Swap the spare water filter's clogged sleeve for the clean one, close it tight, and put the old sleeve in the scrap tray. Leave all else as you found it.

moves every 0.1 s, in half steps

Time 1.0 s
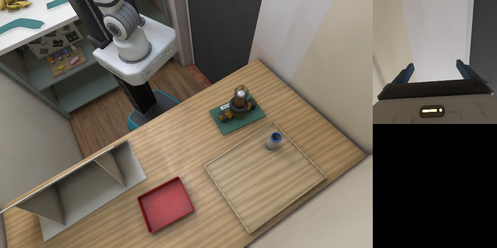C563 R546578410597516516484500599110e411531436

hold
R501502498499500502500
R506514494494502503500
R514536485483504509500
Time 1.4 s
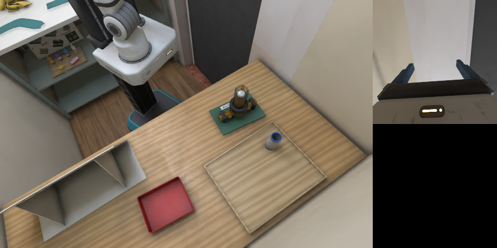C563 R546580409597518515484503599110e412531436

R521562473472506516500
R525586461460508525500
R526606453448508532500
R521624445440506539500
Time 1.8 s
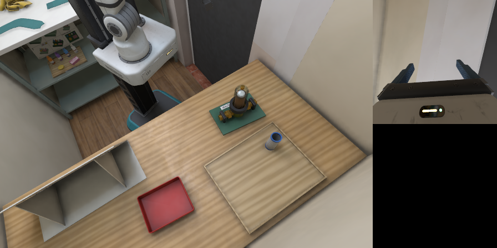C563 R551599400592540501486531594110e421530432

R513638438432500548500
R502646434427494557500
R489646433424488562500
R474642434423482568500
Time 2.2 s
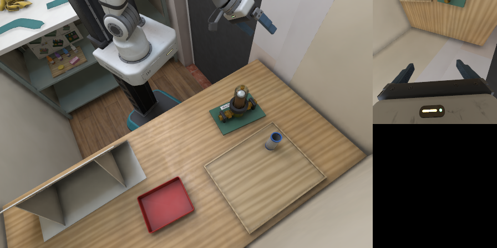C563 R550630386569569476459563566110e438532426

R464630435424478573500
R454618440429474577500
R450598443435472578500
R449576449442470575500
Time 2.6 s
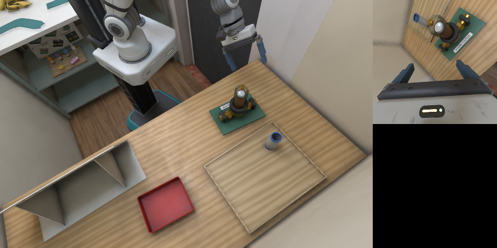C563 R541653374533580449416550523110e457538421

R453558458451472571500
R458544466458476563500
R465530472466482554500
R475520480475486543500
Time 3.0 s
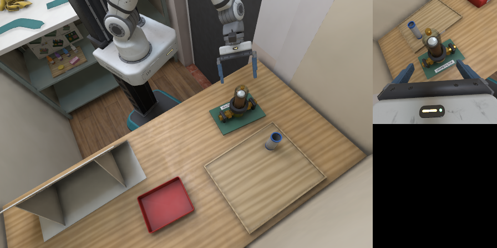C563 R532661367509572432401511499110e471545420

R482512487484490530500
R490506494493494517500
R497500498497498505500
hold
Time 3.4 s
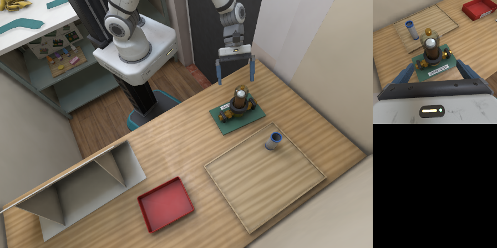C563 R531663366504570428400500494110e474547420

hold
R503514488491500499476
R505528475482500499500
R510544464473500498500
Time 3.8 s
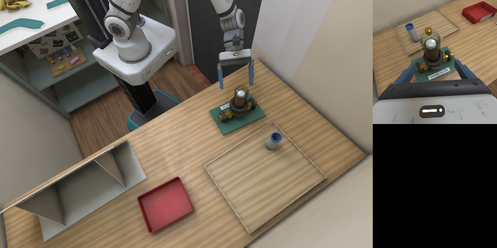C563 R531666362504563423400500495097e479550419

R509548457467500497500
R509548454465500496500
R509542457467500497500
R508536458473500498500
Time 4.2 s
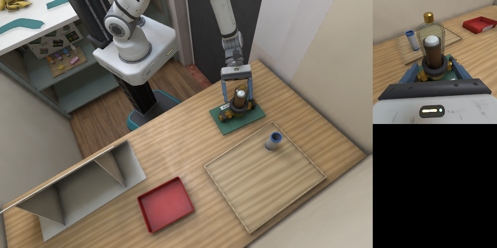C563 R533676353504543410400500495086e493564415

R505530461482500499500
R502522466489500498500
R501514475494500499500
R501506487
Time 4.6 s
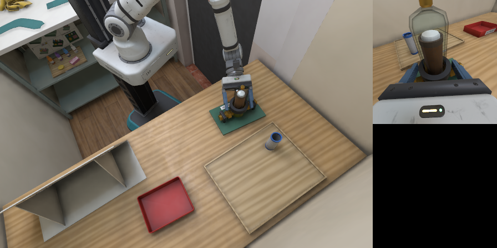C563 R534681346504536407400500495086e499572411

hold
hold
hold
R499498502500500500473
R498498503
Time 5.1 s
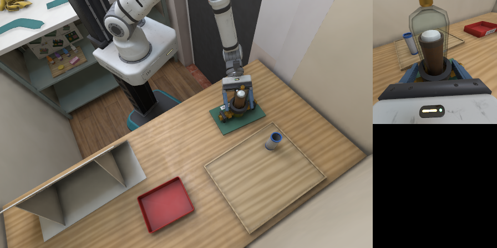C563 R534680346505536407400500495084e499572410

hold
hold
hold
hold
hold
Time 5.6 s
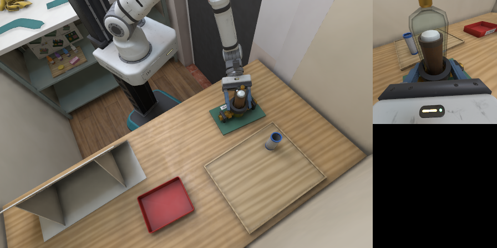C563 R533680347505536407400500495072e499572411

R502498501498492499500
R502498501498484499500
R504498500498474499500
R504498500498470499500
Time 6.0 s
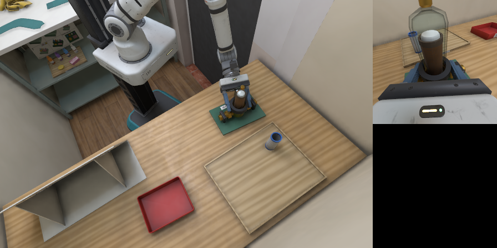C563 R534680347518536408402500481072e498571409

R504498500500470500500
R503498502500474500500
R502498501500484500500
hold
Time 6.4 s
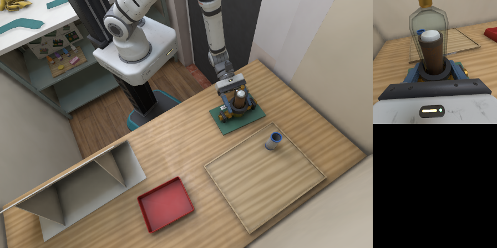C563 R535680347532536412406500466072e495569406

hold
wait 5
R500496500500496500514
R500496500500494500507
R500496500498492499500
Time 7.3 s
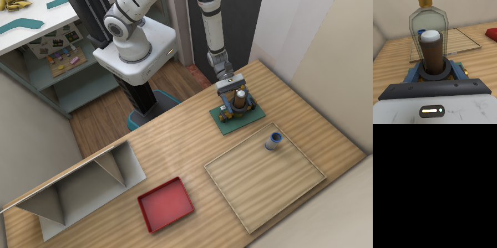C563 R535680347534536413407500464076e495568406

R497500501500494500500
R494502499
R489500498500498500500
R485500510
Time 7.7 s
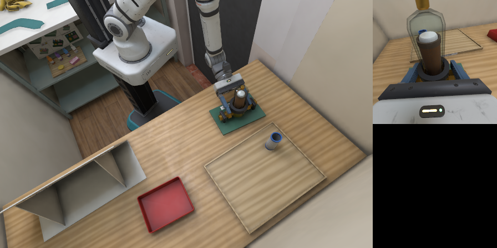C563 R534680347537536414408500461079e494568405

R485500521
R496500523
R512500512
R528500477
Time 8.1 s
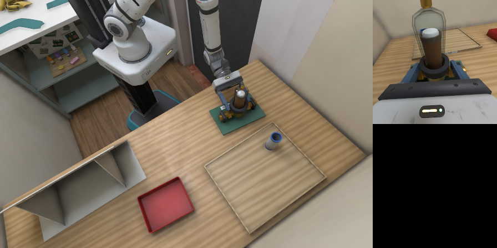C563 R534680351537536414408500461079e495568407

R529500447
R512500452
R491500481
R472498523
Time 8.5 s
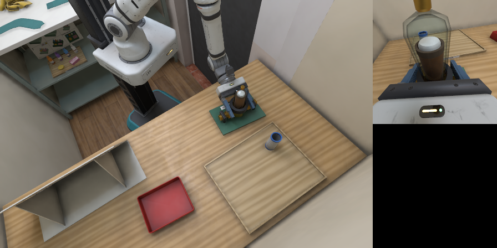C563 R536680343536536414408500461079e494569402

R469498552
R484498546
R507498520
R527500479
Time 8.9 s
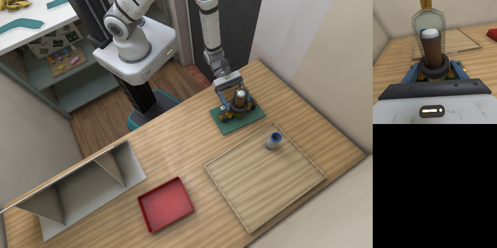C563 R534680350537536414408500461079e495568407

R531500448
R514500453
R491500481
R470500524
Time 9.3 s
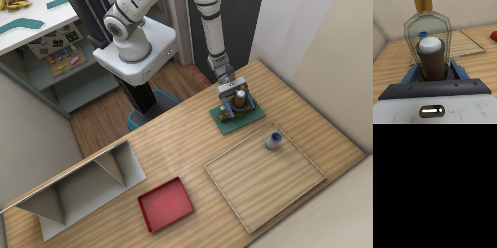C563 R536680343536536414408500461079e494568402

R469498552
R484498546
R507498520
R527500479
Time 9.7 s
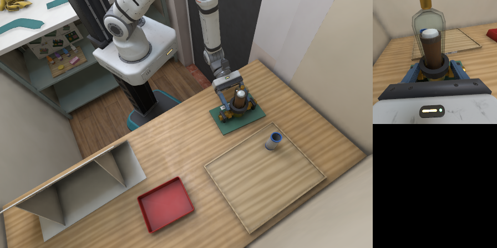C563 R534679351537536414408500461079e495568407

R531500448
R514500453
R492500479
R471500522
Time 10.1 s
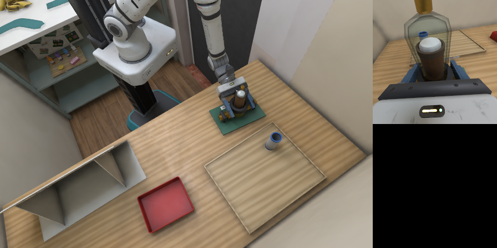C563 R536680343536536414408500461079e494568402

R469498552
R483498548
R508498521
R528500477
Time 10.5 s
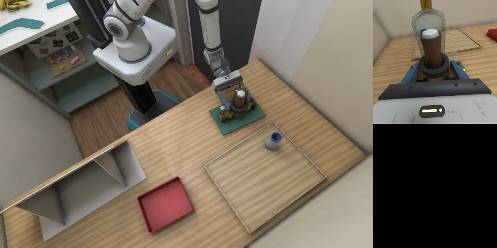C563 R534679351537536414408500461079e495567408

R529500447
R514500453
R491500481
R471500522
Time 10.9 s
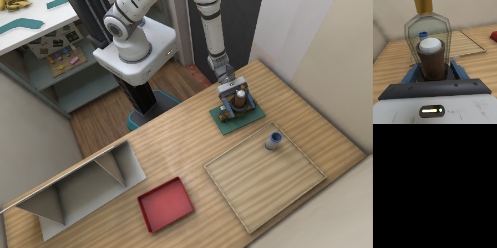C563 R536680343536536414408500461079e494568402

R469498552
R483498548
R507498520
R528500477
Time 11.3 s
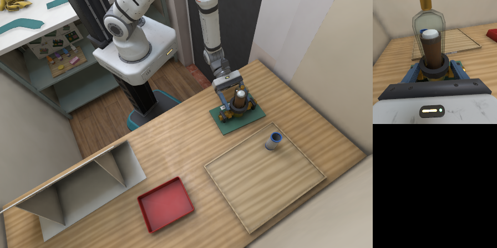C563 R534679351537536414408500461079e495567407

R531500448
R513500454
R491500481
R471500522
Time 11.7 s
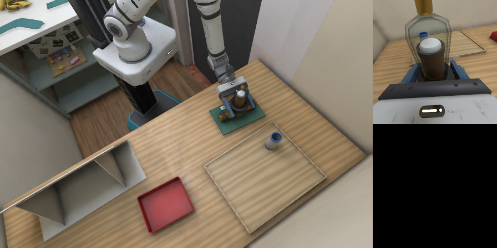C563 R536680343536536414408500461079e493568402

R468498551
R473498542
hold
hold
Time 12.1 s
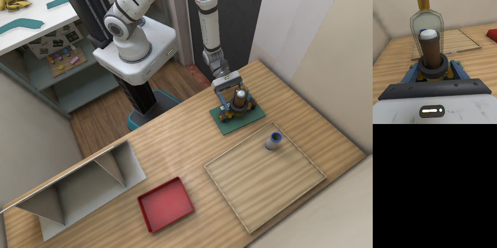C563 R533679350537536414408500460080e494567407

hold
R504500505
R516500505
R528498477
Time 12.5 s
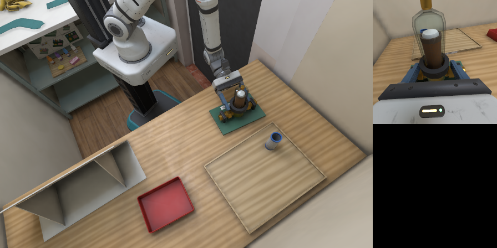C563 R534679351537536414408500461079e495567408

R529498447
R513498450
R491500481
R471498525
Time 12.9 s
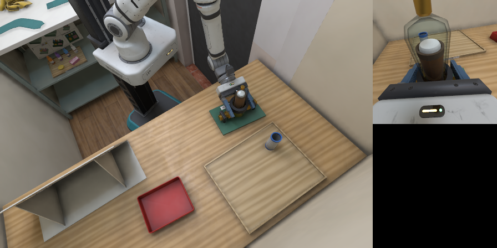C563 R536679342536536414408500461079e493568402

R469498552
R484498546
R507498520
R527500479
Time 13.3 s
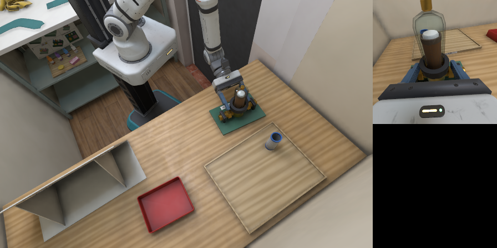C563 R534679351537536414408500461079e494567408

R531500448
R514500453
R490500478
R471500522
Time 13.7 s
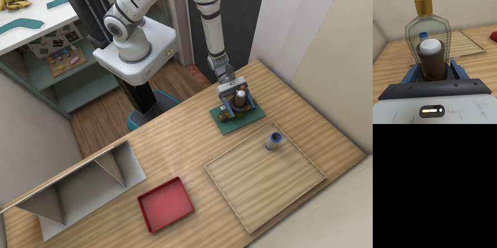C563 R536679342536536414408500461079e493568402

R469498552
R483498548
R508498521
R528500477
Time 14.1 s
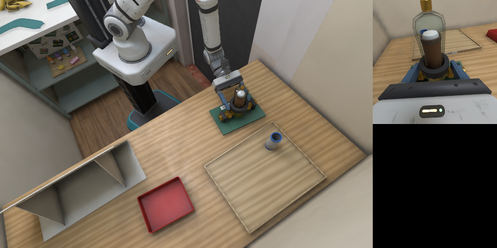C563 R534679351537536414408500461079e494567408

R529500447
R514500453
R491500481
R470498524
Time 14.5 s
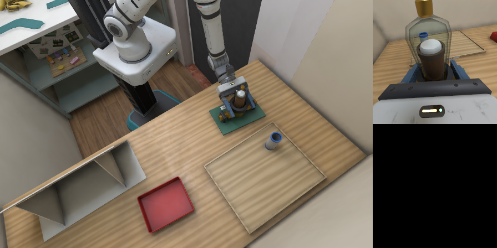C563 R536679342536536414408500461079e493568402

R469498552
R484498546
R507498520
R527500479
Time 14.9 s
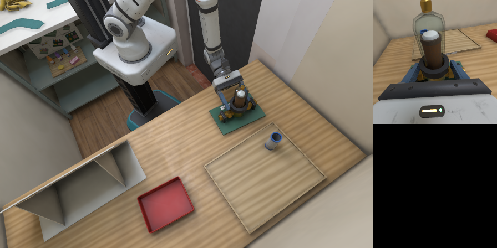C563 R534679350537536414408500461079e494567408

R531500448
R514500453
R491500481
R470500524
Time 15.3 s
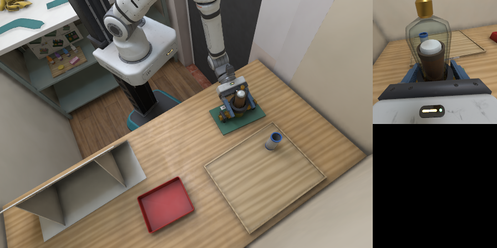C563 R536679343536536414408500461079e493568403

R469498552
R484498546
R507498520
R528500477
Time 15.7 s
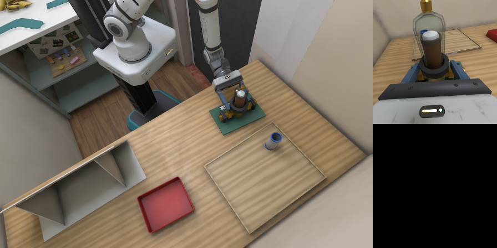C563 R534679351537536414408500461079e494567408

R531500448
R514500453
R491500481
R471498522
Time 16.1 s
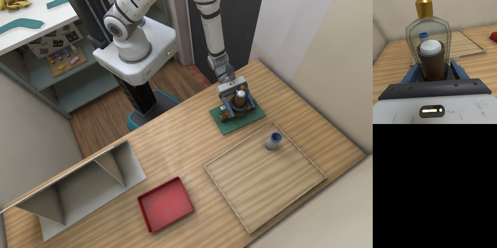C563 R536679343536536414408500461079e493568403

R469498552
R484498546
R508498521
R527500479
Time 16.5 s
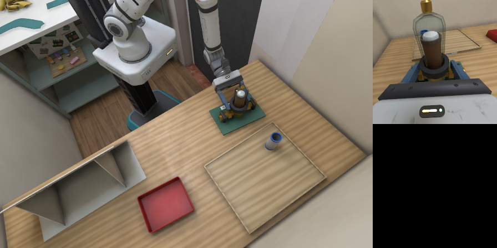C563 R534679350537536414408500461079e494567408

R529500447
R514500453
R491500481
R470498524
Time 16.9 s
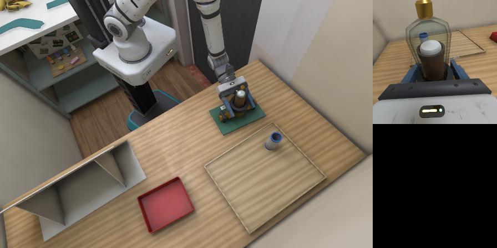C563 R536679343536536414408500461079e493568403

R468498551
R473498542
hold
hold
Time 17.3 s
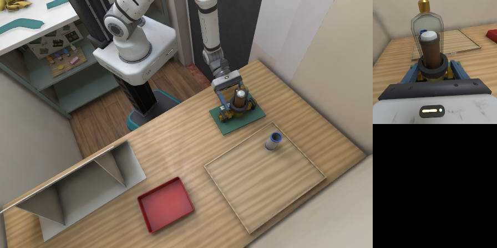C563 R533679350537536414408500460080e494566407

hold
R505498503
R517498503
R528498477
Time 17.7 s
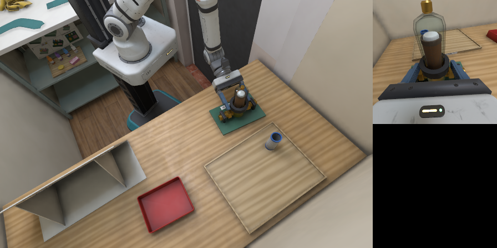C563 R534678350537536414408500461079e494567408

R529500447
R513500450
R489500479
R470498524
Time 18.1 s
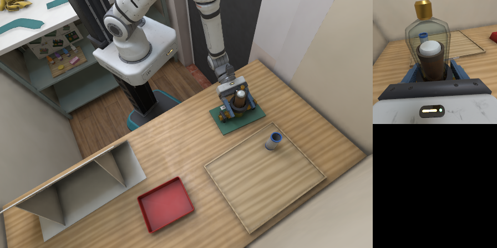C563 R536679342536536414408500461079e493567402

R468498553
R474500540
R486500515
hold
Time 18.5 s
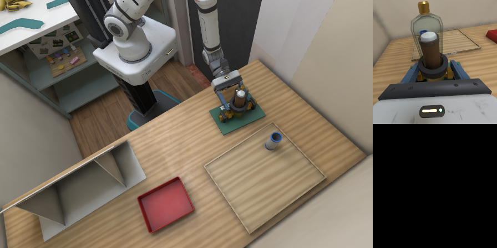C563 R533678350537536414408500460080e493566407

R494500499
hold
R498494499502502501500
R504486500505502503500
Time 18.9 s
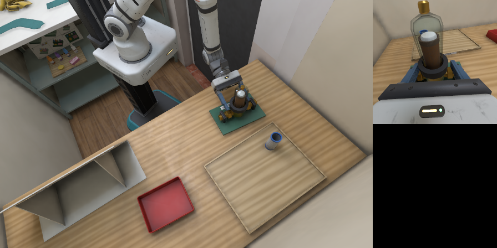C563 R533678350537536414408500461079e493566407

R506470497514502508500
R508460491523504512500
R506462490530504513500
R503472490531502514500
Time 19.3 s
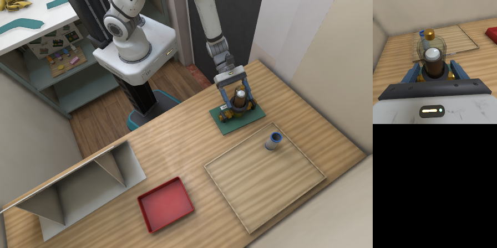C563 R534671349532551420407500463079e483555408

R501480494531502514500
R500482496534502513500
R501482498534502513500
R502482497531502514500
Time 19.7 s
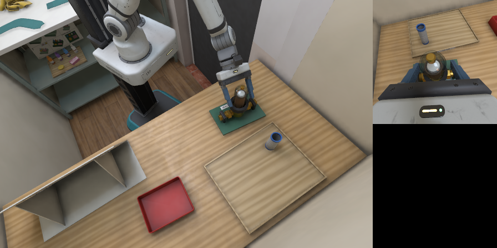C563 R534667347525571434407500464079e473548408

R503488499523500509500
hold
hold
hold
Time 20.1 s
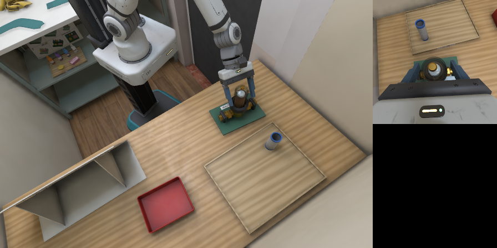C563 R535666347523578442407500464079e470547407

hold
hold
R500500500
R500502500
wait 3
R500500500500500500460
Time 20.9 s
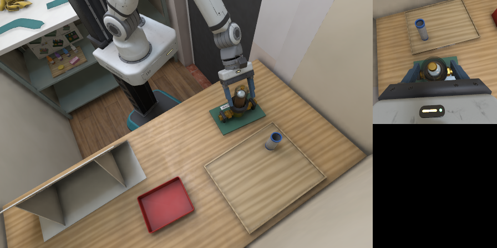C563 R535666347523578442407500464079e470547407

R500500500500500500460
R498500499500500500460
R498500499500500500460
R500500500500500500468
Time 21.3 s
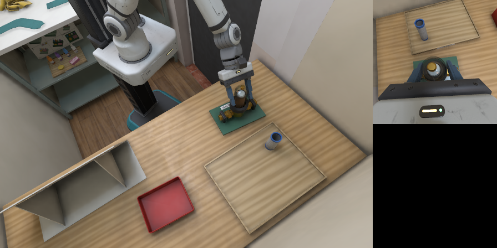C563 R534666347523578442407500464054e470547407

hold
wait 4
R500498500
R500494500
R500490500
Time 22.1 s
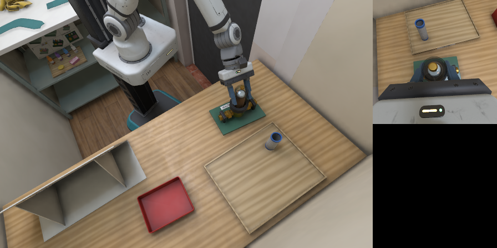C563 R535666347522578442407500464049e470547407

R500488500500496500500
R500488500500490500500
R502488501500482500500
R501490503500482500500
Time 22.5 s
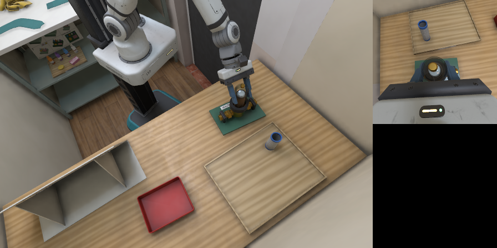C563 R535664347527578444409500457049e468545408

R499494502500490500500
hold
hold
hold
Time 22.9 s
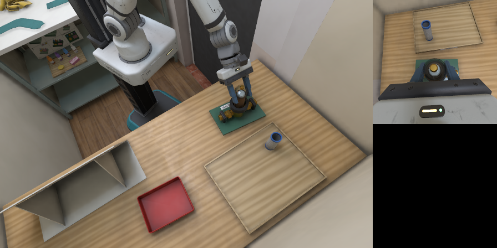C563 R535663348529578445411500454049e466545408

R500478500
R500456500
R499434502
R500402500
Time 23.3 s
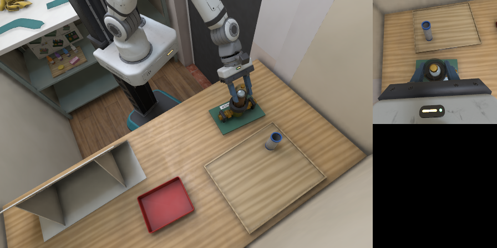C563 R535660347527580446411499454049e463543409

R498380503
R494388503
R494444466500502500500
R493494426502508501500
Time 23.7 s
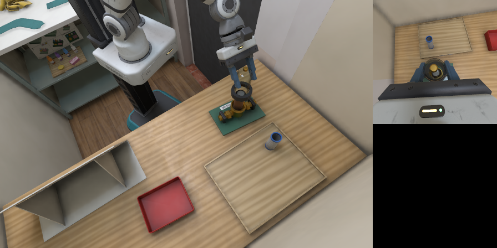C563 R534639345529578445411500454049e453537414

R483524406500516500500
R483534404500524500500
R482536405497524501500
R481538403497522501500
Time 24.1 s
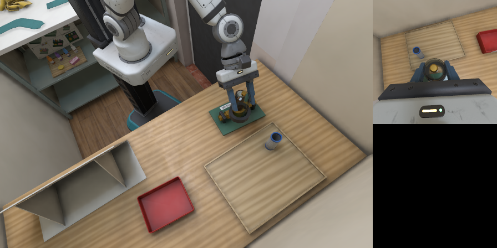C563 R530645326520578441406500467049e459542404

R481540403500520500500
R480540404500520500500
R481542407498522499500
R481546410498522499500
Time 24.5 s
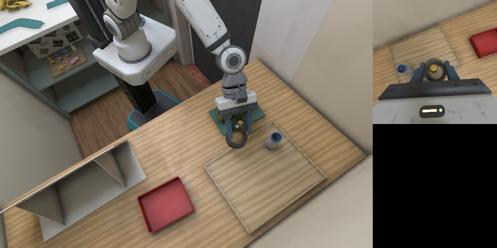C563 R525654305511578439402500482049e465550391

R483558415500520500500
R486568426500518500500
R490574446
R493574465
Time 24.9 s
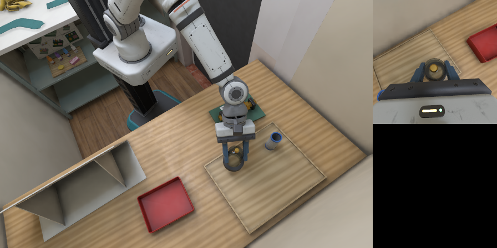C563 R522668290504579438400500493049e471562379

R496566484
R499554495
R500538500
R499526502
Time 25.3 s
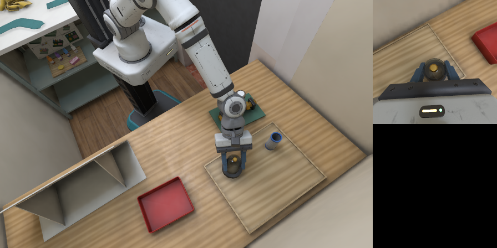C563 R522678287504578438400500493049e474568374

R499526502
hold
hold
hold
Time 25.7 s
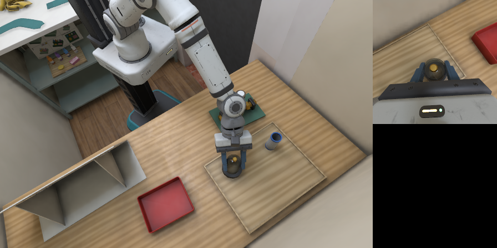C563 R522678288504578437400500493049e474568374

R499516502502500501523
R499506502
R501494498
R500482500
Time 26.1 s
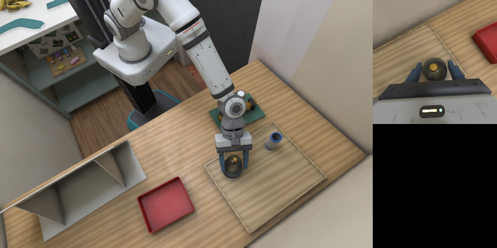C563 R522679288504578438400499493070e474568374

R500480504
R500474507
R498462511
R498450515
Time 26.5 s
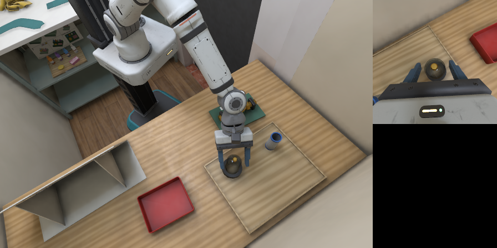C563 R522673289504578438400500493072e472565376

R501436526
R505422543
R509432571500494500500
R513456592500486500500
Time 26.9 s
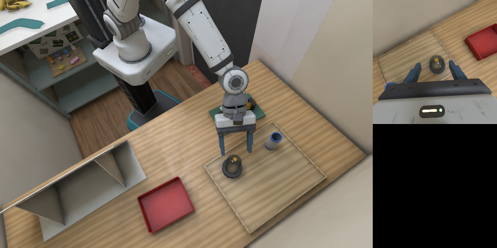C563 R523659298505578438400500491072e468555386

R513478603500482500500
R514488606500484500500
R516492607500484500500
R516492607500486500500
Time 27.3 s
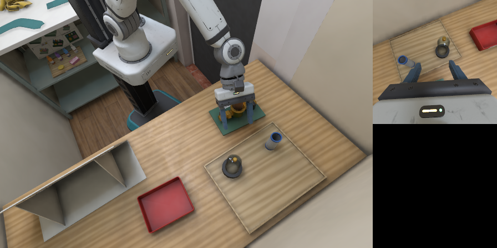C563 R527655320513578438402500479072e465547398

R514494606500486500500
R514494606502484501500
R514498601502482501500
R512502593500484500500
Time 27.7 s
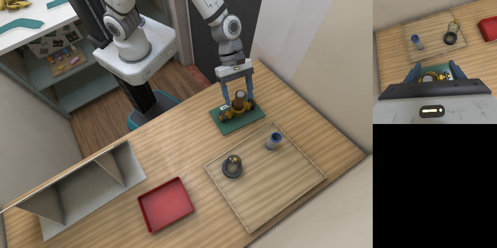C563 R530654342520578440405500468072e462542409

R508510572
R506516548
R503512523
hold
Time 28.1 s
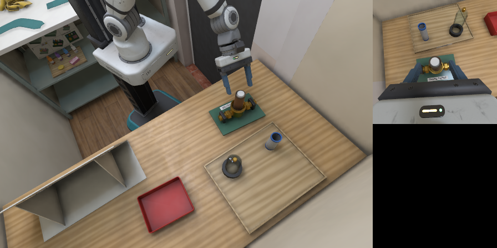C563 R532656353522578441406500465072e462541413

R500500500
R500500500
R501504498500500500480
R502518492
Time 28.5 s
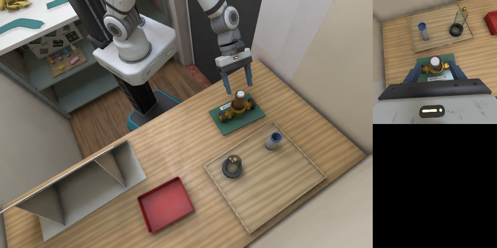C563 R532657353522578441406500465069e463541413

R506536485
R509550480
R511552478
R507544481
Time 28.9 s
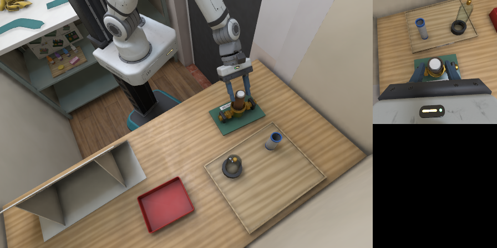C563 R534666350522578441406500465052e470546409

R504532486
R502516492
R501504498
hold
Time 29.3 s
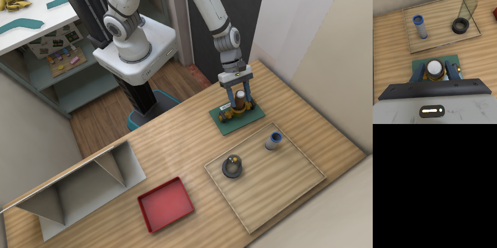C563 R534670348522578441406500465052e473549406

hold
R500500500500500500469
hold
hold
hold
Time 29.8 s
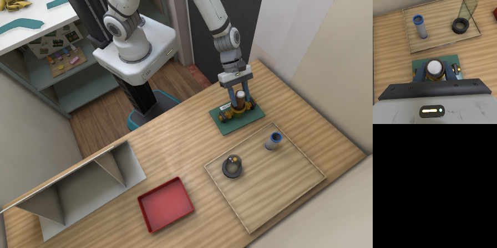C563 R534670348522578441406500465037e473549406

hold
hold
hold
hold
R500482500
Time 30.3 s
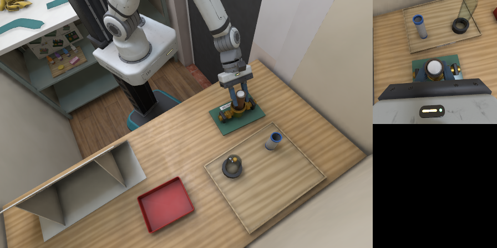C563 R534670348522578441406500465034e473549406

R500464500
R499446502
R499436502
R500430500
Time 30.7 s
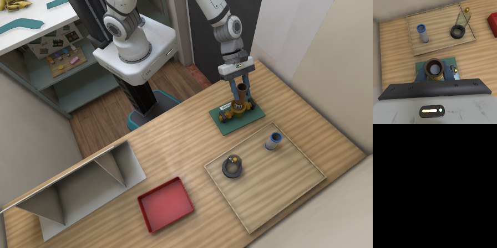C563 R534659348522578441406500465034e467544410

R500430500
R500430500
R496432495
R476448470
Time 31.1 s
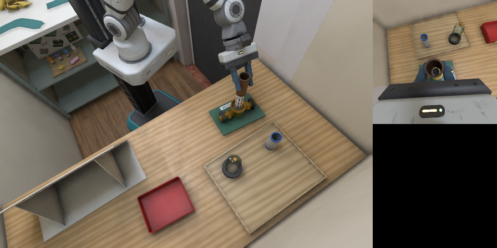C563 R534644347522578441407500465034e458539414

R452470439502502501500
R437492418502512501500
R434506415500522500500
R433514416498524499500
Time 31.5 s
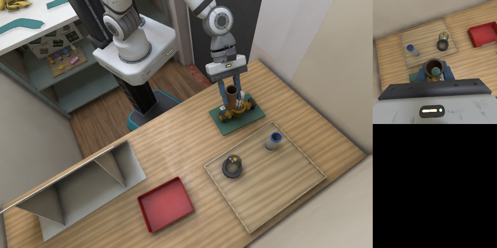C563 R520643331516578440403500474034e453538410

R432514415498520499500
R431514413500516500500
R433514414500516500500
R433516414499516502500
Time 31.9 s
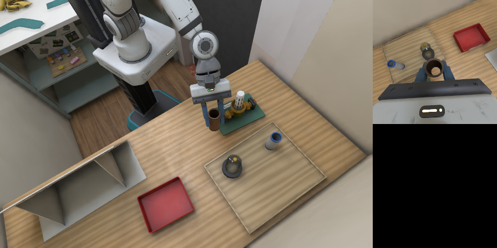C563 R505646313509578438401500486034e451540402

R432514415499516502500
R432514415500516500500
R434514415498516499500
R432516415497516501500
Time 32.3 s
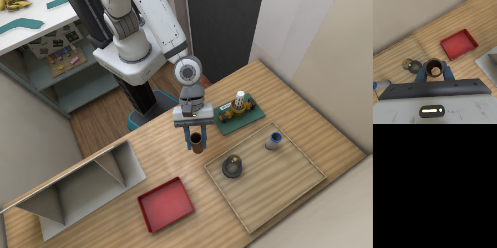C563 R490650295502578438400500498034e450543392

R432514415499516502500
R432512415500516500500
R434514415500516500500
R434514415498516499500
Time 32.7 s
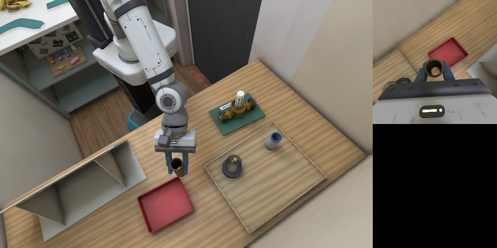C563 R476653277494578438400500509034e447548381

R433516416497518501500
R434524419499520502500
R438534424500520500500
R451552438500512500500
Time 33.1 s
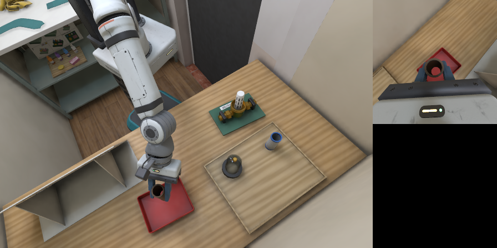C563 R462659261486578439403500523034e445556369

R463564453
R479562473
R493550489
R498528499
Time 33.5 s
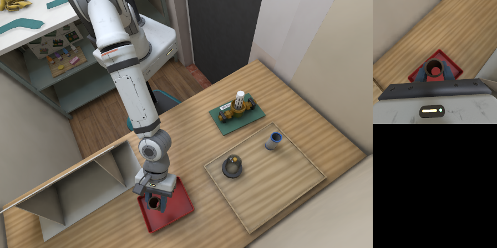C563 R458671256485578439403500523034e445565360

hold
hold
R501500503
hold
R500500500
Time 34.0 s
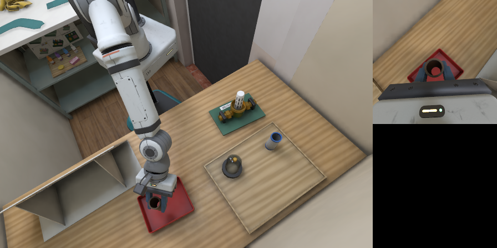C563 R458672256485578439403500523034e445565359

R500502500
R500518500
R500538500
R500550500
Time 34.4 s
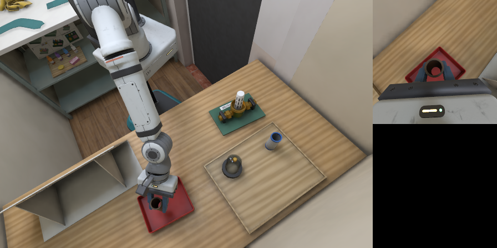C563 R458677256485578439403500523034e445568358

R500550500
R500542500
R500530500
R500514500
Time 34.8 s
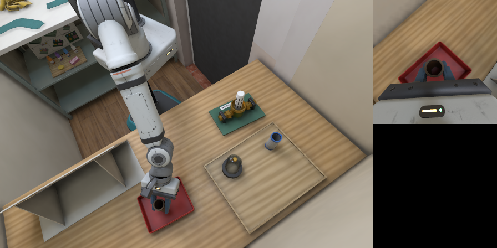C563 R458685256485578439403500523034e447573354

hold
hold
R499500502500500500530
R499498502
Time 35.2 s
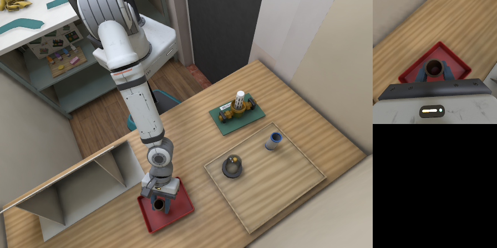C563 R458685256485578439403500523034e447573354

hold
R500494500
R501482503
R501468505
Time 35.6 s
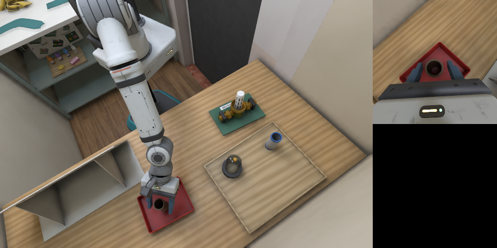C563 R458683257485578439403500523064e446572355

R502454508
R503442511
R509420512
R520404517
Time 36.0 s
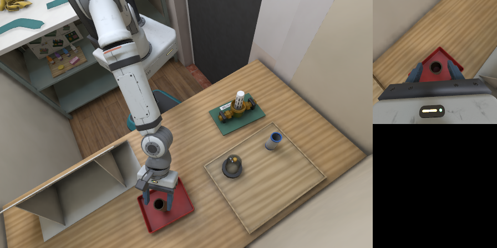C563 R459668259485578439403500523064e445564361

R544412528500498500500
R564434540500494500500
R583460552500486500500
R591480558500482500500
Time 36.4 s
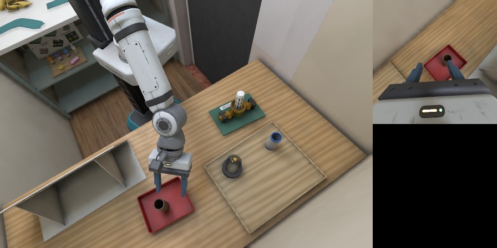C563 R474656268490578438401500516064e448556371

R594494561500482500500
R595498559500482500500
R597502560500484500500
R596500562501484498500
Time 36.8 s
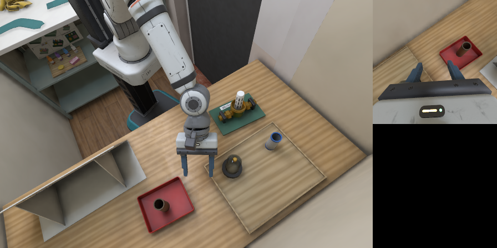C563 R495656280497577437400500504064e455553378

R596500562501484498500
R594500561500484500500
R594500561500486500500
R596500562500486500500
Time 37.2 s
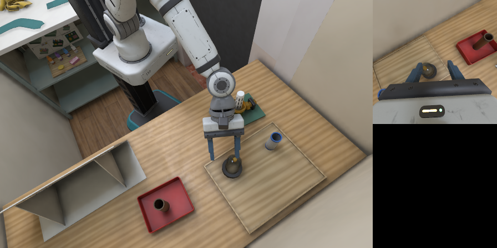C563 R515656292504577437400500493064e463553384

R596500562500484500500
R596500562500484500500
R594500561501484498500
R594502561501484498500
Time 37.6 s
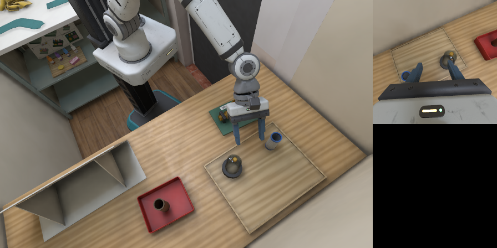C563 R536656304511578438402500482064e471555389

R594504561500480500500
R593512560500478500500
R582528553500484500500
R567546544
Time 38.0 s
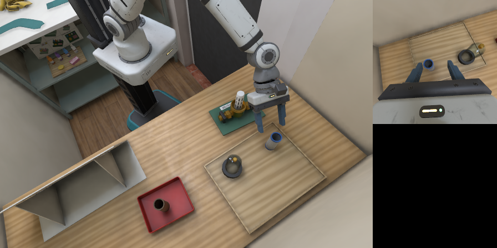C563 R555660316518578440405499470064e479559393

R542554527
R521548512
R505528503
hold
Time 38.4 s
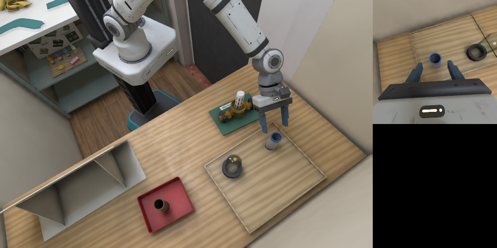C563 R559668318519577440405500470064e486565392

hold
R497500501
hold
R498502499500500500490
R501512491
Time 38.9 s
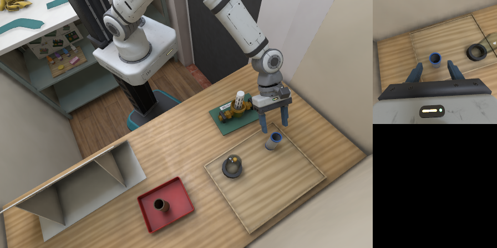C563 R559668318519577440405500470062e486565392

R503526483
R507542476
R509548473
R507548472
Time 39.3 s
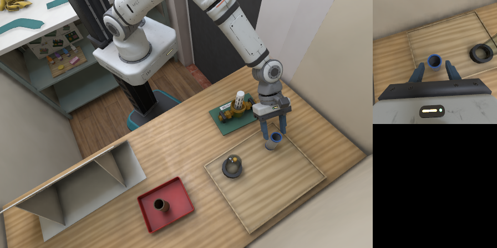C563 R560676314519578440405500470054e489571388

R506540474
R505530480
R504520489
R503510495
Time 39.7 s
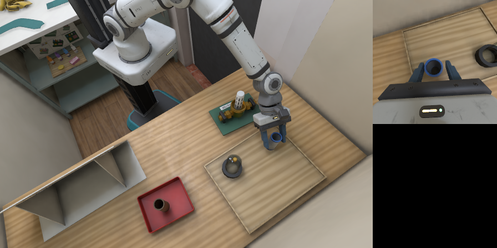C563 R561683309519578440405500470054e492577385

hold
hold
hold
R500500500500500500467
hold
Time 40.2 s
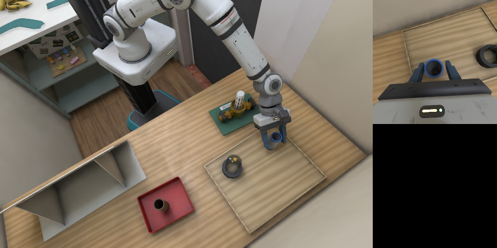C563 R561684309519578440405500470051e492578385

hold
hold
hold
hold
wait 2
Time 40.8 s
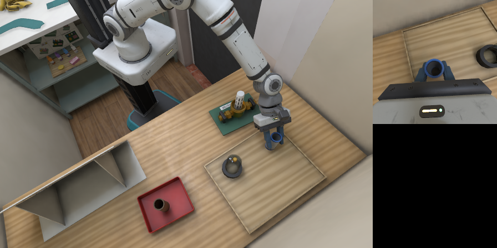C563 R561684309519578440405500470035e492578384

R499488502
R499476502
R500464500
R499454502
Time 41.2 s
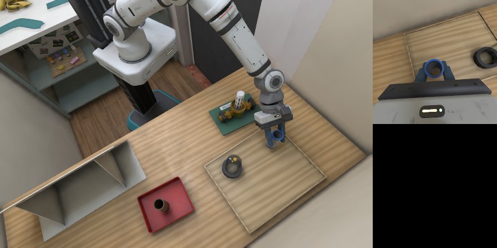C563 R561678309519578440405500470035e490575385

R492430509
R483406520
R469402540500498500500
R457416556
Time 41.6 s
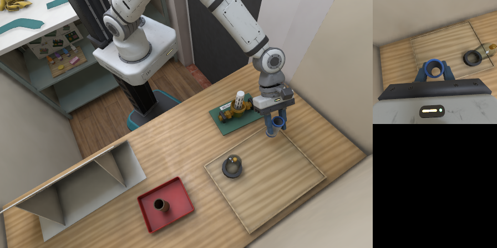C563 R557660315520577440405500469035e483563391

R449434570500496500500
R443446576
R439452580502496501500
R439454580502496501500
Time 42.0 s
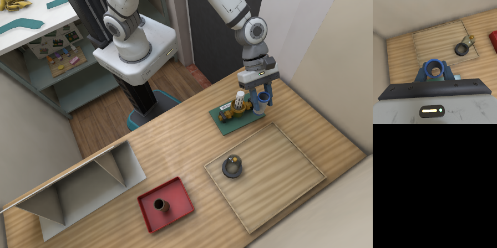C563 R545649332522577440406500466035e471549403

R441460579502496501500
R444468574
R456484558500498500500
R468498542
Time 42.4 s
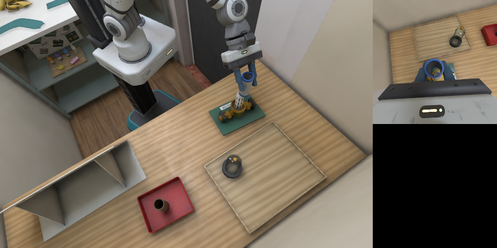C563 R535643346523577441407501464035e458540413

R483504520
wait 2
R500500500
hold
R500502500
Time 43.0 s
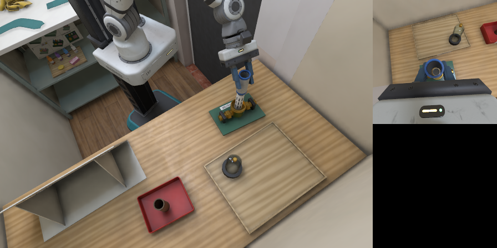C563 R534644348523577441407500464035e457539414

R501506498
R501514498
R500520500
R500522500
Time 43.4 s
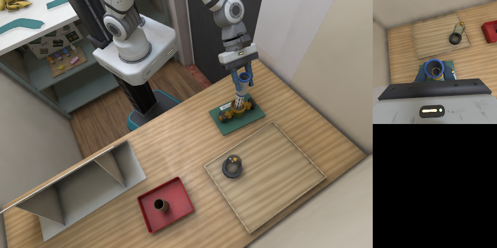C563 R534647347523577441407500464035e458539413

R500522500
R500528500
R502538501500500500500
R502548501
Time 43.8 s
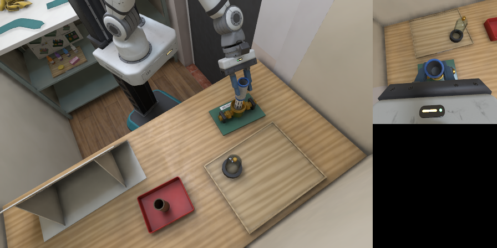C563 R534654347523577441407500464035e462541412

R500554500
R500556500
R500554500
R500544500
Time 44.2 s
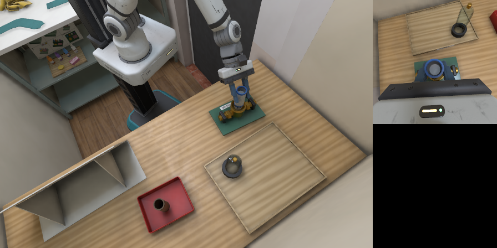C563 R534665347523578441407500464035e469546408

R502534501
R500524500
R500518500
R500512500
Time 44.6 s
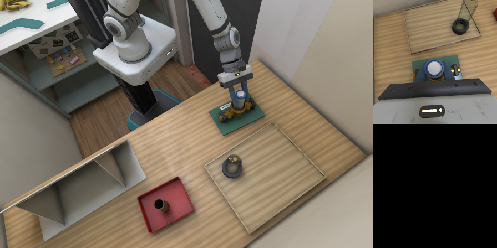C563 R534670347523577441407500464035e473549406

R500508500
hold
hold
R500504500502500501540
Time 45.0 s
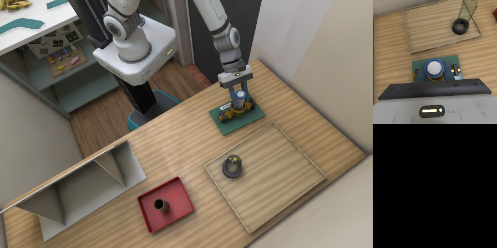C563 R534670347523577441407500464035e473549406

R500502500502500501540
R500500500500500500540
R500496500500500500540
R498482503
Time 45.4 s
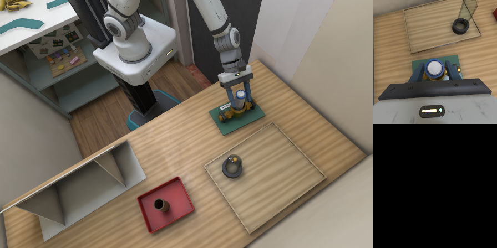C563 R534670347522578441407500464059e473549406

R497468505
R497456510
R495448504
R490452473500502500500
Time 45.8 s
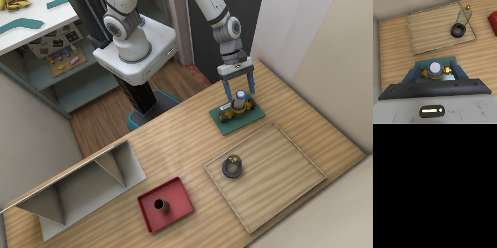C563 R534660348522577441407500464076e467545410

R484462437500506500500
R480478412500514500500
R479492406500520500500
R477498405500520500500
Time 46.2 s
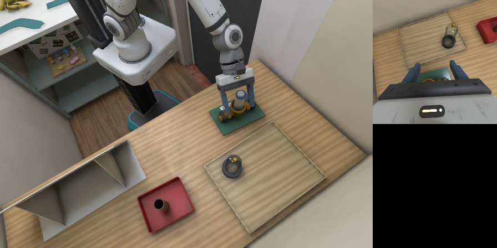C563 R529657330516578439403500474076e464545404

R478500403500518500500
R478502403500520500500
R479502406500520500500
R479504413500518500500
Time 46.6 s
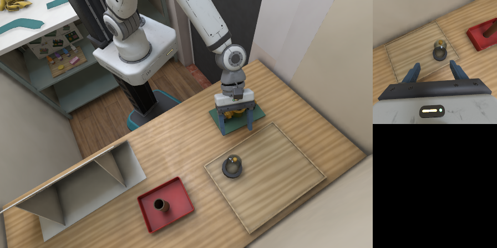C563 R524657310507578438401500488076e466550394

R480508423500514500500
R486514441500508500500
R493518461
R495512481
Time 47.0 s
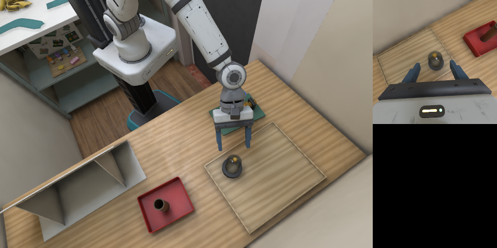C563 R521660299504578438400500493076e468554386

hold
hold
hold
hold
hold
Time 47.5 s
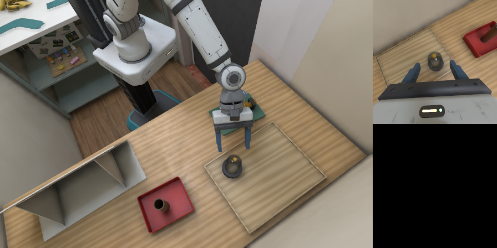C563 R521660299504578438400500493076e468555386

R502518492500502500493
R503538483
R503560472500500500500
R502568466
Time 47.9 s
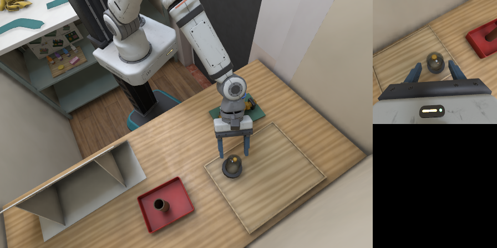C563 R521670295504578438400500494069e471559382

R503564464
R503556467
R504542474
R501528482
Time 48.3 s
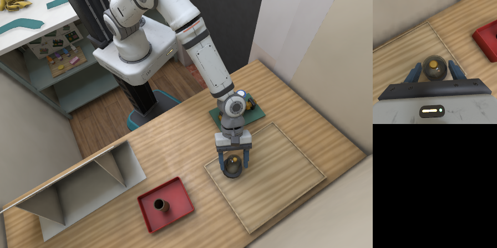C563 R522680288504578438400500494069e475568374

R501512491
R499502497
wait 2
R500500500500500500467
hold
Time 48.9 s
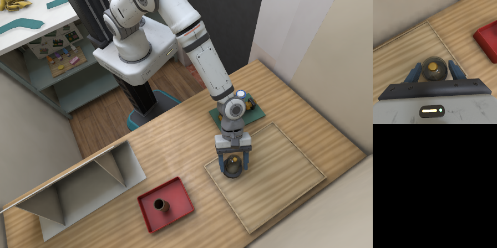C563 R522681287504578438400500494069e475570373

hold
hold
hold
hold
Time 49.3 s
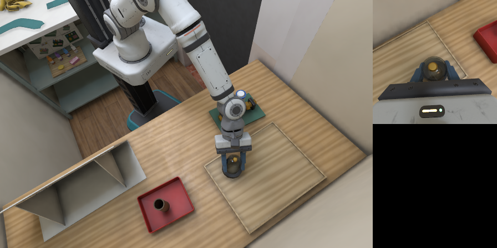C563 R522681287504578438400500494049e475570373

hold
hold
R500488500
R500476500
R499464502
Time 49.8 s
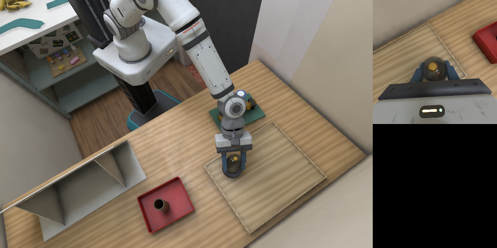C563 R522679287504578438400500494049e474569374

R500452504
R502428513
R504406528
R508406553500494500500
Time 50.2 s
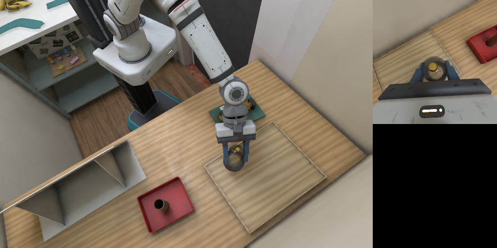C563 R522663292504578438400500493049e470561380

R512422574500488500500
R517438589500486500500
R518450599502484501500
R519458605502484501500
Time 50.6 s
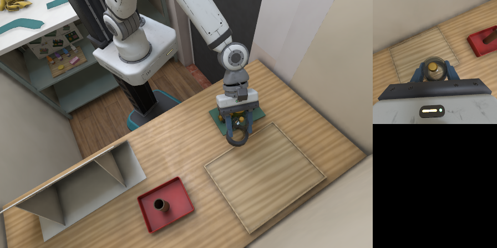C563 R527650311511578439402500482049e465549393

R518460606500484500500
R520462607500484500500
R518462606500484500500
R519466602502482501500
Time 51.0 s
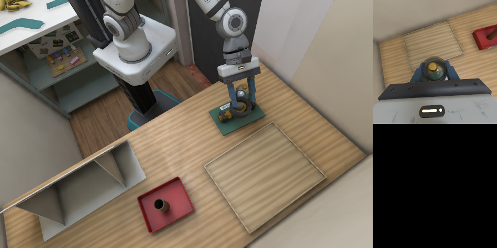C563 R531642333518578440404500471049e459541407

R518472595502482501500
R513488575500488500500
R510502554
R506506529
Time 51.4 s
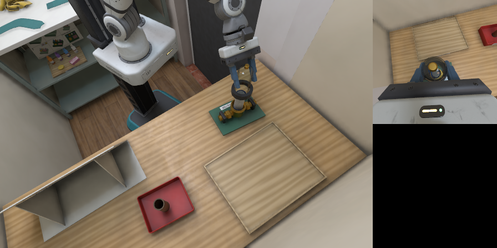C563 R534640347522578441407500464049e455538415

hold
hold
hold
hold
R500502500
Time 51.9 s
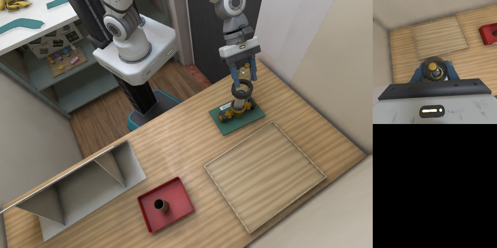C563 R534640347522578442407500464049e455538415

R502506501
R501512503
R499518502
R500522500
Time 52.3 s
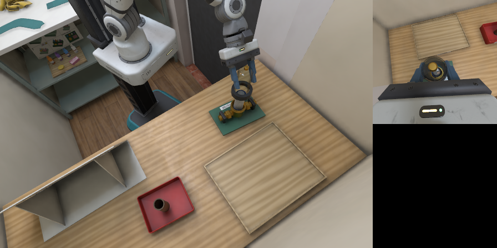C563 R534643347522578441407500464049e456538414

R500524500
R500530500
R499538502
R500546500
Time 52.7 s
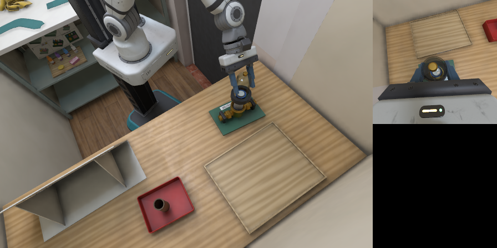C563 R535650347522578441407500464049e460540412

R500552500
R500550500
R497544501
R499532502
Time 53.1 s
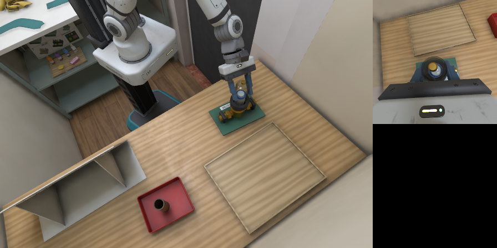C563 R534661347522578442407500464049e466544409

R499524502
R500518500
R500516500
R500512500
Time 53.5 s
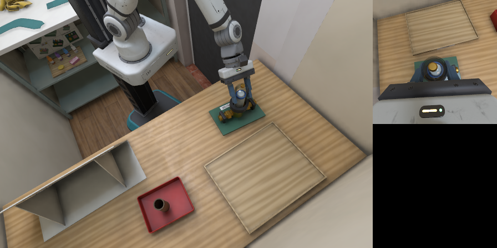C563 R535665347522578441407500464049e469546408

R500510500
R499510502
R499510502
hold
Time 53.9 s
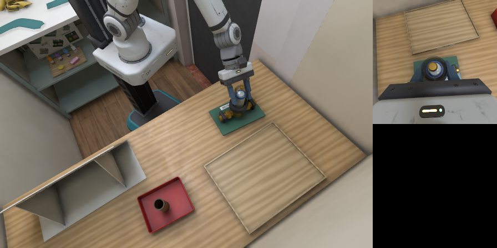C563 R534666347522578441407500464049e470547407

hold
R502502501502500501537
hold
R501500503
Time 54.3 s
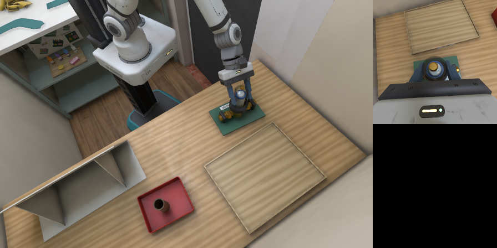C563 R535667347522578442407500464057e471547407

R499500502498500499500
R497504501488494493500
R498510499477486488500
R501514498473482486500
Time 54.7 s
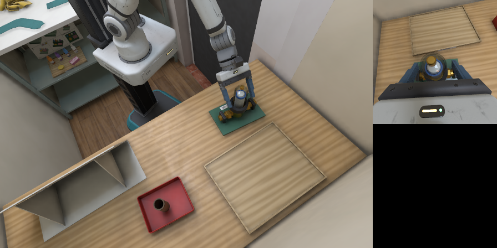C563 R534668347530570435409500458086e472548407

R504514498472480484500
R503514499471480483500
R504516500471480483500
R504526500472480484500
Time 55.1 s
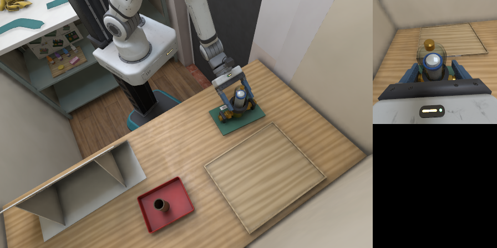C563 R535672347547552428416500446086e478553405

R503538499475482483500
R503536499480484483500
R502528501485488486500
R502516501491494492500
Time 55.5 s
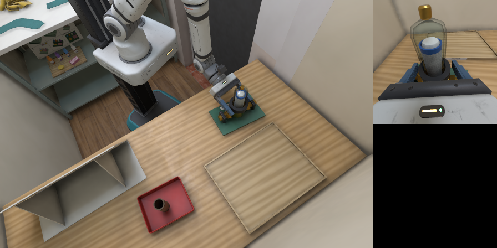C563 R535679347558537428422500437086e488564398

R500506500
hold
hold
R498500499500500500473
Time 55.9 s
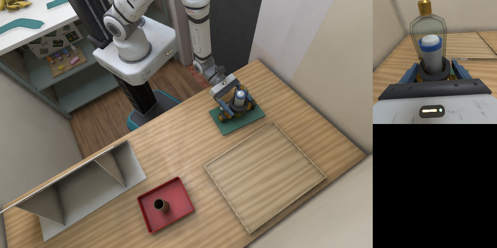C563 R536679347559536427422500437086e489566397

hold
hold
hold
hold
hold
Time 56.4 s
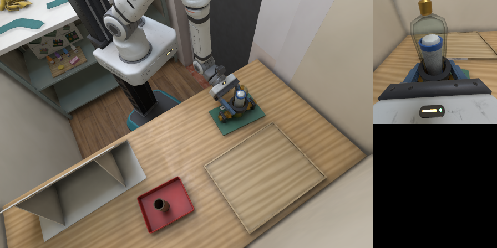C563 R536679347559536427422500437072e489566397

hold
hold
R498500499500508500500
R498500499500514500500
R497500501500520500500
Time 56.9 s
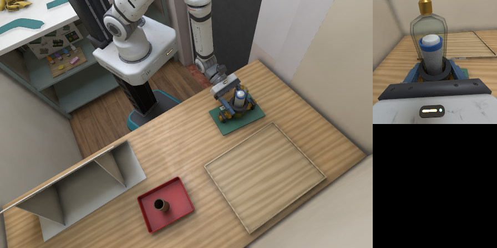C563 R536679347554535424418500442072e490566399

R497502501500522500500
R497502501502522501500
R497502501502520501500
R497502501500512500500
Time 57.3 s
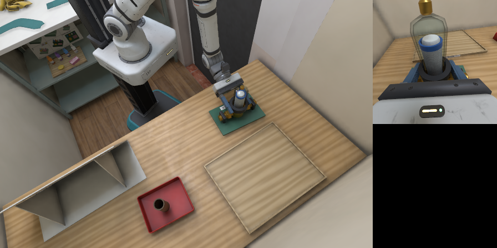C563 R535679347541535416410500456072e493567403

hold
hold
R500500500
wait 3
R499500502500504500514
R497500501500506500507
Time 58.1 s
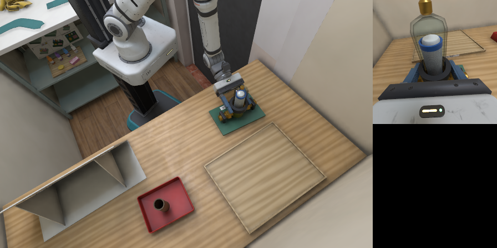C563 R535679347539535415409500458072e493567404

R497500501502506501500
R499500502502506501500
R504500505
R509498508500502500500
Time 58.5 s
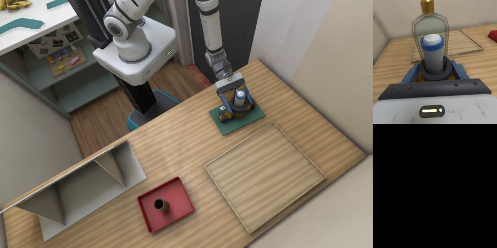C563 R535679347537536414408500461079e494567405

R502498515
R493498524
R485498517
R483498497
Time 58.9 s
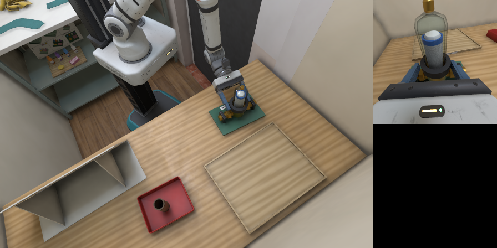C563 R533679350536536414408500461079e494567407

R496500463
R519500444
R525500457
R520500493
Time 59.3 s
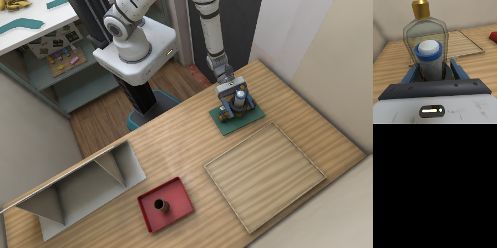C563 R536679342536536414408500461079e493567402

R502500536
R480500558
R474500540
R478500506
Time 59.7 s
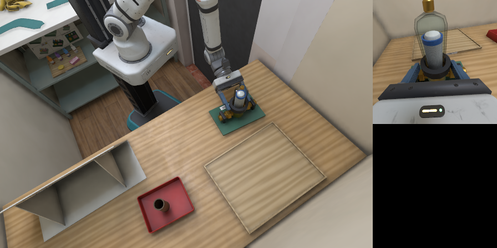C563 R533679350536536414408500461079e494567407

R498500464
R519500444
R524500459
R520500493
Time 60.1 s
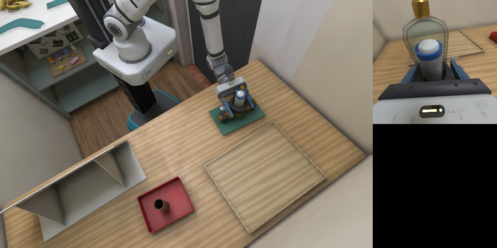C563 R536679342536536414408500461079e493568402

R502498536
R480500558
R473500542
R478500506
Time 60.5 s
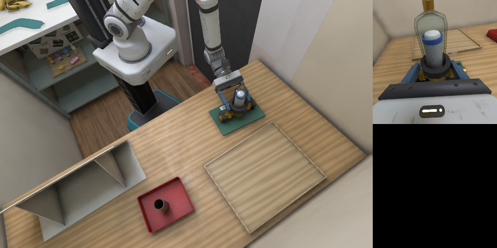C563 R533679350536536414408500461079e494567407

R499500462
R520500442
R524500459
R520500493
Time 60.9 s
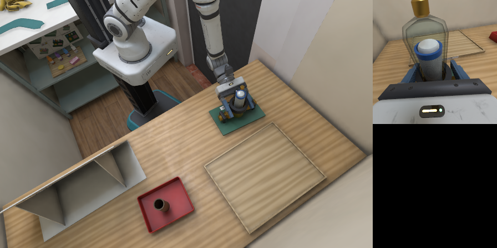C563 R536679342536536414408500461079e493568402

R502498536
R480500558
R473500542
R478500506
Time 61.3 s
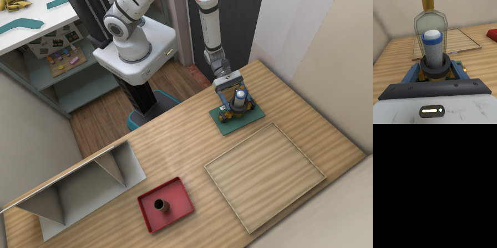C563 R533679350536536414408500461079e494567407

R498500464
R520500442
R524500459
R520500493
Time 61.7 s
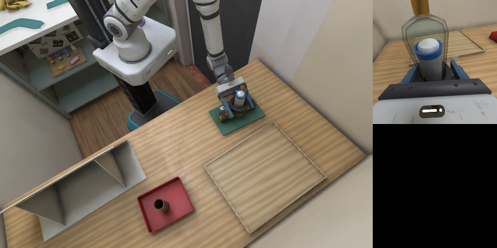C563 R536679342536536414408500461079e493568402

R502498536
R480498558
R473498542
R478498506
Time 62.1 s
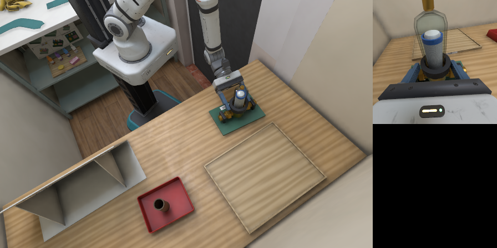C563 R533679350537536414408500461079e494567407

R498502464
R520502442
R524500459
R520500493
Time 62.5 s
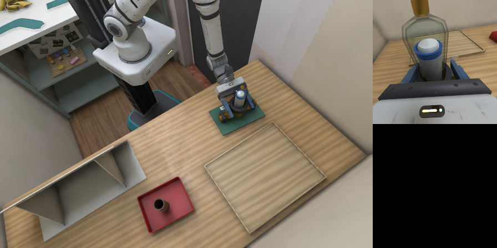C563 R536679342536536414408500461079e493568402

R502500536
R481500559
R484500546
hold
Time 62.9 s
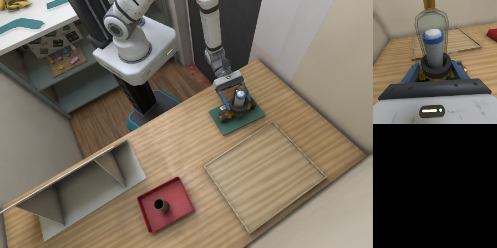C563 R534679351536536414408500461080e495567408

hold
hold
R493500496
R487500487
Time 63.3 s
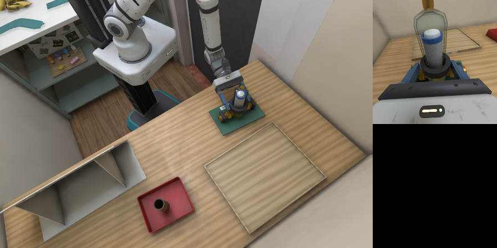C563 R533680350536536414408500461079e494567407

R499500462
R519498444
R525498457
R520498493
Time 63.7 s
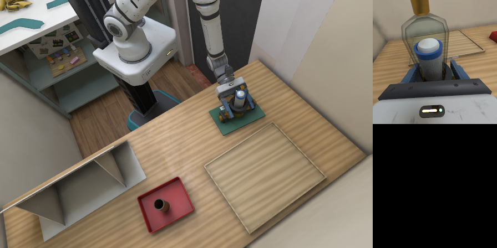C563 R536680342536536414408500461079e493568402

R501498538
R480500558
R474500540
R478500506
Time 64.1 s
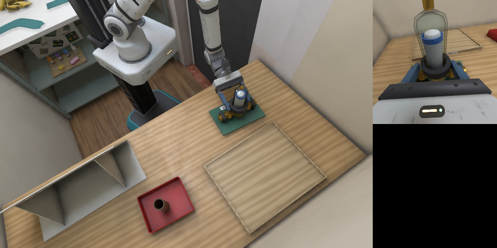C563 R533679350536536414408500461079e494567407

R498502464
R520500442
R524500459
R520500493
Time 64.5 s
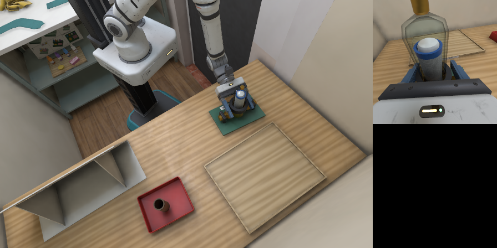C563 R536680342536536414408500461079e493568402

R502500536
R480500558
R473500542
R478500506
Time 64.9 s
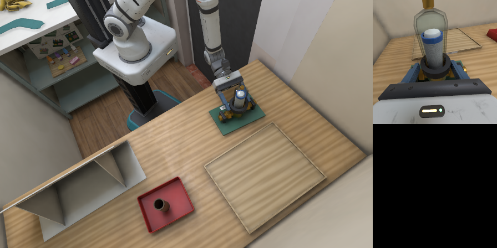C563 R533680350536536414408500461079e495567407

R498500464
R520500442
R525500457
R520500493
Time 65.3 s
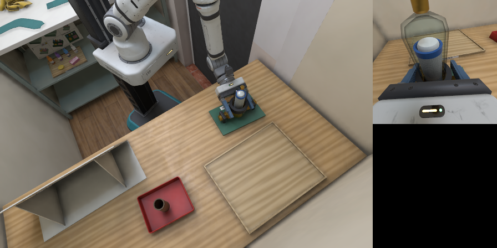C563 R536680342536536414408500461079e493568402

R501498538
R480498558
R474498540
R478498506
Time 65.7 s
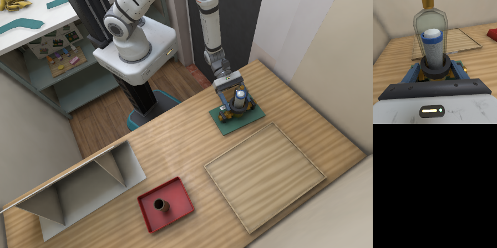C563 R533680350536536414408500461079e495567407

R498502464
R520500442
R524500459
R519500495
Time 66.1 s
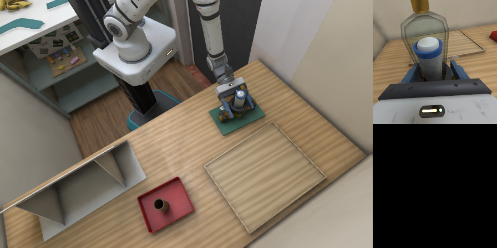C563 R536680342536536414408500461079e493568402

R502500536
R481500556
R474500540
R478500506
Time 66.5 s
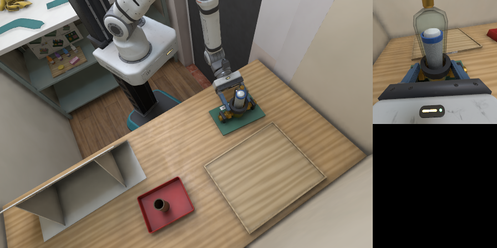C563 R533680350536536414408500461079e495568407

R498500464
R519500444
R524500459
R520500493
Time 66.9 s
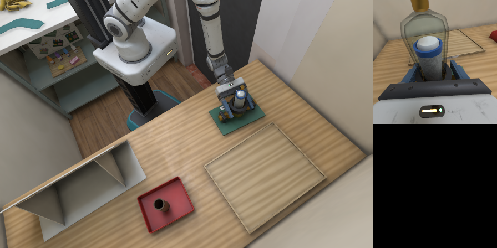C563 R536680342536536414408500461079e494569402

R502498536
R481498559
R484498546
hold
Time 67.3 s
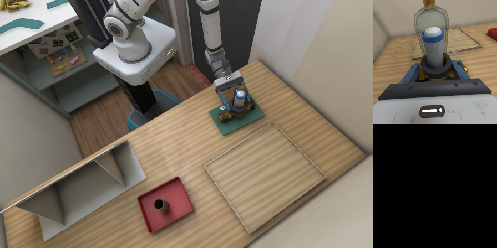C563 R534680351536536414408500461080e495568407

hold
hold
R494498499
R485500491
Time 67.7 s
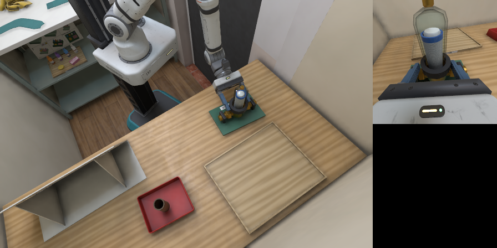C563 R533680350536536414408500461079e495568407

R490500478
R506500466
R512500460
R514500462
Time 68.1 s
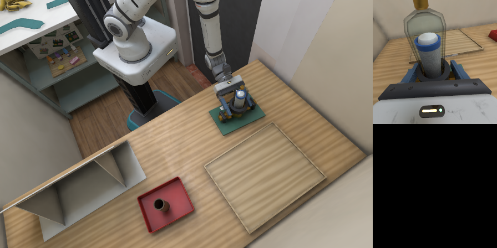C563 R535680344537536414408500461079e494568403

R515500479
R517500499
R508498521
R494498534
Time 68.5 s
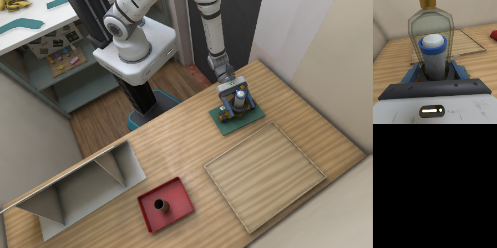C563 R536680345536536414408500461079e494569403

R488498540
R488498540
R493498528
R497498517
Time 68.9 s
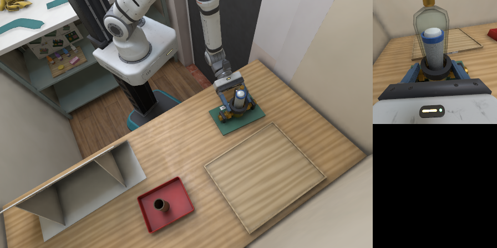C563 R534680350537536414408500461080e495568407

hold
hold
R504500498500492500500
R506500490500484500500
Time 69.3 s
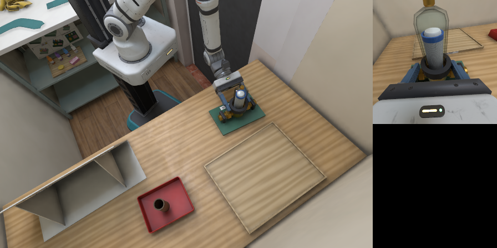C563 R534680350539536415409500458079e495568407

R508500482500480500500
R506500482500482500500
R502500489
R498498496500496500500
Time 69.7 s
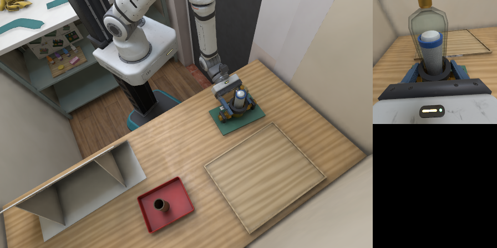C563 R535680347548536420414500449079e492568401

hold
hold
R500500500500500500480
hold
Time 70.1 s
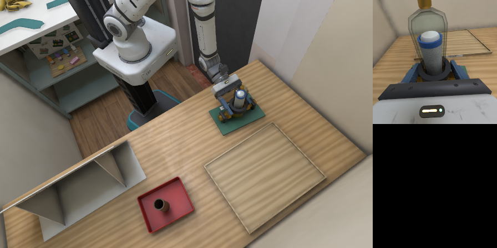C563 R535680347548536420414500448074e492567401

hold
hold
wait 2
R498500499500508500500
R498500499500514500500
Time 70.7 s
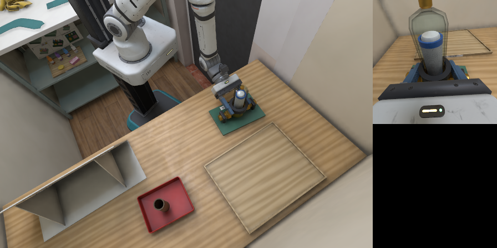C563 R535680347547536420414500449072e492567401

R498500499500520500500
R498500499500522500500
R497500501500522500500
R497500501500522500500
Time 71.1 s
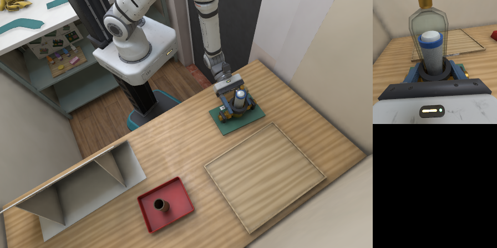C563 R535680347538536415409500459072e494568404

R497500501500524500500
R497500501500524500500
R497500501500518500500
hold
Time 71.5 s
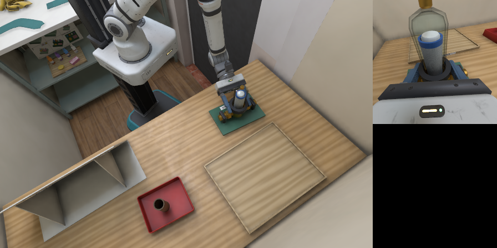C563 R534680347531536412406500467072e495569406

hold
R499500502500508500528
hold
hold
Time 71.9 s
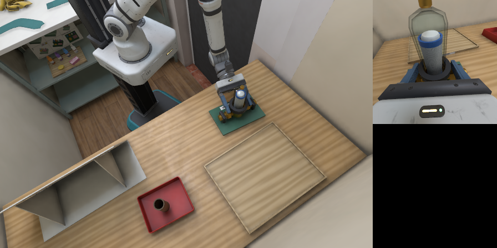C563 R534680347529536411405500469085e496569407

R500498504
R492488521504502500500
R486476538508502502500
R480462558514504504500
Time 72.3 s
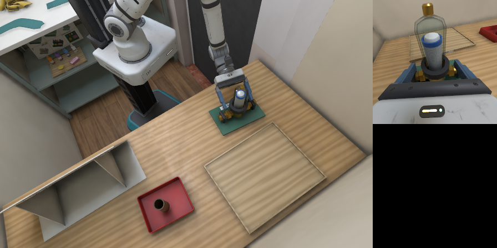C563 R533677353527540412404500470100e494565410

R475450569519504507500
R474438575525502508500
R473432577531500511500
R476430576533500510500
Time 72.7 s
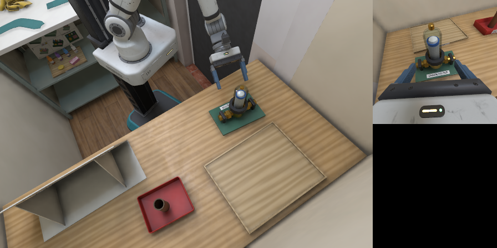C563 R528664369523557421404500471100e477549421

R476432572532500509500
R481444559525500508500
R486460543519500507500
R496478523
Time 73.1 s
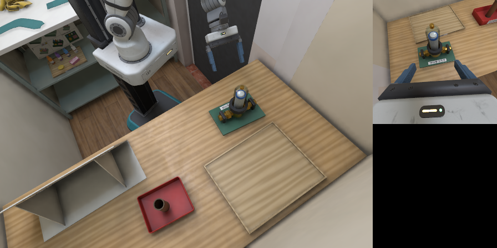C563 R524653380521570432404500471100e458538427

hold
hold
hold
hold
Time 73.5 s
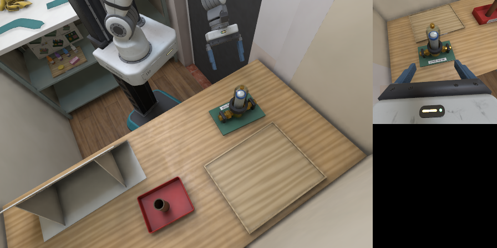C563 R525653380520571432404500472100e457537427

hold
hold
hold
hold
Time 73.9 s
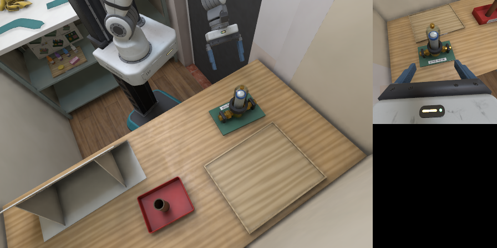C563 R525653380520571432404500472100e457537427

hold
hold
hold
hold
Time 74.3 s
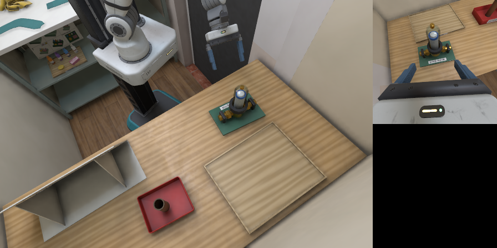C563 R525653380520571432404500472100e457537427

done
